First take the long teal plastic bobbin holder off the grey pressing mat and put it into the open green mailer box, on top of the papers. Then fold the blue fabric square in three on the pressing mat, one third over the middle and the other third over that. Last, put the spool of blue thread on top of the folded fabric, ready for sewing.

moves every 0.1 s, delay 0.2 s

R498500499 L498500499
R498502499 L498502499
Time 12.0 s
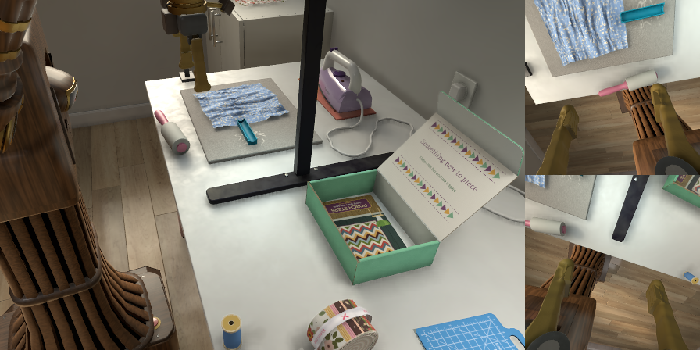C537 R468587443500600500540500408100e434513374 L449598522500600500539500408100e379507507

R498509499e511515511 L498508499e516519506
R499518499e511524511 L498518500e516528506
R499527499e512531511 L499527500e517536506
R499530500e512533512 L499530500e518538506
R498529500e512533511 L499529499e517537506
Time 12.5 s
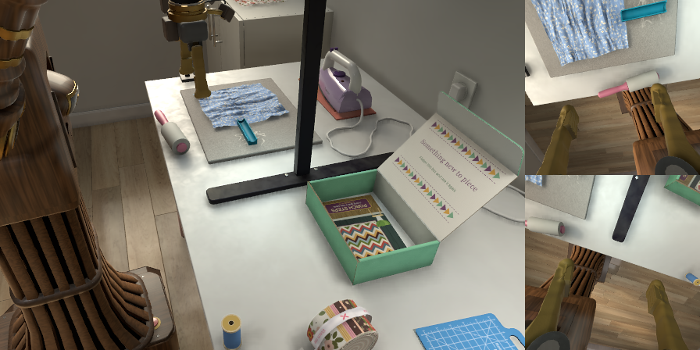C537 R468592442500600500540500408100e435518374 L449604522500600500539500408100e380512507

R498526499e511532511 L498526499e515536506
R498522499e510531510 L498523499e514535506
R499516499e508529509 L498516499e512533506
hold
hold
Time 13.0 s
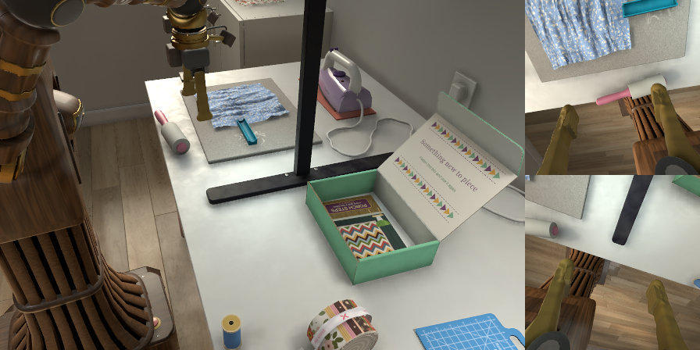C537 R468603442500600500540500408100e435527374 L449615522500600500539500408100e380521507

hold
hold
hold
hold
R499502502501498500460
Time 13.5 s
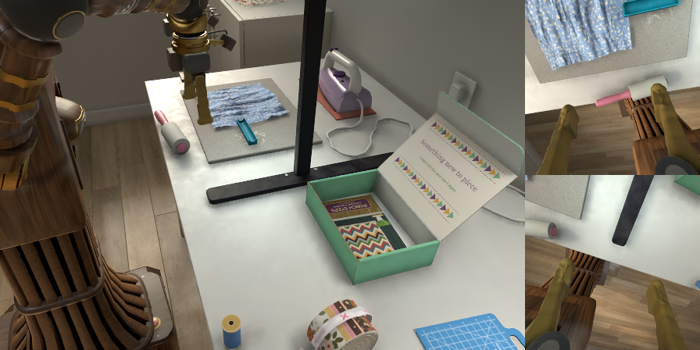C537 R468604443500600500540500408100e434531374 L449616522500600500539500408100e379525507

R501504506501495499460
R504509513502490499460
R508513519503486498467
R510517524505482498500
R511519527506479497500
R512519528506478497500
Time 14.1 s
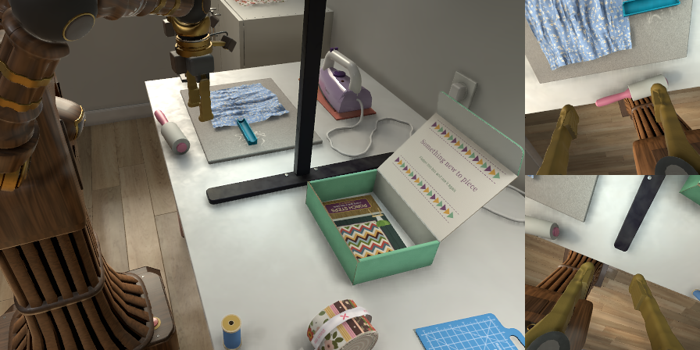C537 R470607446501600502548501412048e437532376 L449616522500600500539500408100e379525507

R512519529506478497500
R512520529506478497500
R512520529506478498500e530530524
R512520529506478497500e530532524
R512520529506478498500
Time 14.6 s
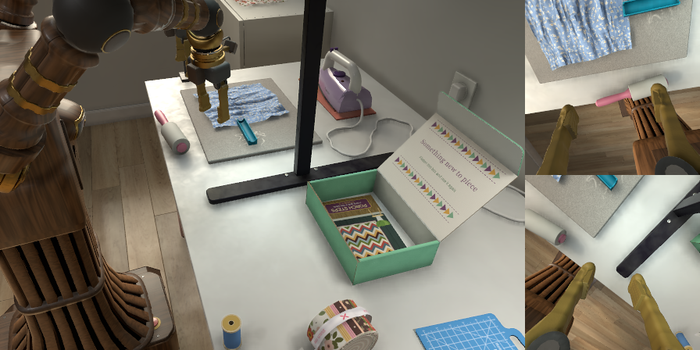C537 R475615458502599510573505432048e445538383 L449616522500600500539500408100e379525507

R512520529506478497500
R512520529506478497500
R511520529506478497500
R511520529506478497500
R511519529506478497500
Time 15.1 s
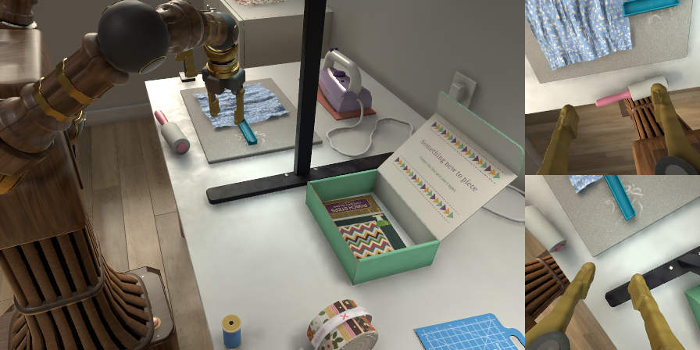C537 R481624471500598519591507460048e454548390 L449616522500600500539500408100e379525507

R511519528506478497500
R511519528506478497500
R511520528506478497500
R511520528507478498500
R511520528506478498500
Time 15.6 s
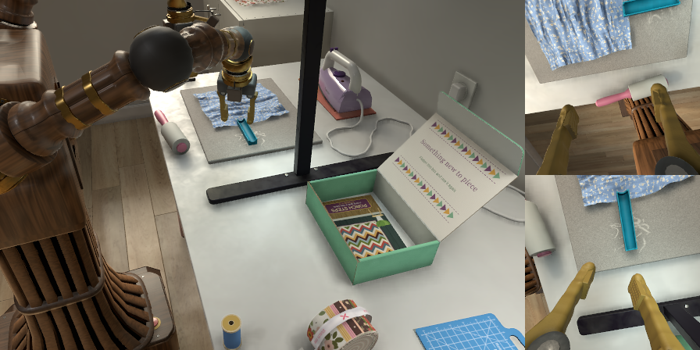C537 R487634485496596527600505496048e461562401 L449616522500600500539500408100e379525507

R510518526506479498500
R508517524505481497500
R505513518504485497500
R503509511503490498500
R501504505502495499500
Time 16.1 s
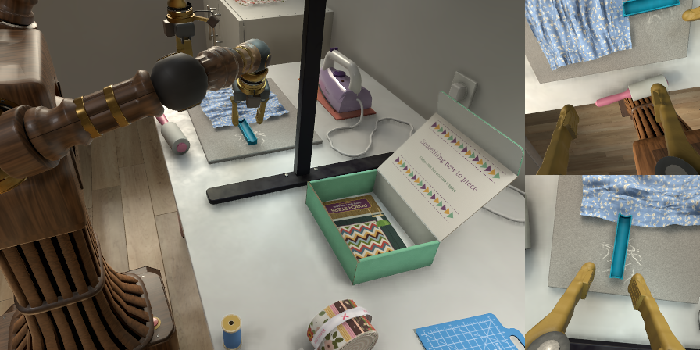C537 R492641496489594532597503525048e463573410 L449616522500600500539500408100e379525507

R499501501
hold
hold
hold
hold
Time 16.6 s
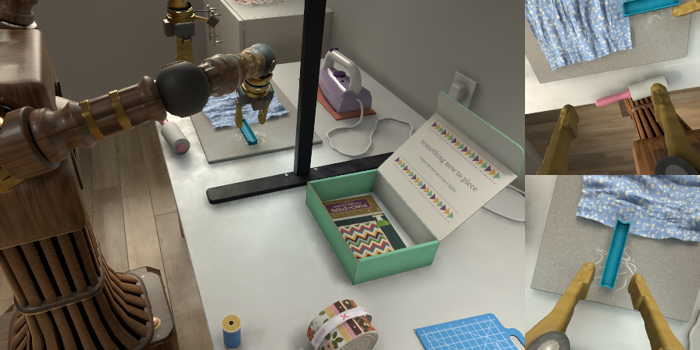C537 R493644499487593533594501534048e463577413 L449616522500600500539500408100e379525507

hold
hold
R497498498
hold
hold
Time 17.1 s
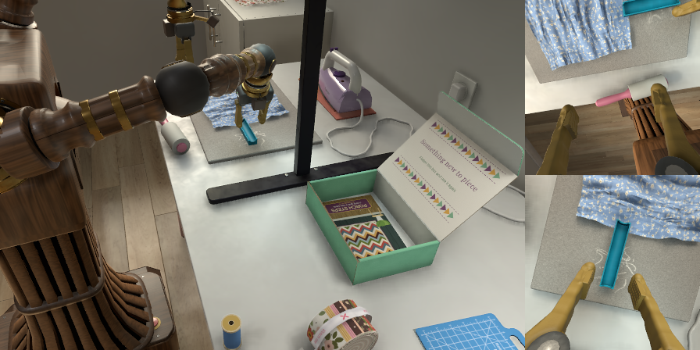C537 R493644499488593533594501533048e463577413 L449616522500600500539500408100e379525507

hold
R498502500
R497507501
R496514504
R495520506
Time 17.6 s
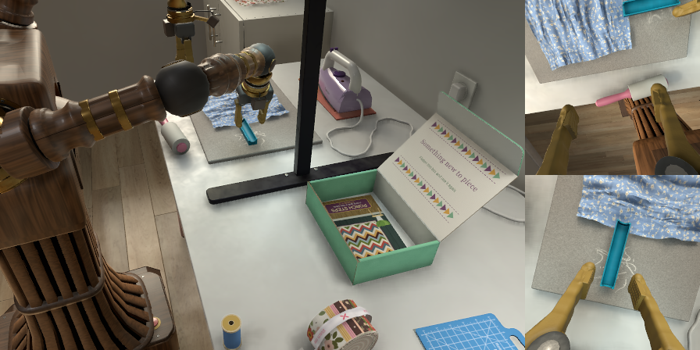C537 R493644499488593533594500533048e463577413 L449616522500600500539500408100e379525507

R495524508e497532522
R494525507
R495520506
R495514504
R496508502
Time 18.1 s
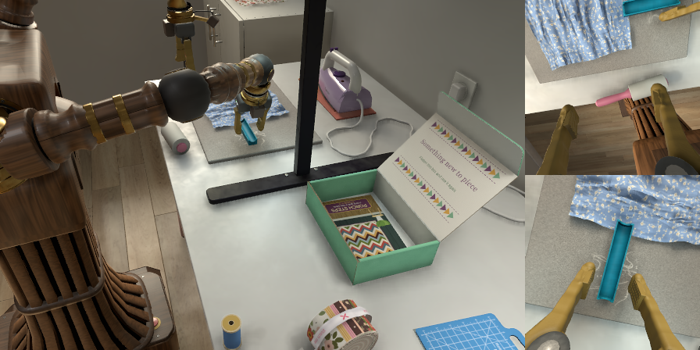C537 R492653503487593533594501533048e463584417 L449616522500600500539500408100e379525507

hold
hold
hold
R498499498500500499472
hold
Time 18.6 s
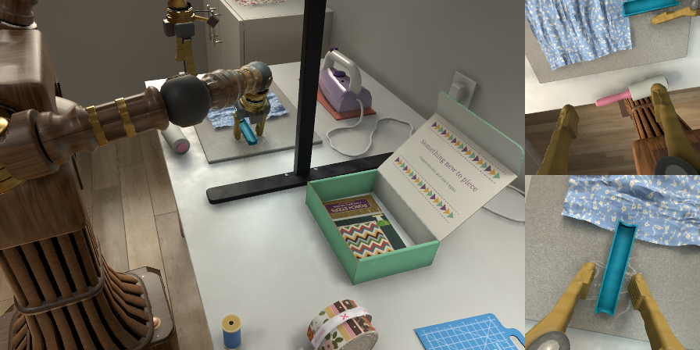C537 R492656504488593533594501533048e463585419 L449616522500600500539500408100e379525507

hold
hold
hold
hold
R497497498
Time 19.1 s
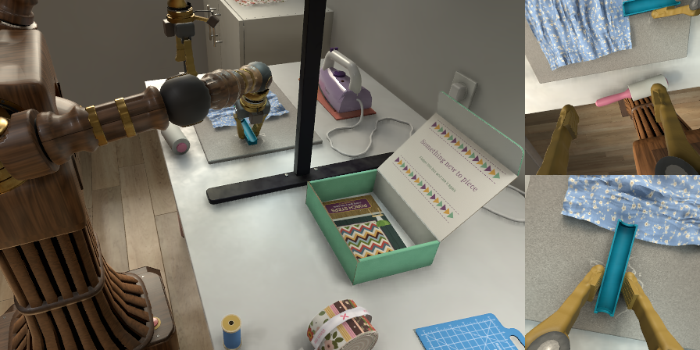C537 R492656504488594533594500533024e463585418 L449616522500600500539500408100e379525507

R497492498
R497484497
R497469494
R498457488500501500500
R503452474500506500500
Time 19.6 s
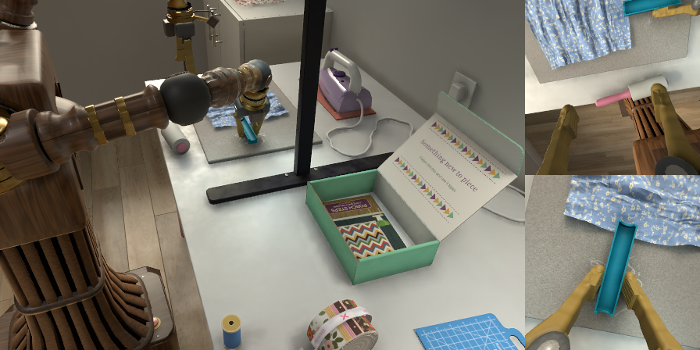C537 R492654504488594533594500533024e463584418 L449616522500600500539500408100e379525507

R509455460500511500500e505480468
R513462447500515501500e507483457
R515470440500516501500
R514477436500515500500
R513482434499515500500
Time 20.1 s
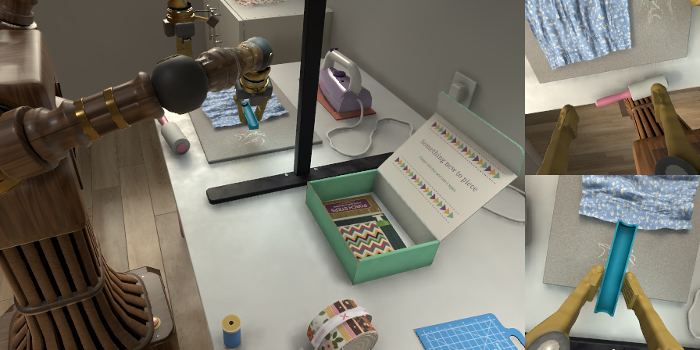C537 R495636490493593535598500521024e464569399 L449616522500600500539500408100e379525508

R512486432499516500500
R511489431499518500500e495496451
R509492430499520500500e493499451
R508493430499520500500e490502452
R508495430499519501500
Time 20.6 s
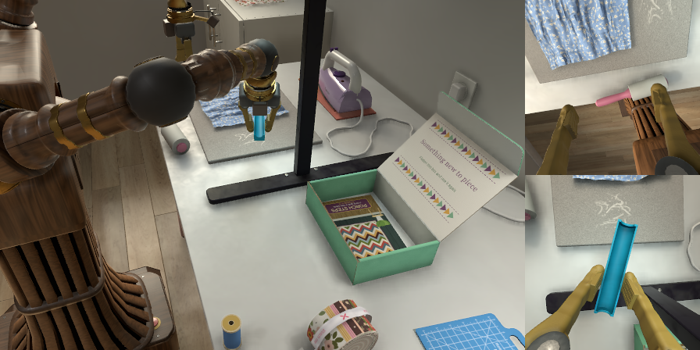C537 R500629465500593536600500500024e462562378 L449616522500600500539500408100e379525508

R509496430499519501500
R514498431499519500500
R520500433499521500500
R531503441499522500500e497512483
R540507450499523500500 L499500500
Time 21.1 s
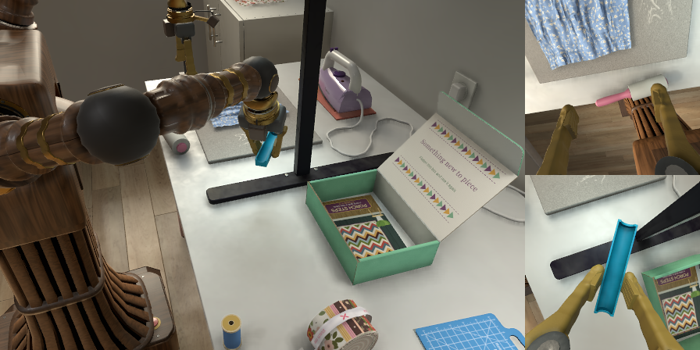C537 R505627437510593535596500472024e454562354 L449616522500600500539500408100e379525507

R550510464499524500500
R555512477499524500500
R560512491499523499500
R562513501500522499500
R560514509500519499500
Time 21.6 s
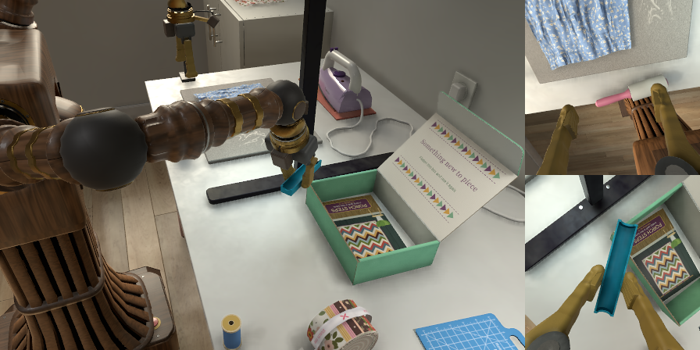C537 R523630417520594529581501442024e453565349 L449616522500600500539500408100e380525508

R554513512500516499500
R540510512500512498500
R526507510500508498500
R512503506
R503501503500502499500
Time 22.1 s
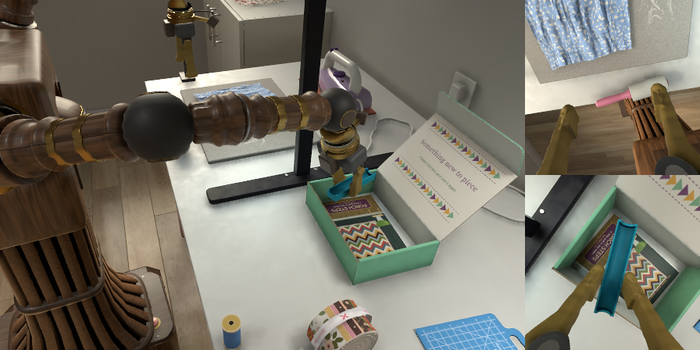C537 R549636420527594522562501422024e465572373 L449616523500600500539500408100e379525507

hold
R497499499 L498499499
hold
hold
hold
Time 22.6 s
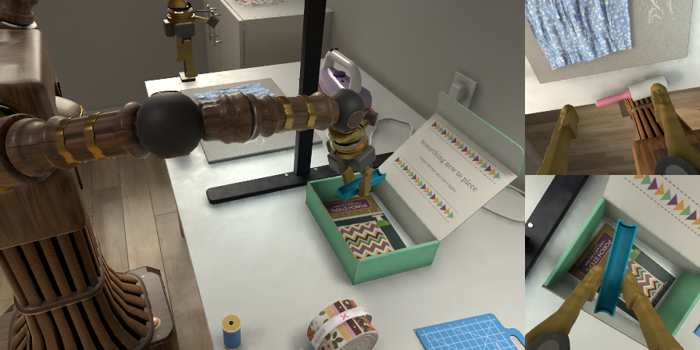C537 R552637421528593522560500420024e465573375 L449616522500600500539500408100e380525508

R496503499
R496509499
R496520499e509527516
R496529499
R496535498
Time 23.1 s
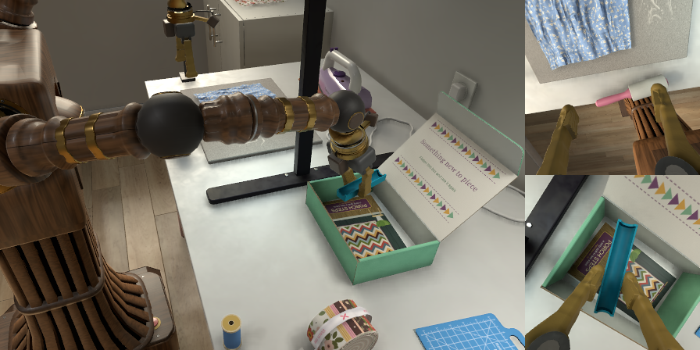C537 R552638422528593522560500420024e466573376 L449616522500600500539500408100e379525507

R497536498
R496531498
R496525499
R496518499
R496513499
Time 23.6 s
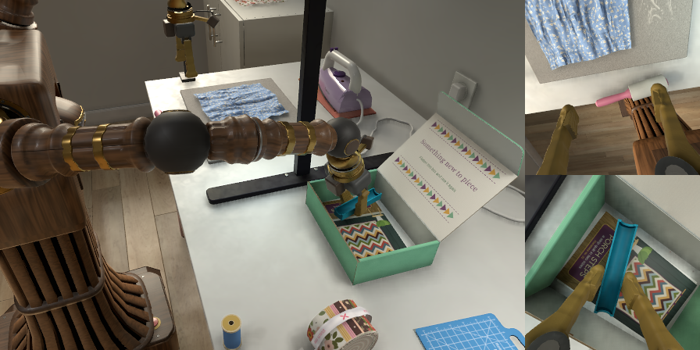C537 R552653422528594522560501420024e467581376 L449616522500600500539500408100e379525507

hold
R496502498
hold
hold
hold
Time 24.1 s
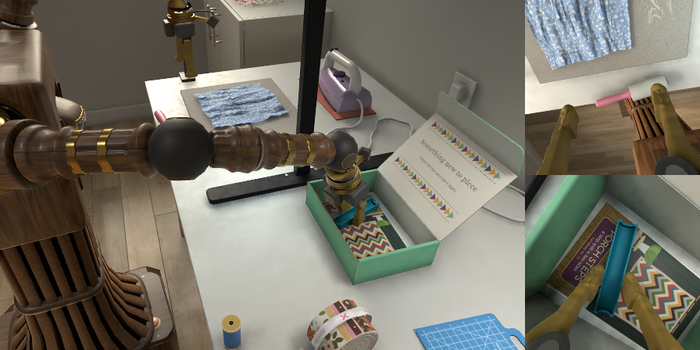C537 R552658422528593522560500420024e468583377 L449616522500600500539500408100e379525507

R496498499499500500516 L503503500500500499460
R496497499 L510508501500500499460
R496492499 L523518502501500498460
R496485499500500499500 L534526503501500498460
R496471499 L543534503502500497464
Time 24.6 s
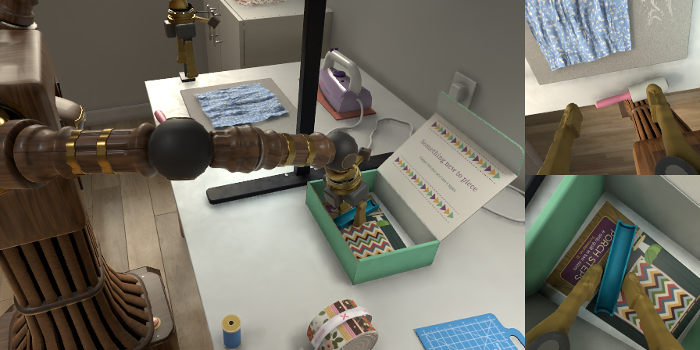C537 R552658421528594521560500420038e468583377 L451617523500600500539500408081e381526508

R496457498 L548538504502500496500
R494445495 L551541504502500495500
R489442490500502499500 L551541504502501495500
R479452478500506497500e490478480 L548538504502501495500
R470466467501510494500 L543535503
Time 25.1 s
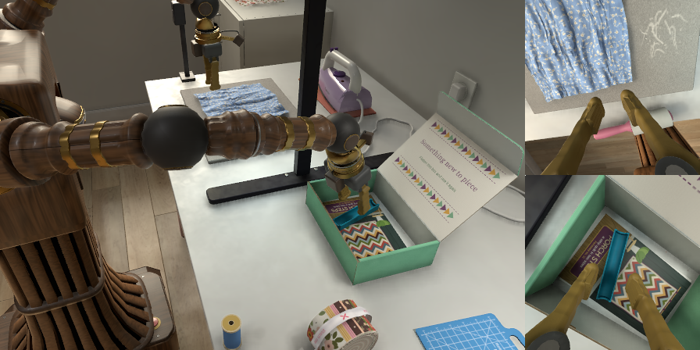C537 R552646421529593522560500420040e466576375 L469631525504600502540500408025e397539509

R461479457502513493500 L533527502501500496500
R457485453502514492500 L522519501
R454489452502514493500 L511509501
R453491451502514493500e467493454 L504503500
R453495450502513493500e466503453
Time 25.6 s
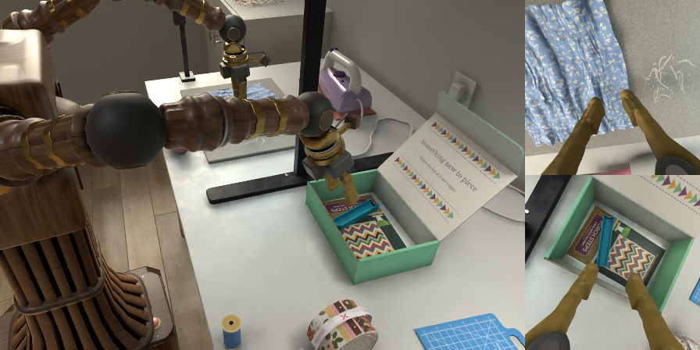C537 R540631408539590519549497413040e455563354 L487645526508600504539500408025e411557511

R453498449501513493500e465513453
R452501449501512494500e465525453
R452504447501513494500e465560448
R456506454501512495500e472596454
R463508463501511494500e480611471
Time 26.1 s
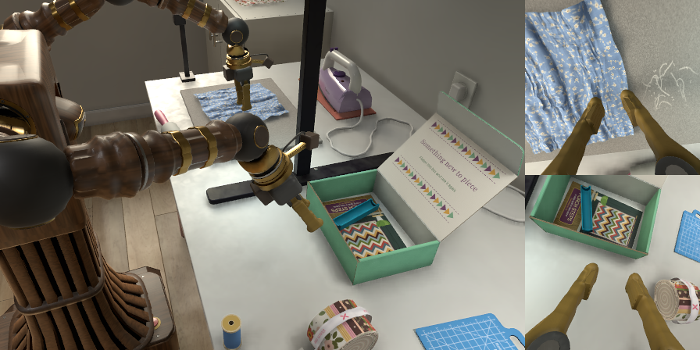C537 R521629388552584513531495405040e435565329 L488646526509600504539500408025e412558511

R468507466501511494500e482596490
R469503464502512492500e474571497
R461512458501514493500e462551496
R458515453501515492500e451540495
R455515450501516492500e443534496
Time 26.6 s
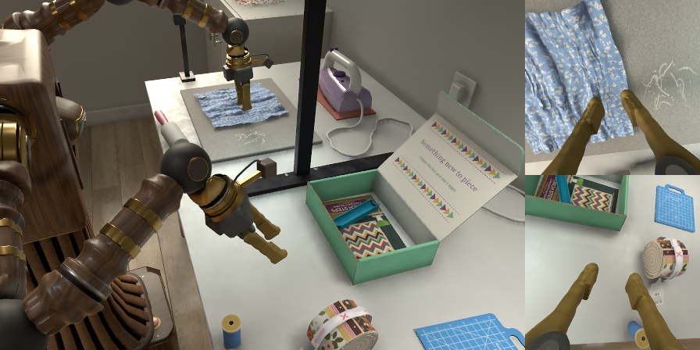C537 R505632371562578506513497401040e418620316 L488646526509600504539500408025e412558511

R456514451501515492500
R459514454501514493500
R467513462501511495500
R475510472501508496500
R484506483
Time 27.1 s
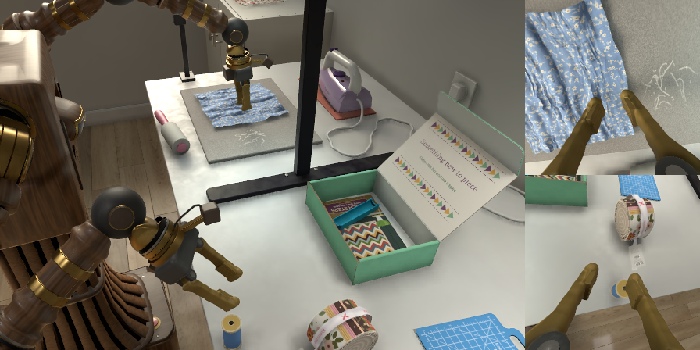C537 R490637353571571495494499400040e394635317 L488646526509600504539500408025e412558511

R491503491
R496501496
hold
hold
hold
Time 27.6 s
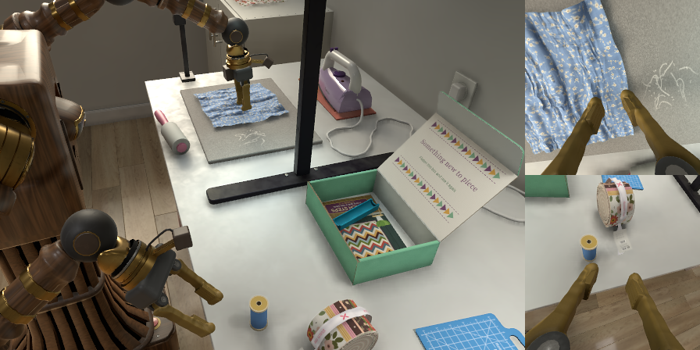C537 R483640346573568490487500401040e382640320 L488646526509600504539500408025e412558511

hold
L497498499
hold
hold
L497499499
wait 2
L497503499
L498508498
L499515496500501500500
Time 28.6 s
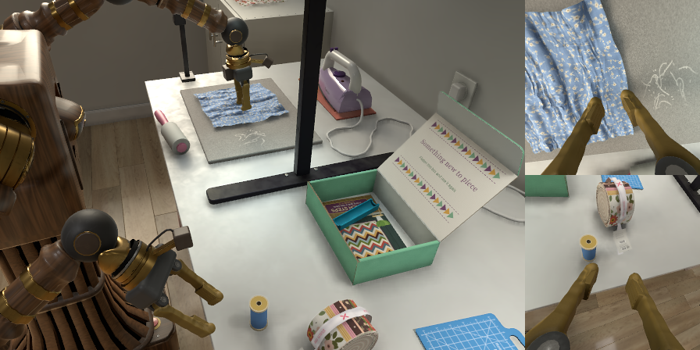C537 R483640346573568490487500401040e383640320 L488646526509600504539500408025e412558511

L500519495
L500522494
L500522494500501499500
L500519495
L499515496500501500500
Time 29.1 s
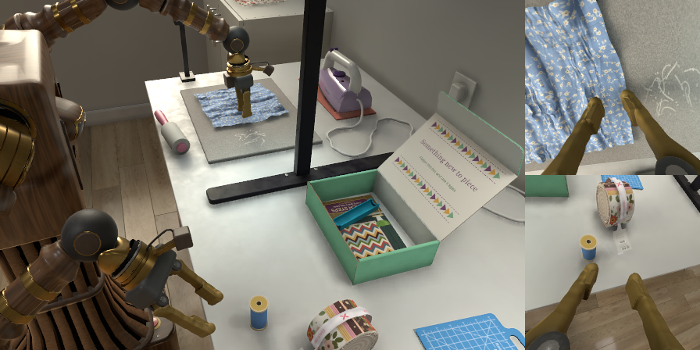C537 R483640346573568490487500401040e383640320 L489653525509600504538500408025e414563510

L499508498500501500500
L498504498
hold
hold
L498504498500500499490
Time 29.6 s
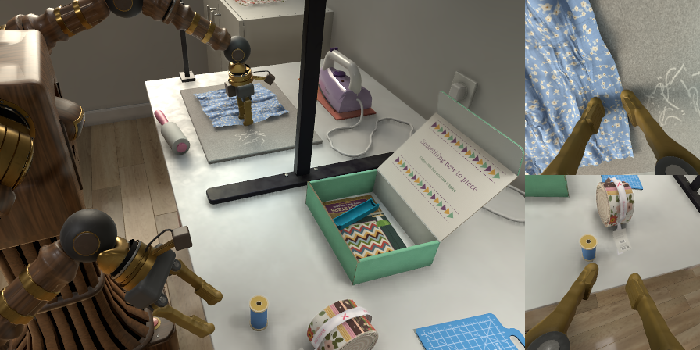C537 R483640346573568490487500401040e383640320 L489657524509600504537501407026e415565510

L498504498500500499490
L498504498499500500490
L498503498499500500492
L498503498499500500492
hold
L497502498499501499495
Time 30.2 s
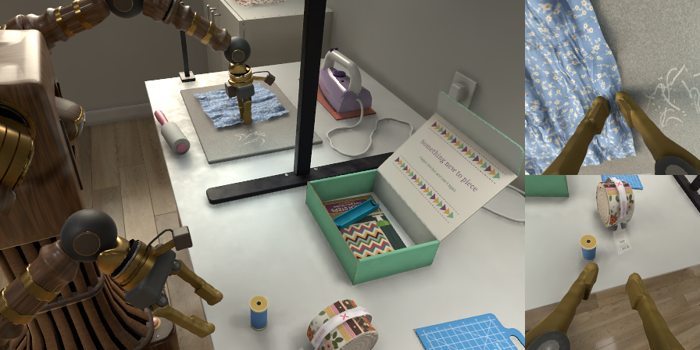C537 R483640346573568490487500401040e383640320 L490658524509600505537501407006e415566510

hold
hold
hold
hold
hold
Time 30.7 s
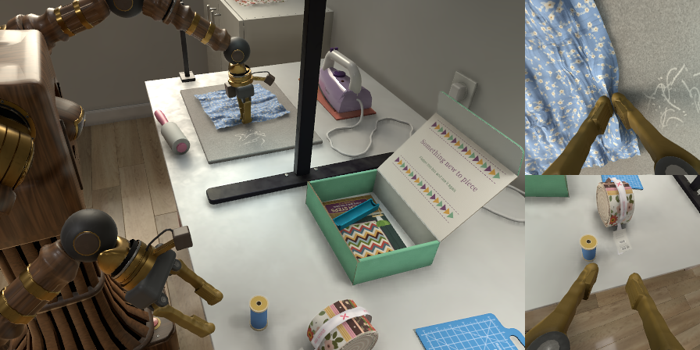C537 R483640346573568490487500401040e383640320 L490658524510599504537500407002e415565510

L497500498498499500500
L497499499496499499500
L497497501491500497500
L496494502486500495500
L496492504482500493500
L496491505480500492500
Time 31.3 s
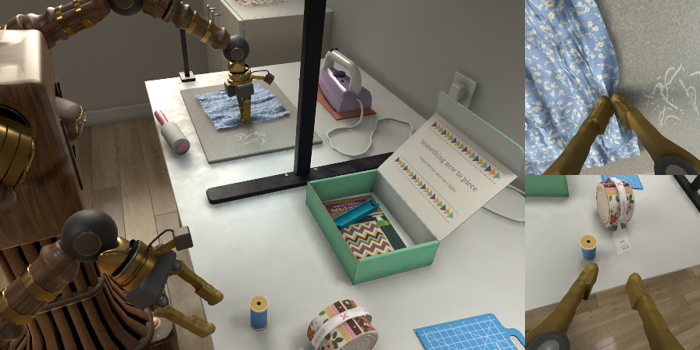C537 R483640346573568490487500401040e383640320 L490657524511599498537494407002e415565512

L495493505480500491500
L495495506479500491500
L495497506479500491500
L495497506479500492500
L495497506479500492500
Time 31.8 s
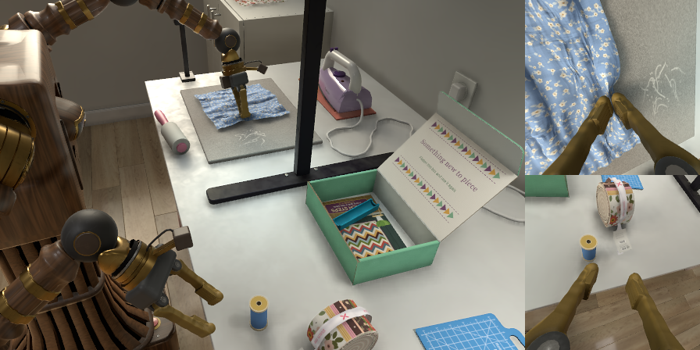C537 R483640346573568490487500401040e383640320 L489655526523593470534464413002e408564530

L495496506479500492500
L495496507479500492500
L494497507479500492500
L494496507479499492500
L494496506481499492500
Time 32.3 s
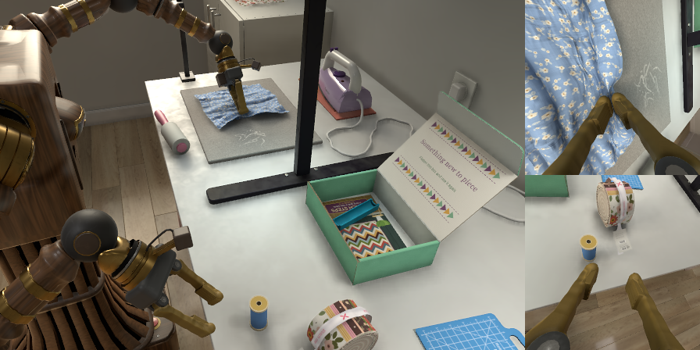C537 R483640346573568490487500401040e383640320 L488654529533576444528435429002e401573547

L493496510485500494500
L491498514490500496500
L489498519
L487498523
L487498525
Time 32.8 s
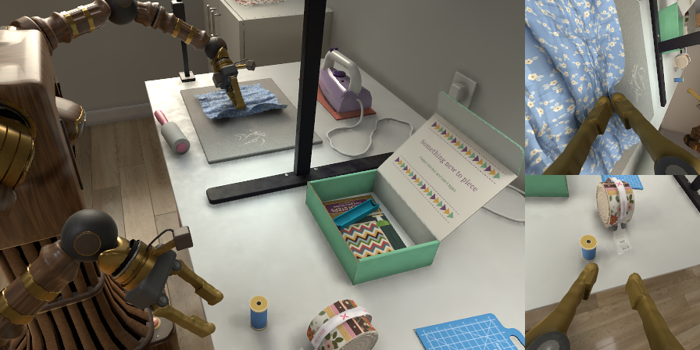C537 R483640346573568490487500401040e383640320 L486653534539558428522419446002e396584556

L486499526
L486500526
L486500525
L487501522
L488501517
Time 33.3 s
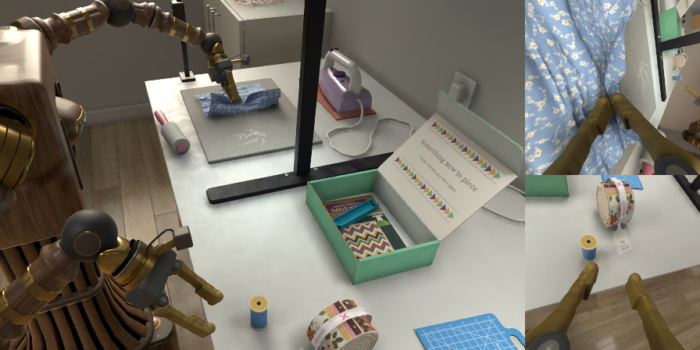C537 R483640346573568490487500401040e383640320 L481653545539557428522418447002e393587559

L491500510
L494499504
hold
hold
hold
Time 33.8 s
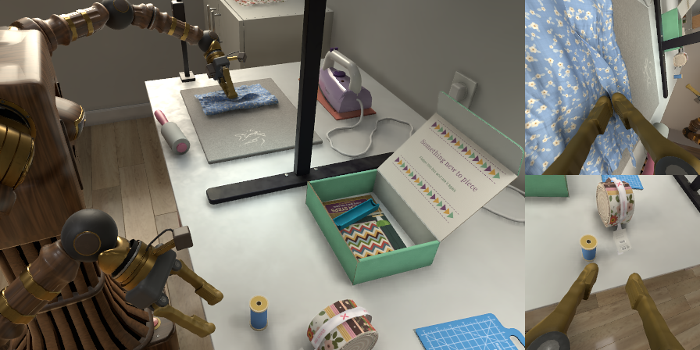C537 R483640346573568490487500401040e383640320 L478654552539557428522418447002e391589561

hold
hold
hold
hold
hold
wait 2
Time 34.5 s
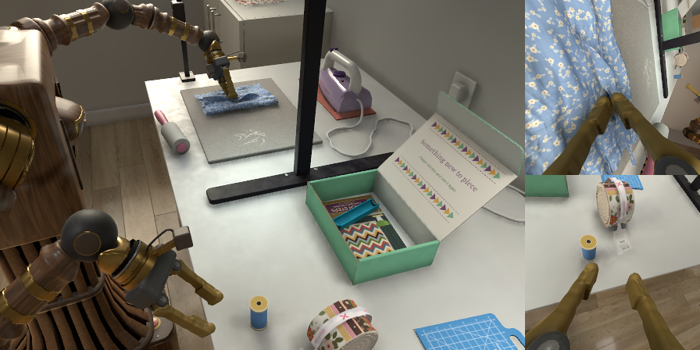C537 R483640346573568490487500401040e383640320 L479654552539557428522418447002e392589560

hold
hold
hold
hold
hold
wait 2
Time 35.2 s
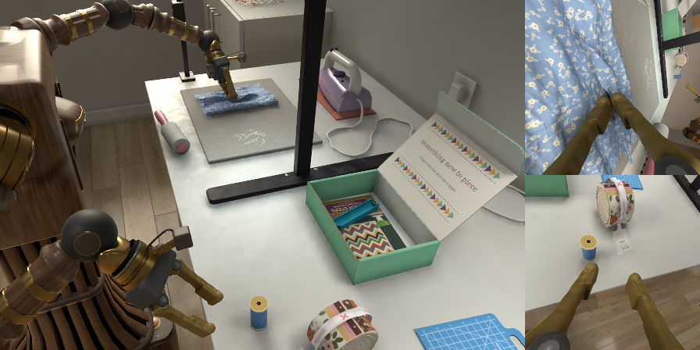C537 R483640346573568490487500401040e383640320 L479654552539557428522418447002e392589560

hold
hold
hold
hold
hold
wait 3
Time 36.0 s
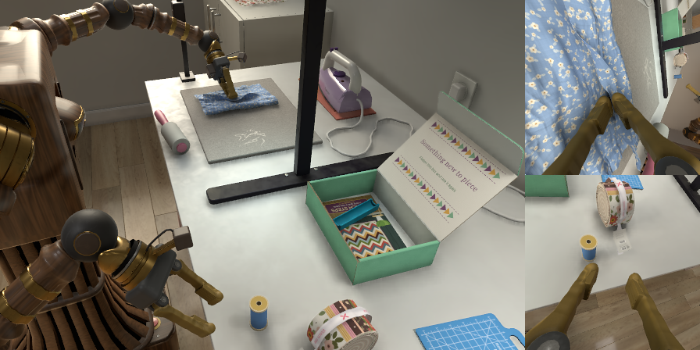C537 R483640346573568490487500401040e383640320 L479654552539557428522418447002e392589560

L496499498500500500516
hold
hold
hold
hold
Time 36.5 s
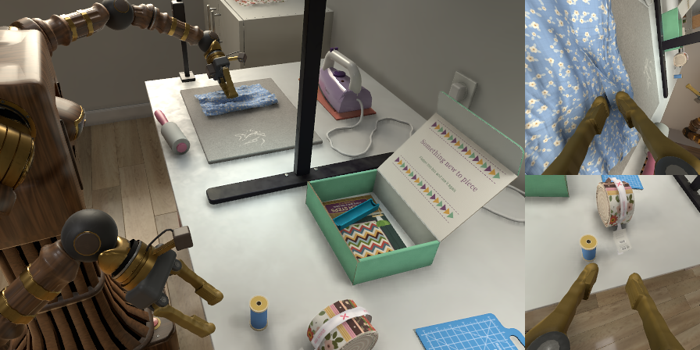C537 R483640346573568490487500401040e383640320 L479654552539557428521418447017e392590560

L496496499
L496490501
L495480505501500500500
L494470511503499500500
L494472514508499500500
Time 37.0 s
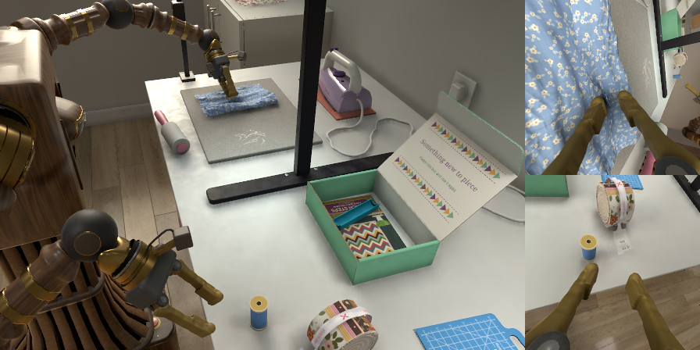C537 R483640346573568490487500401040e383640320 L478652552539557428522418447018e391589560

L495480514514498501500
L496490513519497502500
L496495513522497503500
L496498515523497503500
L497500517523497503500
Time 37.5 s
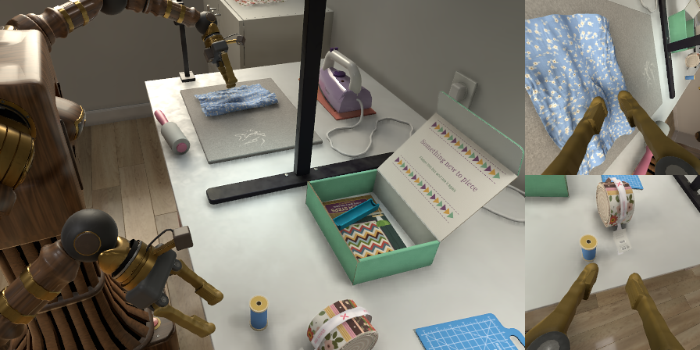C537 R483640346573568490487500401040e383640320 L478644558540569439524428435018e389579561

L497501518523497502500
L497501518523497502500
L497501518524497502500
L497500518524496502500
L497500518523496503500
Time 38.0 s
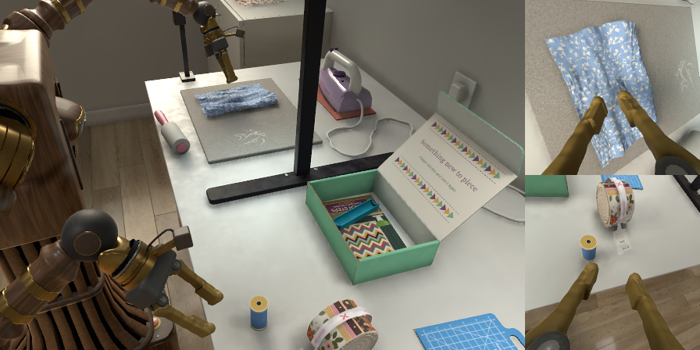C537 R483640346573568490487500401040e383640320 L477645566539586467530454416018e388567557

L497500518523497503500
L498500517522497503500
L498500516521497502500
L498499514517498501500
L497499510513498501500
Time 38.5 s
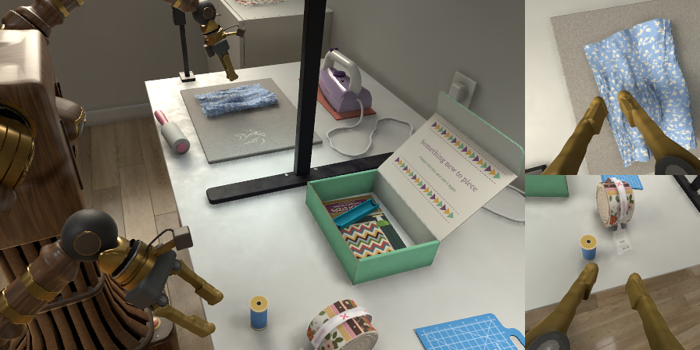C537 R483640346573568490487500401040e383640320 L477645574536593499535486407018e392557547

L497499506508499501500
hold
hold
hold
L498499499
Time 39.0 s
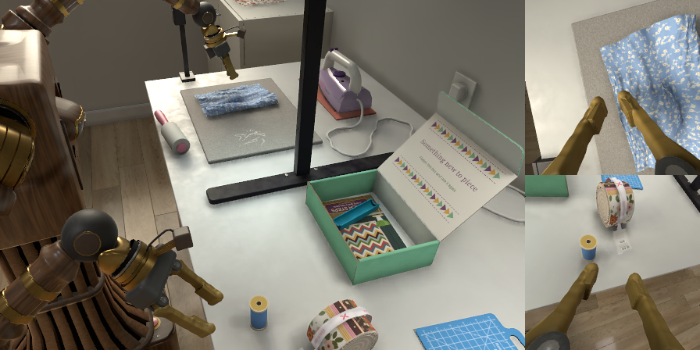C537 R483640346573568490487500401040e383640320 L477645577535593514537500407018e395554540

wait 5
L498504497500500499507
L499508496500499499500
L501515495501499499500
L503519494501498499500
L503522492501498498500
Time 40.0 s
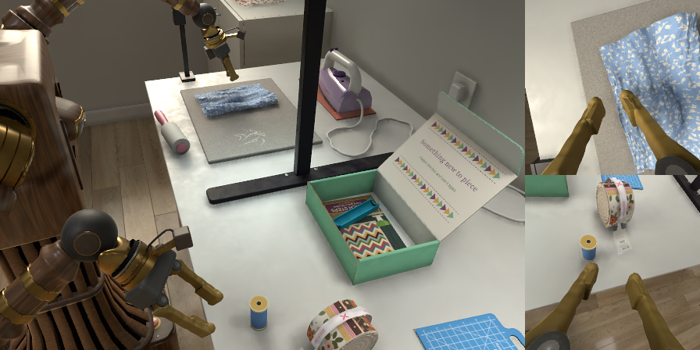C537 R483640346573568490487500401040e383640320 L477647577535593514537500407025e396554540

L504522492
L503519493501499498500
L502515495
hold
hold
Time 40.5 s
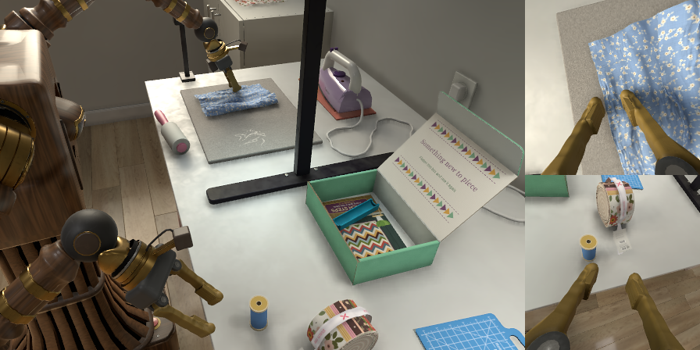C537 R483640346573568490487500401040e383640320 L479656575536592516539500408025e400559539

L498505498
hold
hold
L498505498500500500476
hold
hold
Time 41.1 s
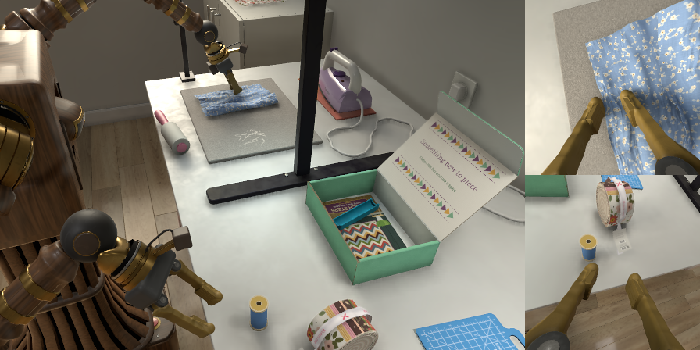C537 R483640346573568490487500401040e383640320 L480656574537591516539500408024e401559539

hold
hold
hold
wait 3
Le507519506
Le504521512
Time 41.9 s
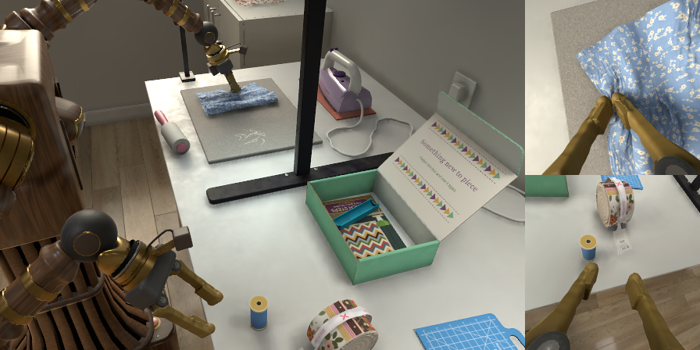C537 R483640346573568490487500401040e383640320 L480657574538591516539500408002e401559538

L497503500e501522517
Le499524520
Le498525521
Le497527522
Le497529522
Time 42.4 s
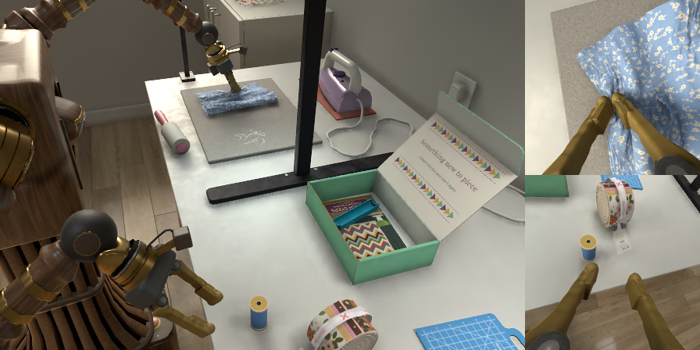C537 R483640346573568490487500401040e382640320 L480657574538591516539500408001e399560542

Le496531523
Le496533523
Le494535523
L496503500e497537521
Le496539520
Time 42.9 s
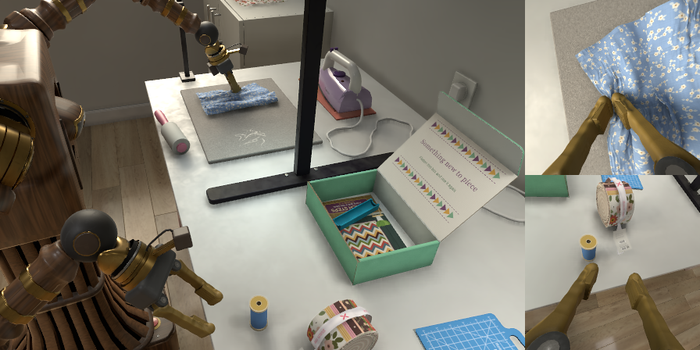C537 R483640346573568490487500401040e382640320 L480657574538591516539500408001e393565551

Le497540518
Le499542516
Le501540512
L497502500502499501500
L497500500504499503500
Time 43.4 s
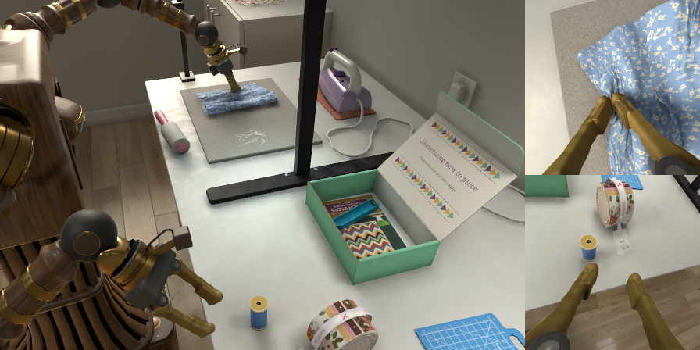C537 R483640346573568490487500401040e382640320 L480657574538591516539500408001e387574561

L498498498509499505500
L498495497514500506500
L499493495518500507500
L500492494520500508500
L500493493521500509500
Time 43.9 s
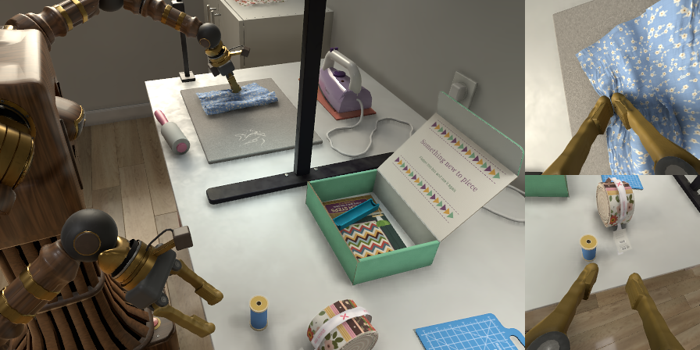C537 R483640346573568490487500401040e382640320 L480656573533591526539512409001e388577561

L501494494521500509500
L501496493521500509500
L501496493521500509500e534515466
L500497493521500509500
L500497493521500509500
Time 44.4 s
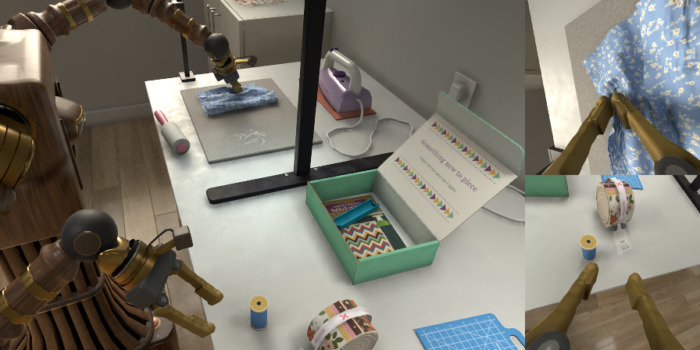C537 R483640346573568490487500401040e382640320 L481654570520581554535546418001e401572547

L500497492521500509500
L501496492521500508500
L501496491521500508500
L501496492521500508500
L502496491518500507500
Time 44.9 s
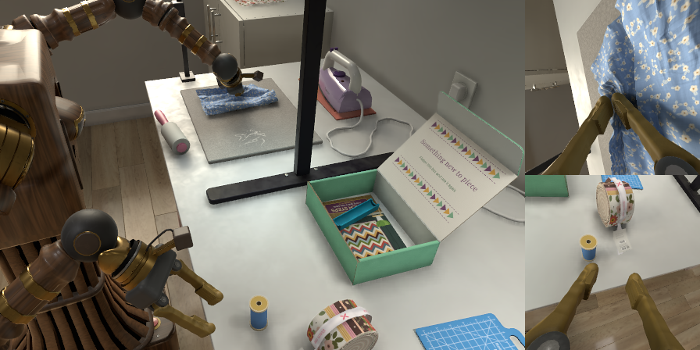C537 R483640346573568490487500401040e382640320 L482654568511563577527572436001e411575533

L502497488514500506500
L504497483
L506498477504500502500
L508498473e511529480
L508499472
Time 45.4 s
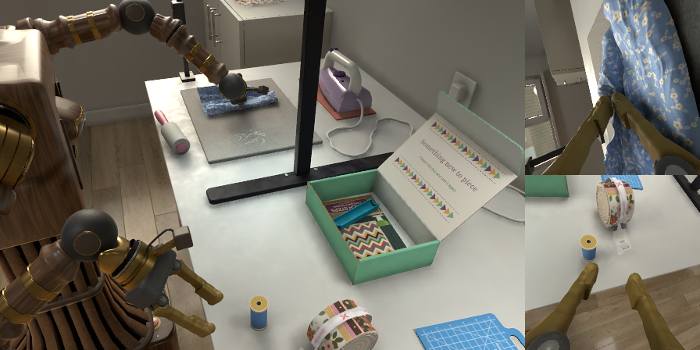C537 R483640346573568490487500401040e382640320 L484653563506549587521585451001e416580524

L508500472
L508499473e509531479
L509499472
L508499473
L506499476
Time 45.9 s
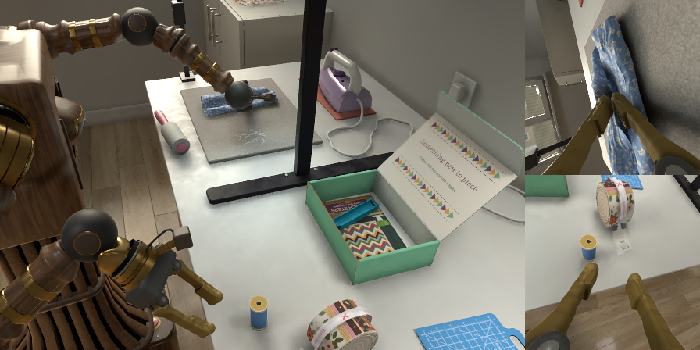C537 R483640346573568490487500401040e382640320 L489653551506548587521585451001e419585516

L504498480
L501498488
hold
L496499498
hold
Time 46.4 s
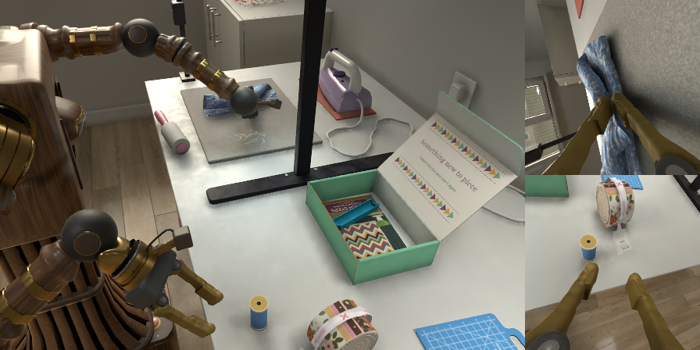C537 R483640346573568490487500401040e382640320 L493653543506548587521585451001e421589509

hold
hold
hold
hold
L497498501
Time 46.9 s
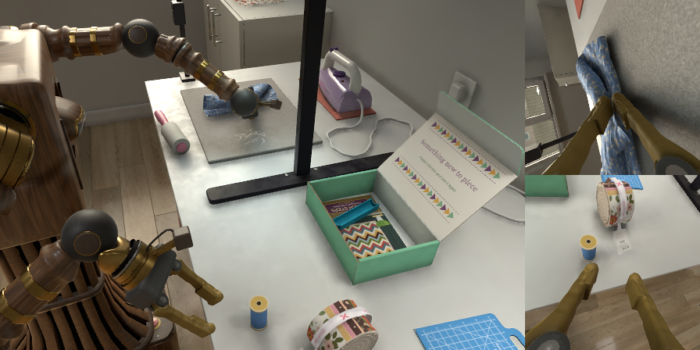C537 R483640346573568490487500401040e382640320 L493653543506548587521585451001e421590509

hold
hold
hold
L496498499500500500515
hold
hold
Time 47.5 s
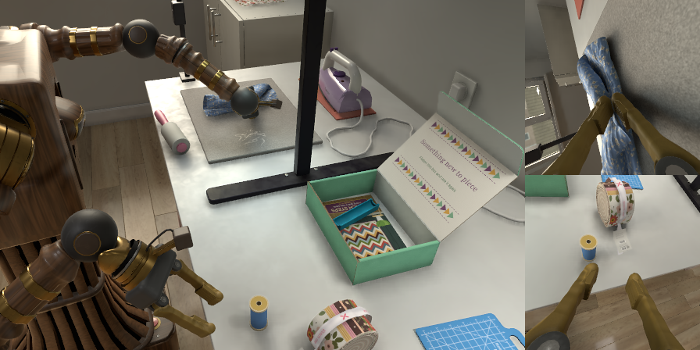C537 R483640346573568490487500401040e382640320 L493653543506548587521585451004e421590509

hold
L496498500
L496492499
L497485498
L496475499498500498500
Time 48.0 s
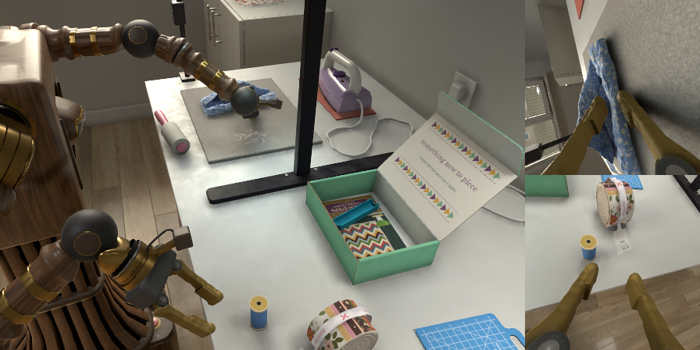C537 R483640346573568490487500401040e382640320 L493652543506548587520585451016e421590509

L495470501495501497500
L494473504490502493500
L494483506485504490500e490479531
L494492508482505488500
L494496510480505488500
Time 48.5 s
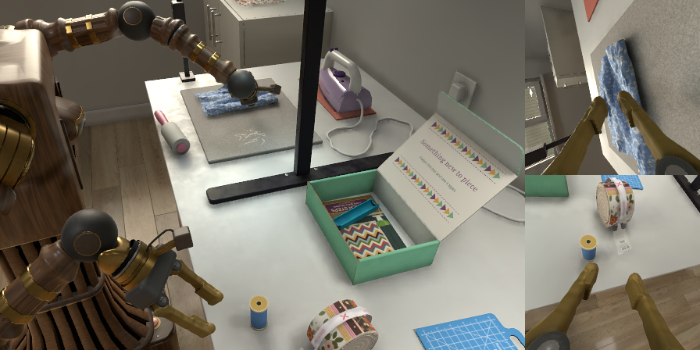C537 R483640346573568490487500401040e382640320 L493643543510554584524580445016e419580512

L493497511480505487500
L492498511480505487500
L491498512480505487500
L491498512480505488500e476502543
L491498512480505488500e475507543
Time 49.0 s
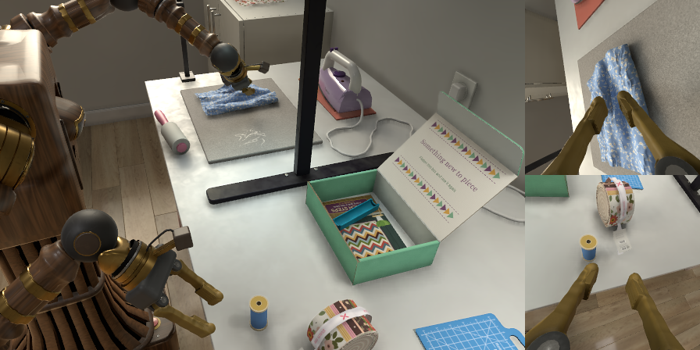C537 R483640346573568490487500401040e382640320 L491642548528572564532556424016e410567530

L491498512480505488500e474511541
L491499513480505487500e473513539
L491498512480505487500e473515536
L491498511481504488500e475519533
L492498510483504489500
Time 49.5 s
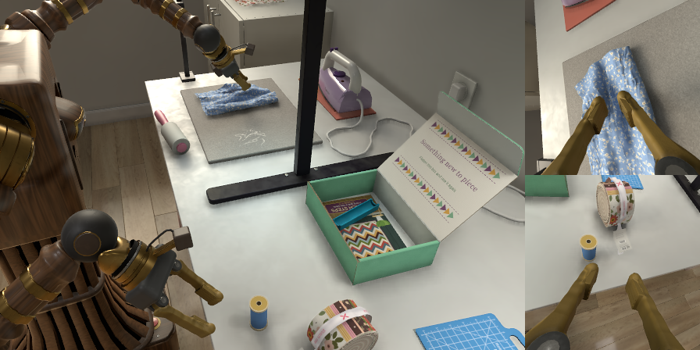C537 R483640346573568490487500401040e382640320 L488641553546580539533525409016e395565549

L493499508487503492500
L494499506491503494500
hold
hold
hold
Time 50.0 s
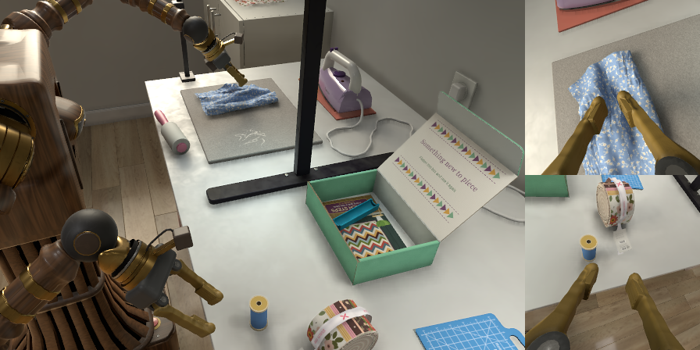C537 R483640346573568490487500401040e382640320 L486641557558579520530501405016e382569562

hold
hold
hold
L497500498
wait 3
L496500501498499500516
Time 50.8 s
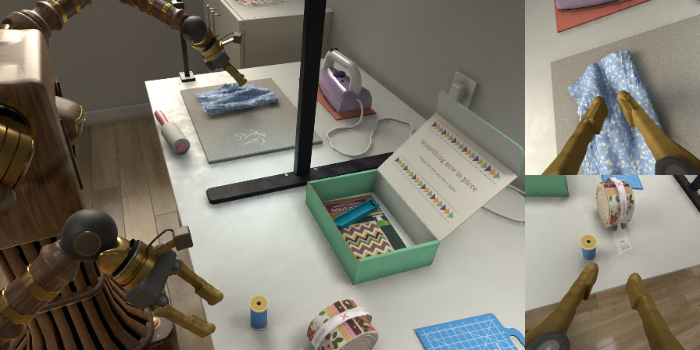C537 R483640346573568490487500401040e382640320 L485641557559579519530500404016e381569562

L495500503495499500500
L492500508491498501500
L490501512487497502500
L488501516483496503500
L487502518481496503500
L486501519479496502500
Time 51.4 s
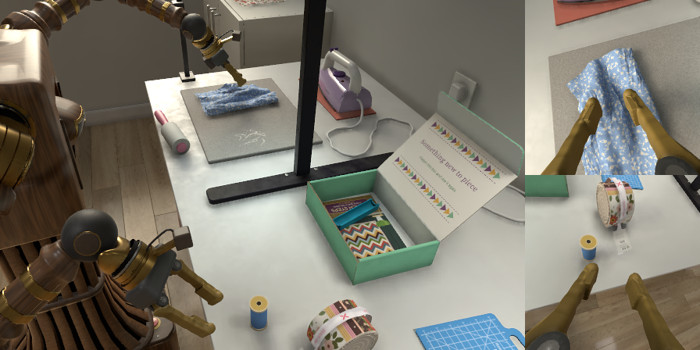C537 R483640346573568490487500401040e382640320 L484641559557581513532492405032e379571565

L486501519479496502500
L485501520479495502500
L486501519479495503500
L486500518480496503500
L488500515482497502500
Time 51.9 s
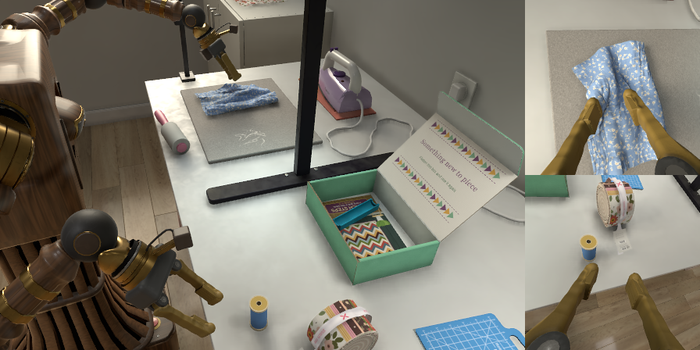C537 R483640346573568490487500401040e382640320 L479642568554584491538466414032e372579570

L490500511487497501500
L492500507491498501500
L495499503
hold
hold
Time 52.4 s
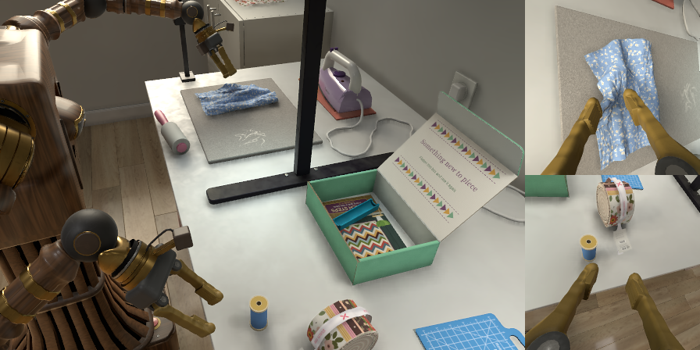C537 R483640346573568490487500401040e382640320 L475643574553581474544448426032e369585572

hold
L498505499
L498512499
L499520498
L500523497e520522494
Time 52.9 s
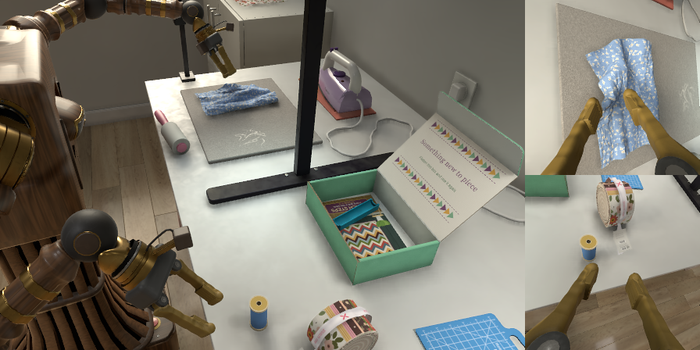C537 R483640346573568490487500401040e382640320 L475644575552581473544447427032e370586572

L501519494e519518493
L502514490e520516493
L502508488e518509492
L502505488
L500503492
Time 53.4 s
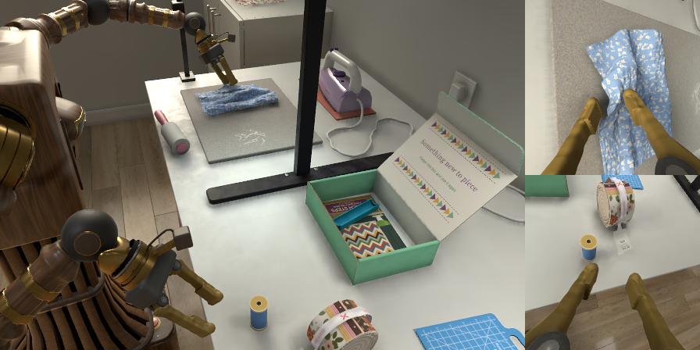C537 R483640346573568490487500401040e383640320 L476652573552581473544447427032e371590572

L500500495
hold
hold
hold
hold
L498499499500500500468
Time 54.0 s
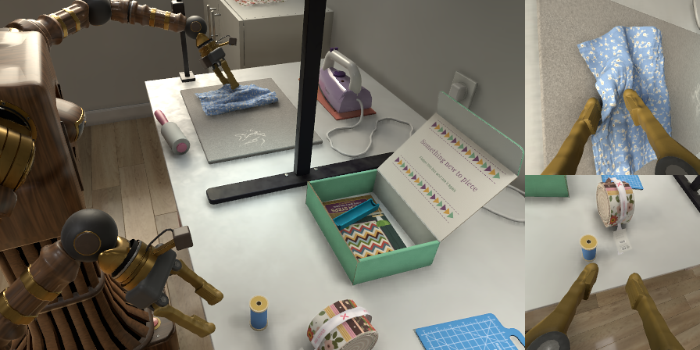C537 R483640346573568490487500401040e383640319 L477653570552581473544447427032e372590572

hold
hold
hold
hold
hold
hold
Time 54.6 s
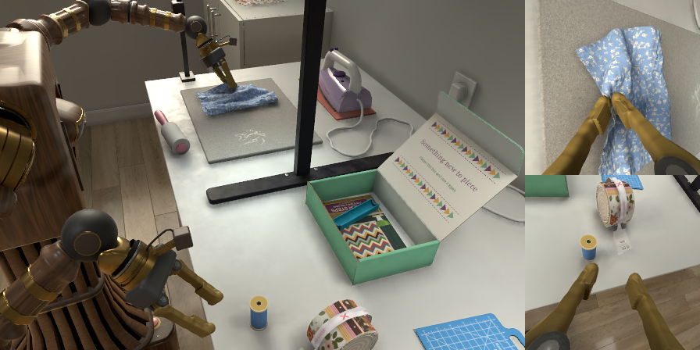C537 R483640346573568490487500401040e383640319 L477653571552581473544447427002e372590572

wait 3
L498498499
hold
hold
L498497499502500501500
L498496498504500502500
L499494496509500504500
L499492495514500505500
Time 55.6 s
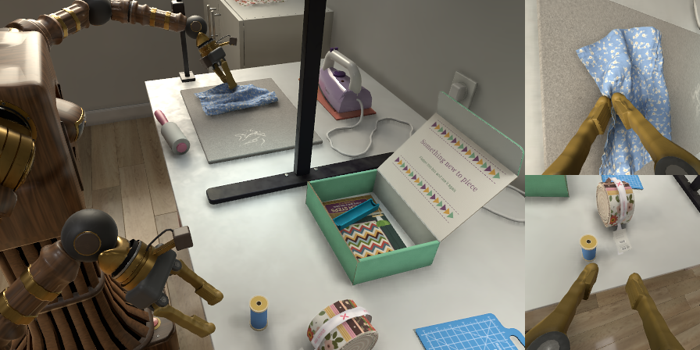C537 R483640346573568490487500401040e383640319 L477653571552581473544448427002e373590572

L500490495518500507500
L500489494520500508500
L500489493521499509500
L501489492521499509500
L502490490521500509500e536485473
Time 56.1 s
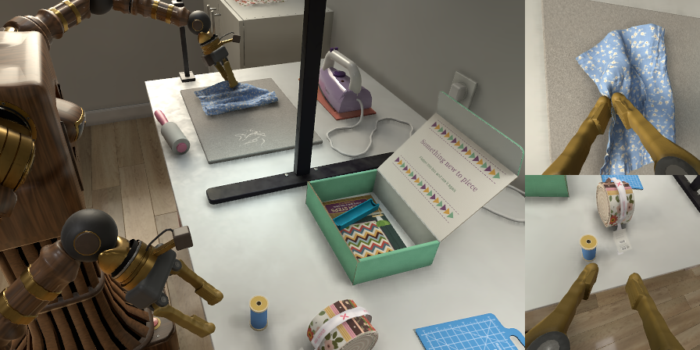C537 R483640346573568490487500401040e383640319 L478650569544589492548469418002e376581568

L502491488521500509500
L503493486522500509500
L504493485522500509500
L504495484521500509500
L504495484521500509500
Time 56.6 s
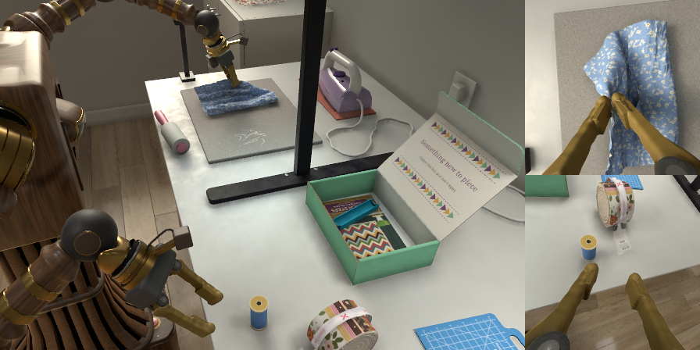C537 R483640346573568490487500401040e383640319 L480647564532593520550502413002e386570559

R498499499500500500500 L505496482521500508500
L506497480520500508500
L507500477520500508500e541518456
L508503475519500508500
L508506475520500508500
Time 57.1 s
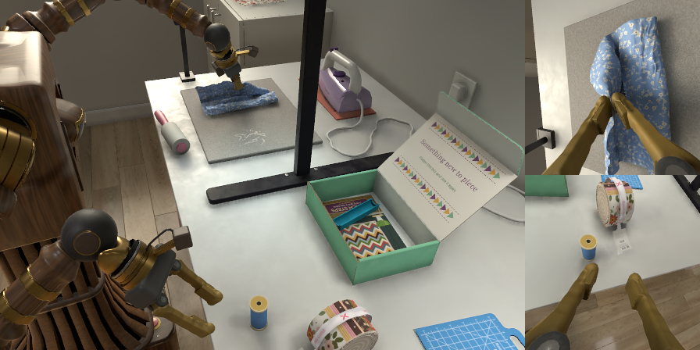C537 R483640346572568490487499401040e383640319 L483645557520586547547534419002e400564543

L507507477520500508500
L505508481520500508500
L503508484518500507500
L502507488514500506500
L500504492510500504500
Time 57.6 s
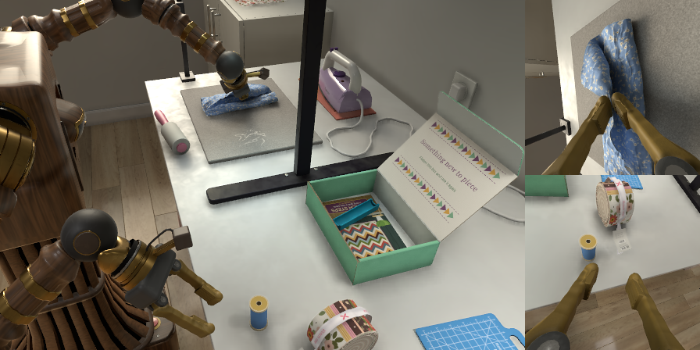C537 R483640346572568490487499401040e383640319 L487649548510570570542561433002e413570525

hold
L498500498
hold
hold
hold
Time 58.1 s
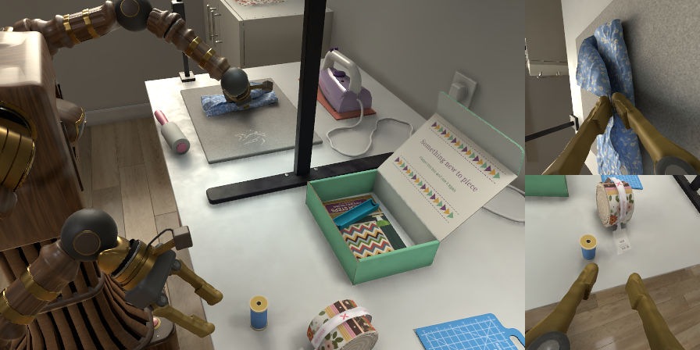C537 R483640346572568490487499401040e383640319 L487650545507563578539570440002e417575516

L498499499501500500500
L498500498503500501500
L498501497505500502500
L499501496507500503500
L499500496507500503500
L498500496506500502500
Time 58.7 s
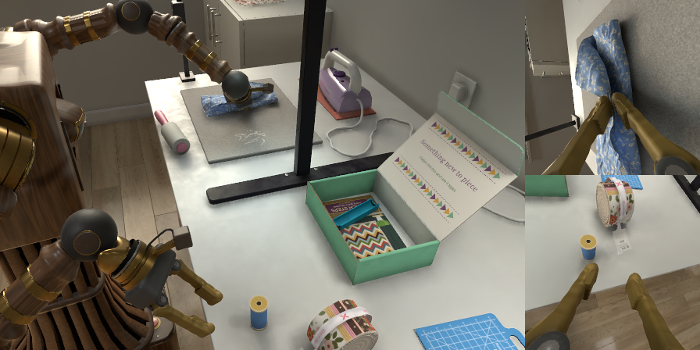C537 R483640346572568490487499401040e383640319 L488651545506560580537573442002e418577515

hold
hold
hold
hold
hold
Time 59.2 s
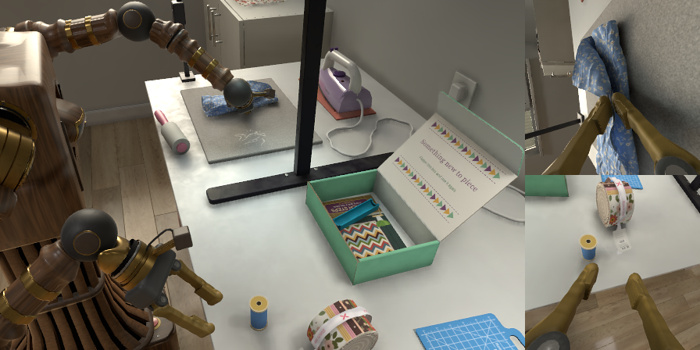C537 R483640346572568490487499401040e383640319 L488651544505555583536577447002e419580511

hold
hold
L497499499500500500523
hold
hold
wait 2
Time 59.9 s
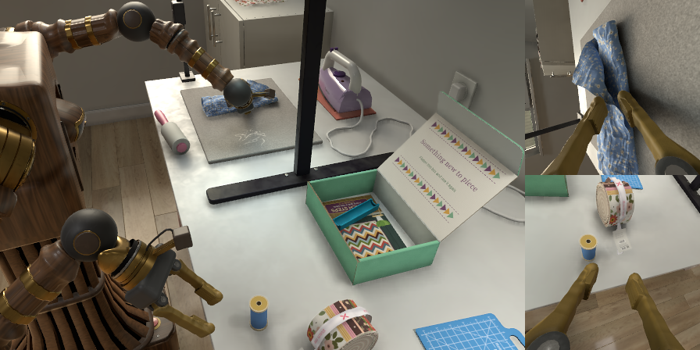C537 R483640346572568490487499401040e383640319 L488651543505555583536577447025e419580511

L499496496
L500493491
L502488486
L502484483498500499500
L501482484494500497500e501505500
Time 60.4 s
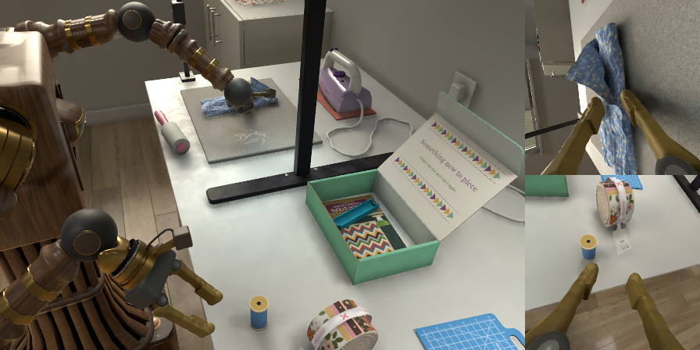C537 R483640346572568490487499401040e383640319 L489650542505555583536577447025e420580510

L500481487489500495500
L499481490486500494500
L498480492485500494500
L498483492488500495500
L497488494491500496500
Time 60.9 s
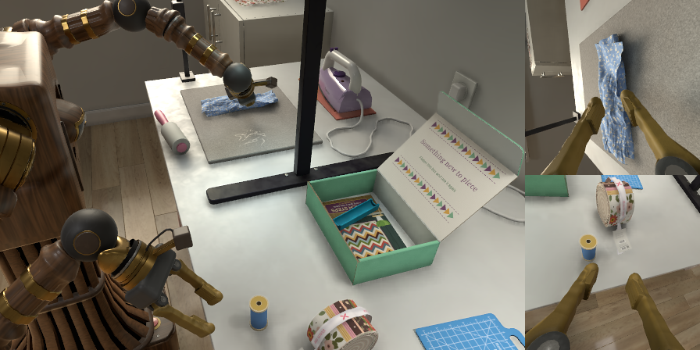C537 R483640346572568490487499401040e383640319 L490643536508564576540568438025e418574511

L498493496
hold
hold
hold
L500500502501501500500
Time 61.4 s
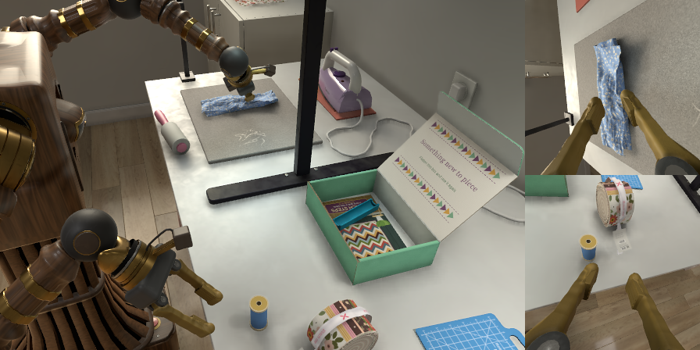C537 R483640346572568490487499401040e383640319 L490639534511571569542560432025e415568515

L504502504502503499500
L511505507505507498500
L517507510507511496500
L523509514509514495500
L526510516510515495500
L527511517511516495500
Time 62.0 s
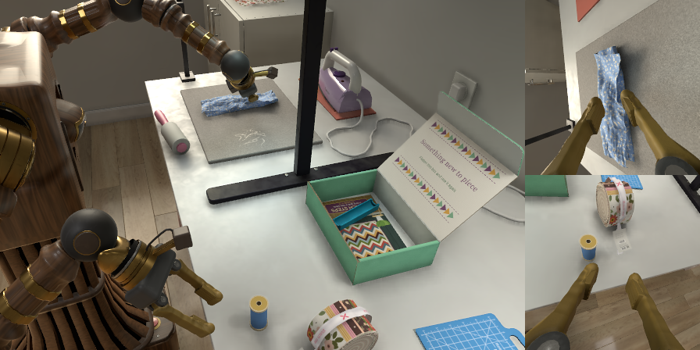C537 R483640346572568490487499401040e383640319 L494641536517568571539562432025e416570515

L525511515511515495500e510536499
L520513513509512495500
L513516511506508497500
L506516510503505498500
L500515509
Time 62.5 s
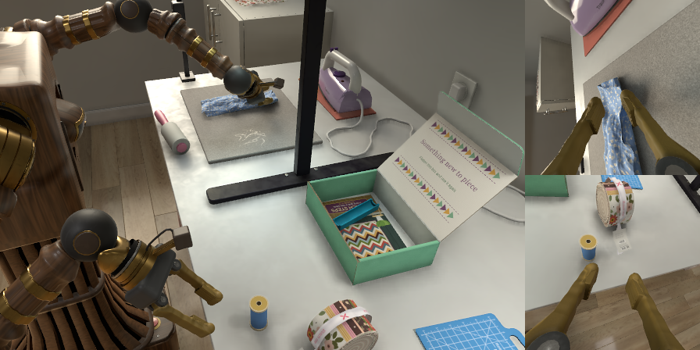C537 R483640346572568490487499401040e383640319 L506647544538554575529570435025e418578514

L496509511
L495505510
L495501507
hold
hold
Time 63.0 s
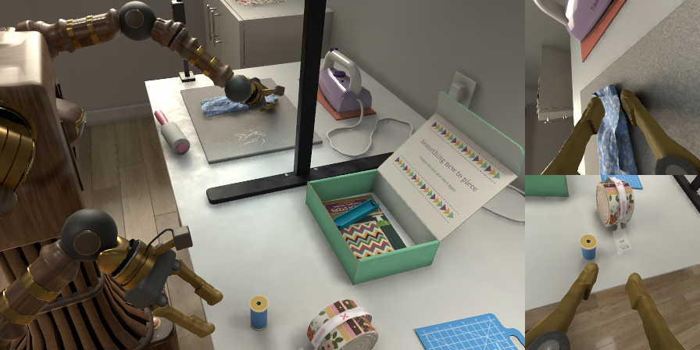C537 R483640346572568490487499401040e383640319 L508652548541553575528571435025e419581516

hold
L497499499500500500475
hold
hold
hold
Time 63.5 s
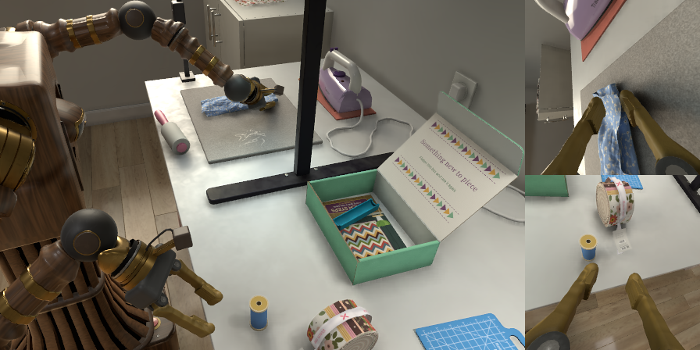C537 R483640346572568490487499401040e383640319 L507652549541553575528571435016e418581516

hold
hold
hold
hold
hold
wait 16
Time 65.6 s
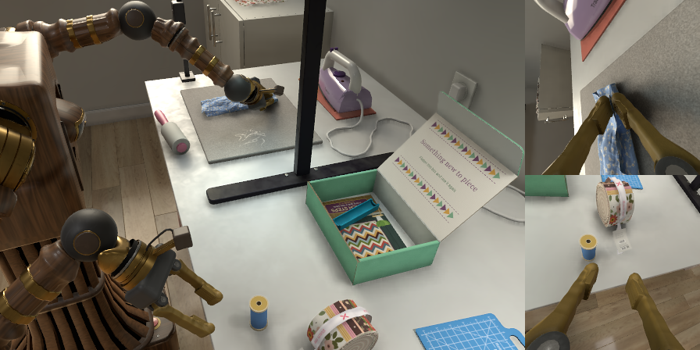C537 R483640346572568490487499401040e383640319 L507652549541553575528571435002e419581516

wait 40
L500496502
L503494505
L506493509
L507494511
L506496512
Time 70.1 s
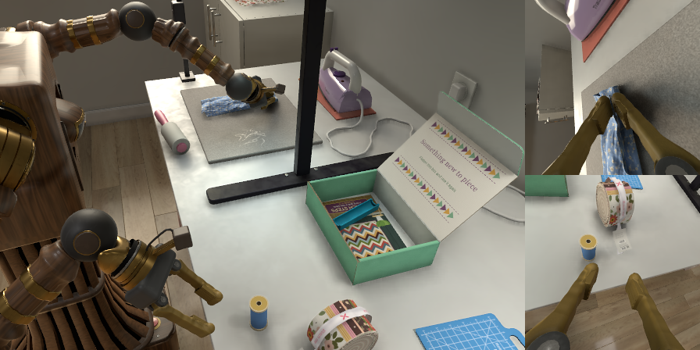C537 R483640346572568490487499401040e383640319 L509651550540553575528571435002e419581516

L503497512
L500498508
hold
hold
hold
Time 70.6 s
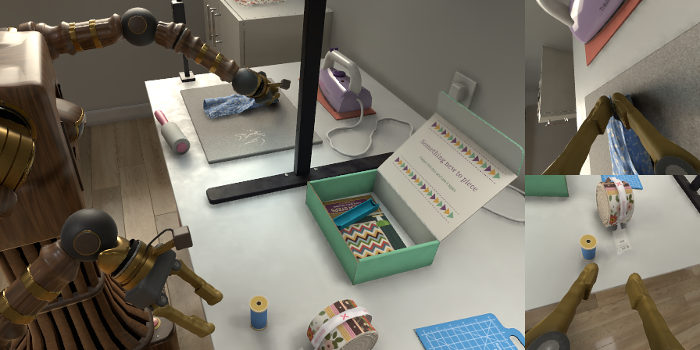C537 R483640346572568490487499401040e383640319 L512650555540553575528571435002e419585517

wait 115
R499500499500500500516 L495498499500500500521
hold
hold
hold
L496497497
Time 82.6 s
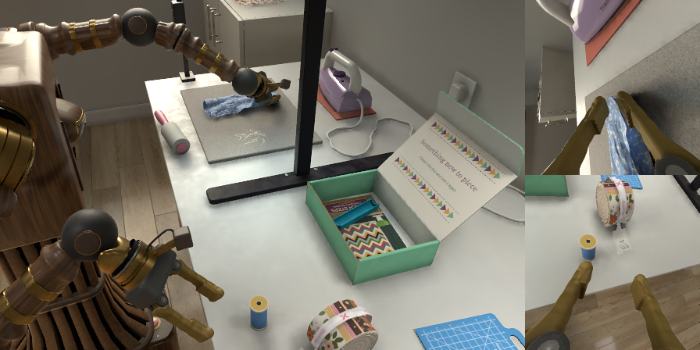C537 R483640346572568490487499401056e383640319 L512650555540553575527571435022e419585517

L497494493
L497489487
L496484482499500499500
L492478480497500498500
L486471480492500496500e494481508
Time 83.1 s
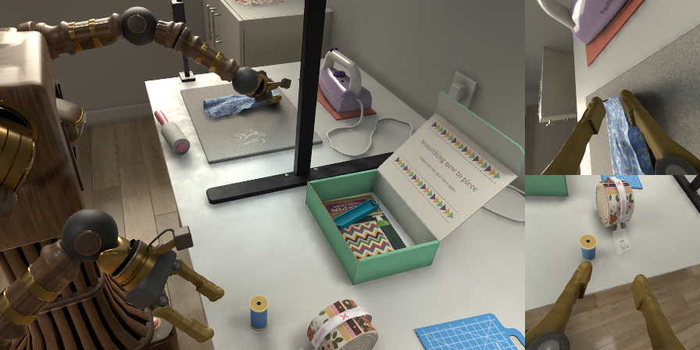C537 R483640346572568490487499401056e383640319 L512648552540553575528571435023e419583516

R500499501 L478466484486500495500
R504499505501498501500 L471465493482499495500
R511499512501496502500 L465469503480499497500
R520499520501492503500 L461476516479498501500
R525498524500491503500 L459482526478497504500
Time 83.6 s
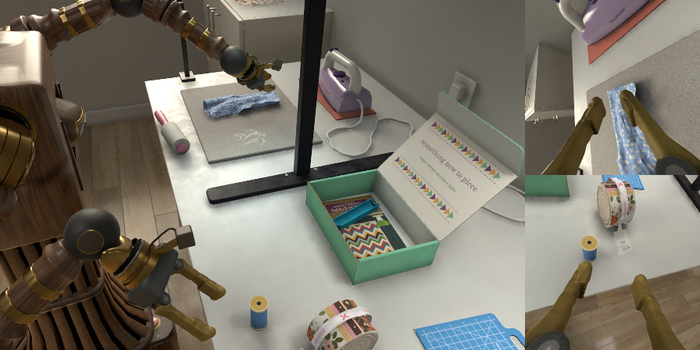C537 R484640347572569491487500401056e384640319 L505636547543561566532558425023e413568521

R522498522500492503500e545477490 L457487534478497506500e468499552
R515498515501494502500 L455489537478497507500
R507499508 L454490538478497507500
L454490539478497507500
L455490538478497507500
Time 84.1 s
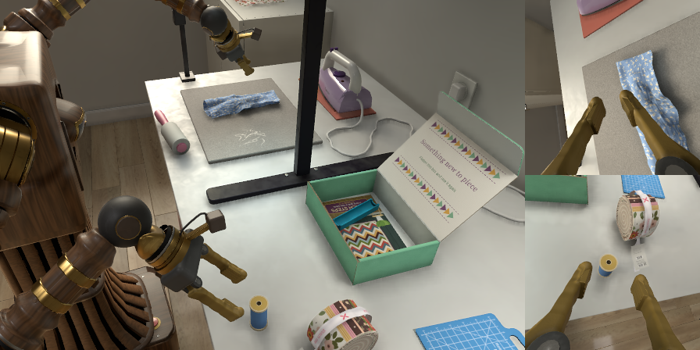C537 R493640356570572499498500400056e397633316 L486629560536583542532532411023e392557546

R499499500500500500500 L455490538478497507500e475523535
L458491535480497506500e481525529
L463492530483497506500
L472494522487498504500
L481495513492499503500
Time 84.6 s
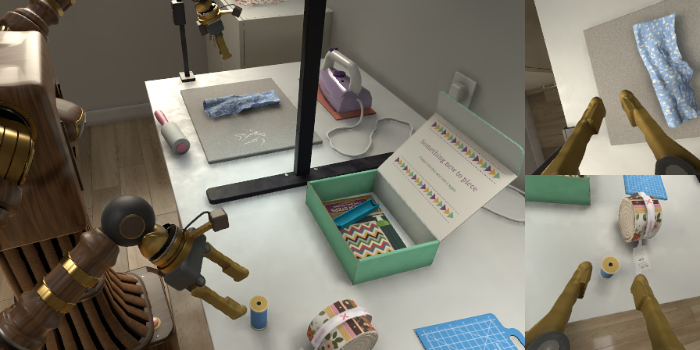C537 R494640356569572499498500400056e398633316 L469625576527595516534506406023e376561561

L489497506
hold
hold
hold
hold
hold
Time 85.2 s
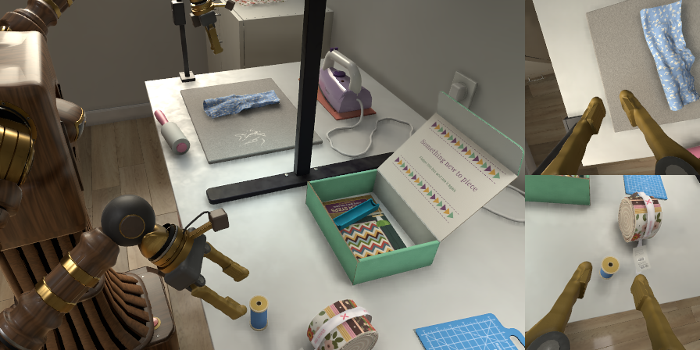C537 R494640356569572499498500400056e398633316 L465624579524597509535500406023e373563564

R498499499
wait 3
R499501500500499502500
R501502500500499504500
R505505500500499508500
R508507500501499511500
R511512500501499511500
R512517500501499509500
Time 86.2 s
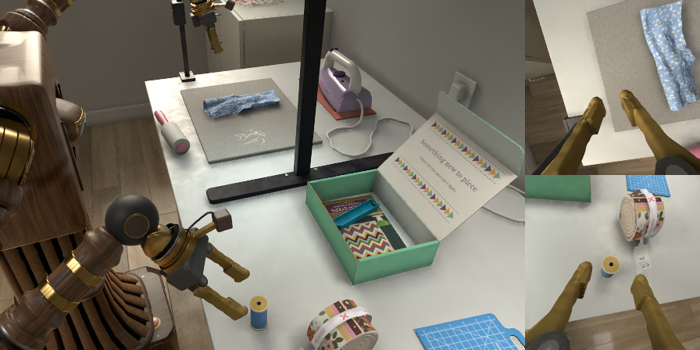C537 R494641356566575499499499400056e400631315 L465624579524597509535500406023e373563563

R512522500500499505500
R511525500
R509523500
R507518499
R503510499
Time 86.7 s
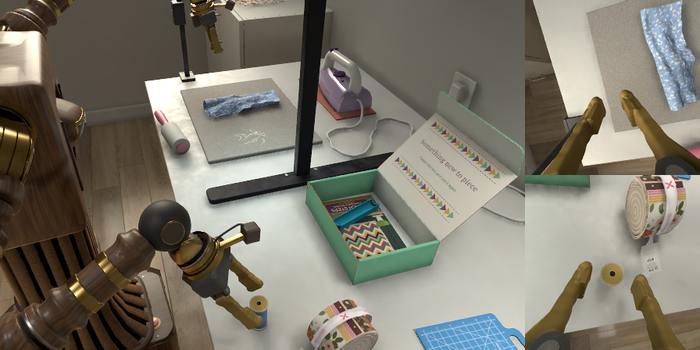C537 R500649356557582500500500400056e407625314 L465624579524597509535500406023e373563564

hold
hold
hold
R498499500500500500469
hold
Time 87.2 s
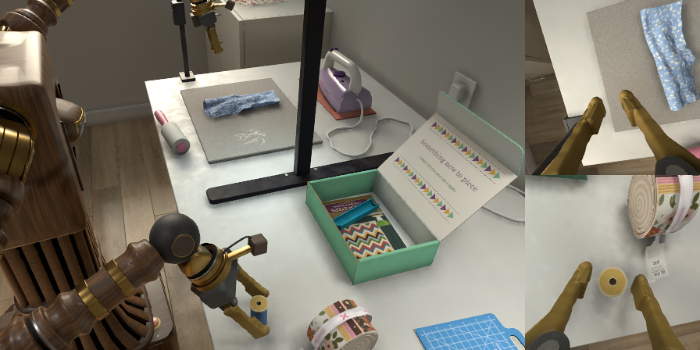C537 R502654356557582500500499400056e407624314 L465624579524597509535500406023e373563563

hold
hold
hold
hold
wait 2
R498498500
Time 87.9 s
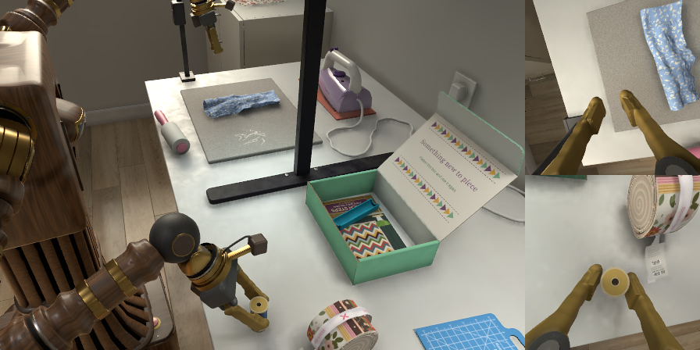C537 R502654356557582499500499400029e407624314 L465624579524597509535500406023e373563563

R498492500e514493501
R496484501e515490500
R493470503
R490458508501499500500
R489457524501496500500
R488464542500493500500
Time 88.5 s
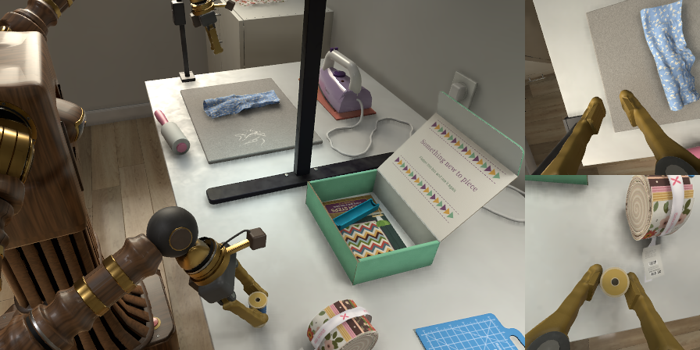C537 R501649356557582500500499400029e408625314 L465624579524597509535500406023e373563563

R489478556500490500500
R490489564500489500500
R491497567501488500500
R491500569501488500500
R490501569501488500500e551415529
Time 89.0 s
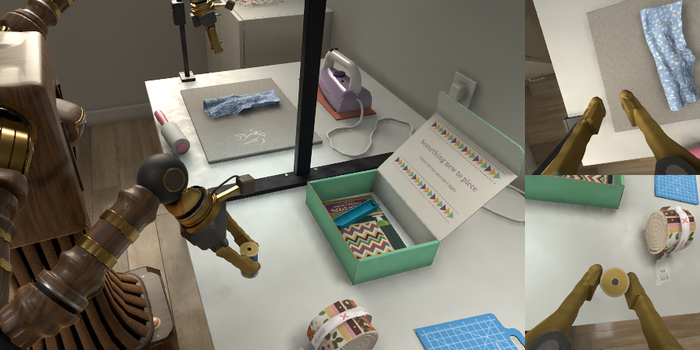C537 R498636374557582505509499400029e418612314 L465624579524597509535500406023e373563563

R490501569501488501500e552415540
R490502570501488501500e552422551
R490501570501488501500
R490501570501488501500
R490501570501488501500
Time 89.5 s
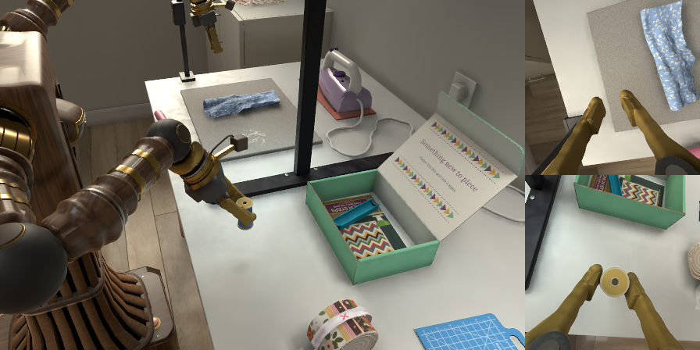C537 R495636403556582513525499403029e436582323 L465624579524597509535500406023e373563563

R490501571502488500500
R490501571502488500500
R490501571501488500500e532486570
R490501571501488500500
R490501571501488500500
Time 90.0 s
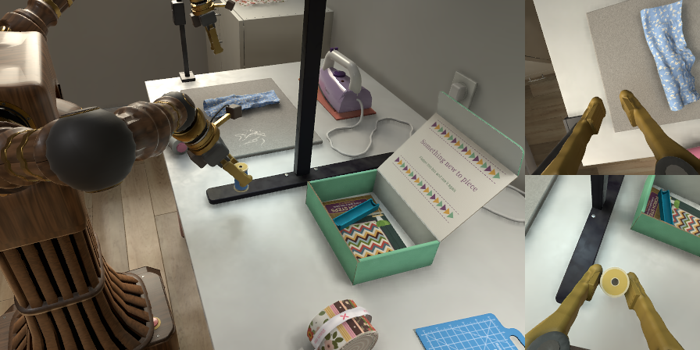C537 R491636432553582523541499409029e451563349 L465624579524597509535500406023e373563563

R490500571501488500500
R490500571501488500500
R491500571501488500500e513508565
R491500570501489500500e511513562
R491500570501489501500
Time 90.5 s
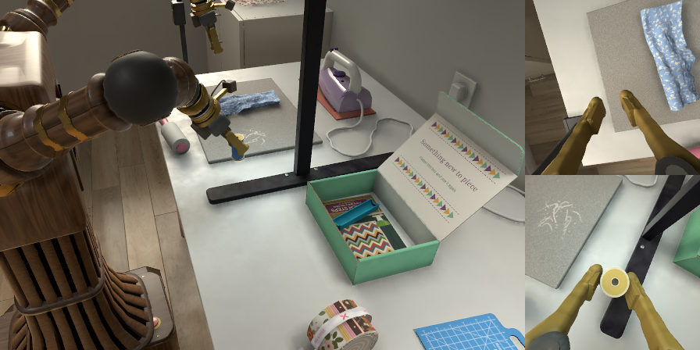C537 R488637462548582531555499417029e458558376 L465624579524597509535500406023e373563563

R490500570501489500500
R490500571502488500500
R490500570502488500500e499524558
R491500570501488500500e498530557
R491499569501488500500e495533557
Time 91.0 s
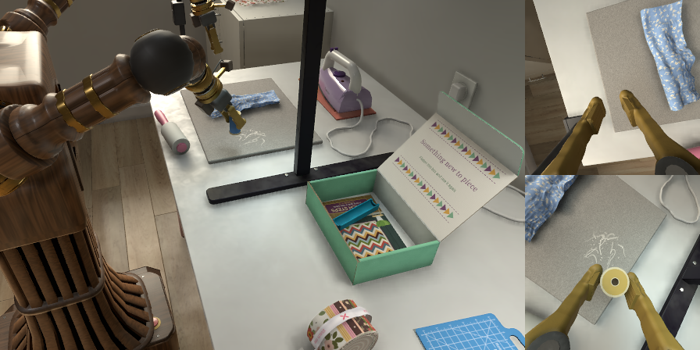C537 R484637491542582538568499426029e459560400 L465624579524597509535500406023e373563563

R490499570501488500500e491535558
R490499569502489500500e487538559
R490500568502489500500e483543559
R490500564501489499500e479548557
R491499558501490499500e475551553
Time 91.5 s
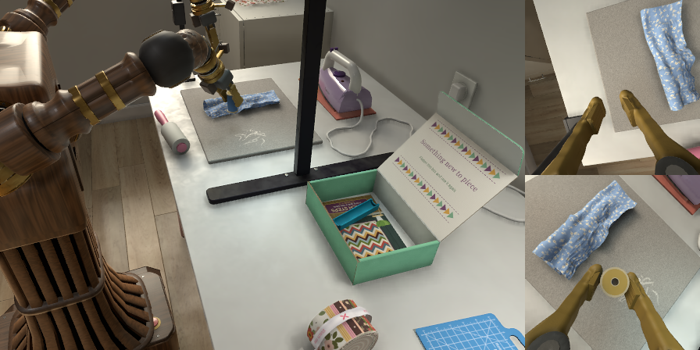C537 R481637521535583544579500439029e455568423 L465624579524597509535500406023e373563563

R493499543501492500500
R495500528501495500500
R497500514
hold
hold
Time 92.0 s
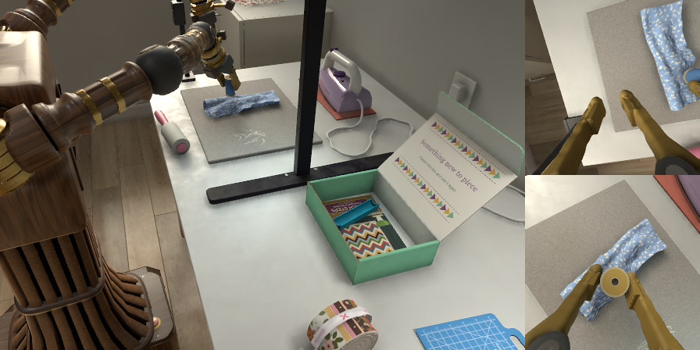C537 R478637544528583548586500450029e446582442 L465624579524597509535500406023e373563563

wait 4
R498499497
hold
hold
hold
R497503497
R497509497
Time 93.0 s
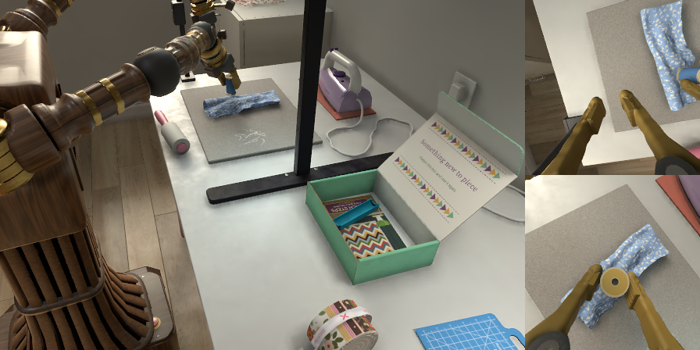C537 R478638546528582549587500450029e445583444 L465624579524597509535500406023e373563564

R497517497
R497522497
R497522497
R497518496
R497513496
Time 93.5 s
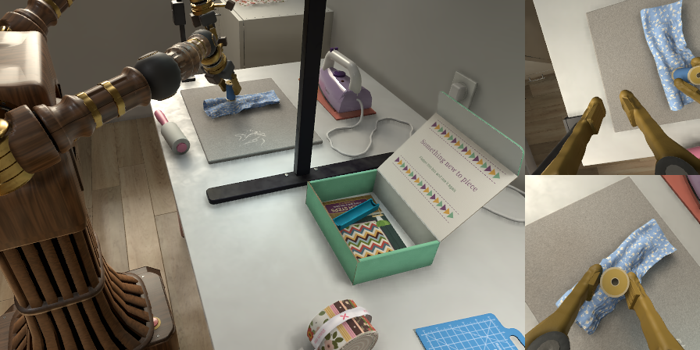C537 R478644546528582549587500450029e445585444 L465624579524597509535500406023e373563563

R497511496
hold
hold
hold
R497499497
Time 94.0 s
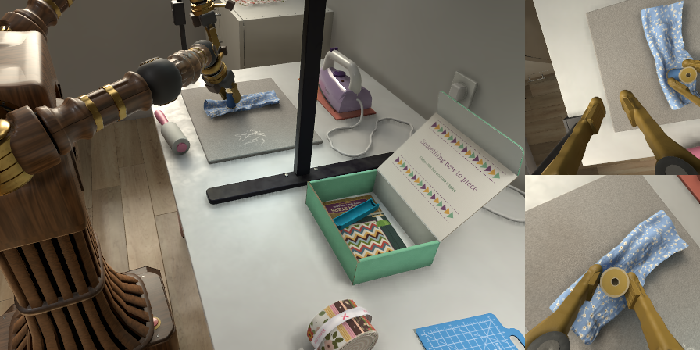C537 R478650546528582549587500450029e445589445 L465624579524597509535500406023e373563563

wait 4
R497498497501500500527
hold
hold
hold
R497498497
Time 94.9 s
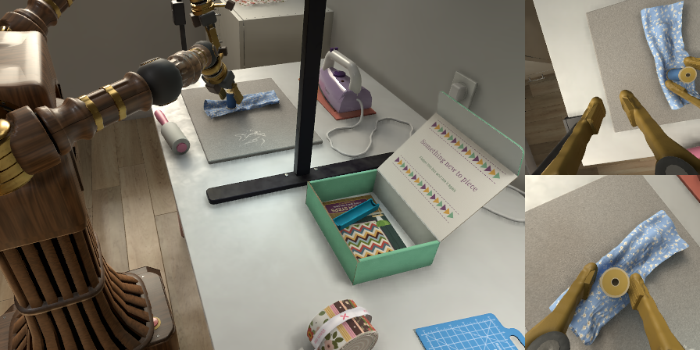C537 R478650546528582550587500450052e445589445 L465624579524597509535500406023e373563563

R496493495
R494487492
R492478487
R489471483e509488488
R488465479e511483483
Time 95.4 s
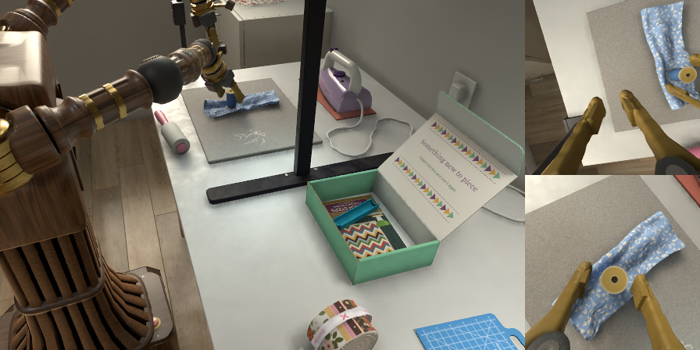C537 R477647545528582550587500450056e446587444 L465624579524597509535500406023e373563563

R485463476e511481481
R481462470e512476475
R478462464e511472471
R476463461e510473469
R477466462e508477470
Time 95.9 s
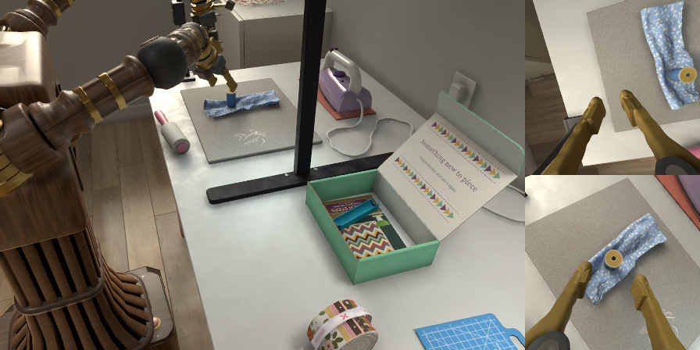C537 R472633536528582550587500450056e451574434 L465624579524597509535500406023e373563563

R481473470e506486478
R487481479e505495487
R492490489499500500500
hold
hold
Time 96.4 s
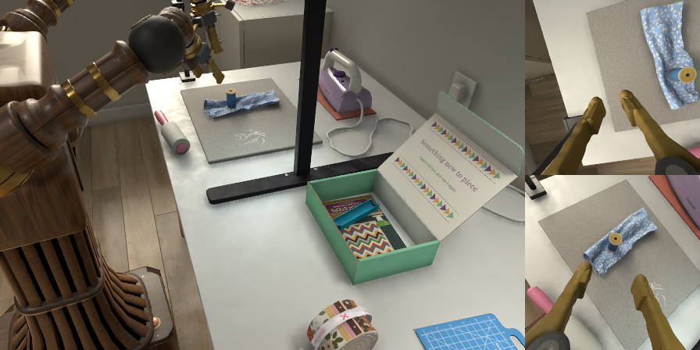C537 R465621523528582550587500450056e453561421 L465624579524597509535500406023e373563563

hold
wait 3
R497500499
hold
hold
hold
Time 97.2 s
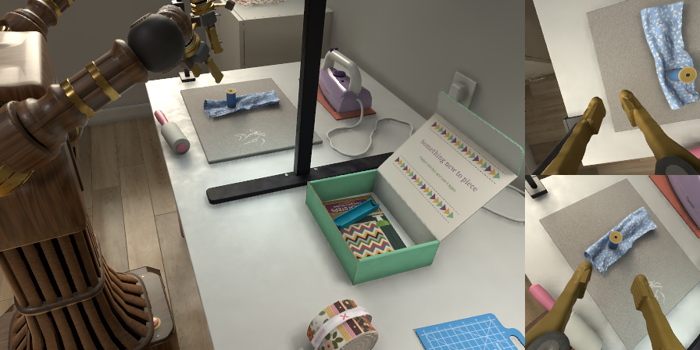C537 R464621522528582550587500450056e453560420 L465624579524597509535500406023e373563563

hold
hold
hold
hold
hold
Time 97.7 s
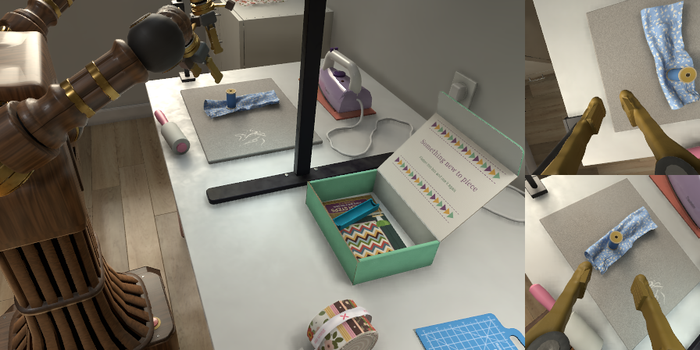C537 R464621522529582550587500450056e453560420 L465624579524597509535500406023e373563563

hold
hold
hold
hold
hold
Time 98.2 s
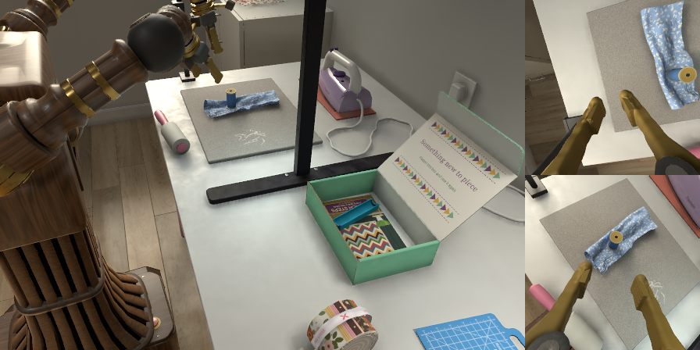C537 R464621522529582550587500450056e453560420 L465624579524597509535500406023e373563563

done
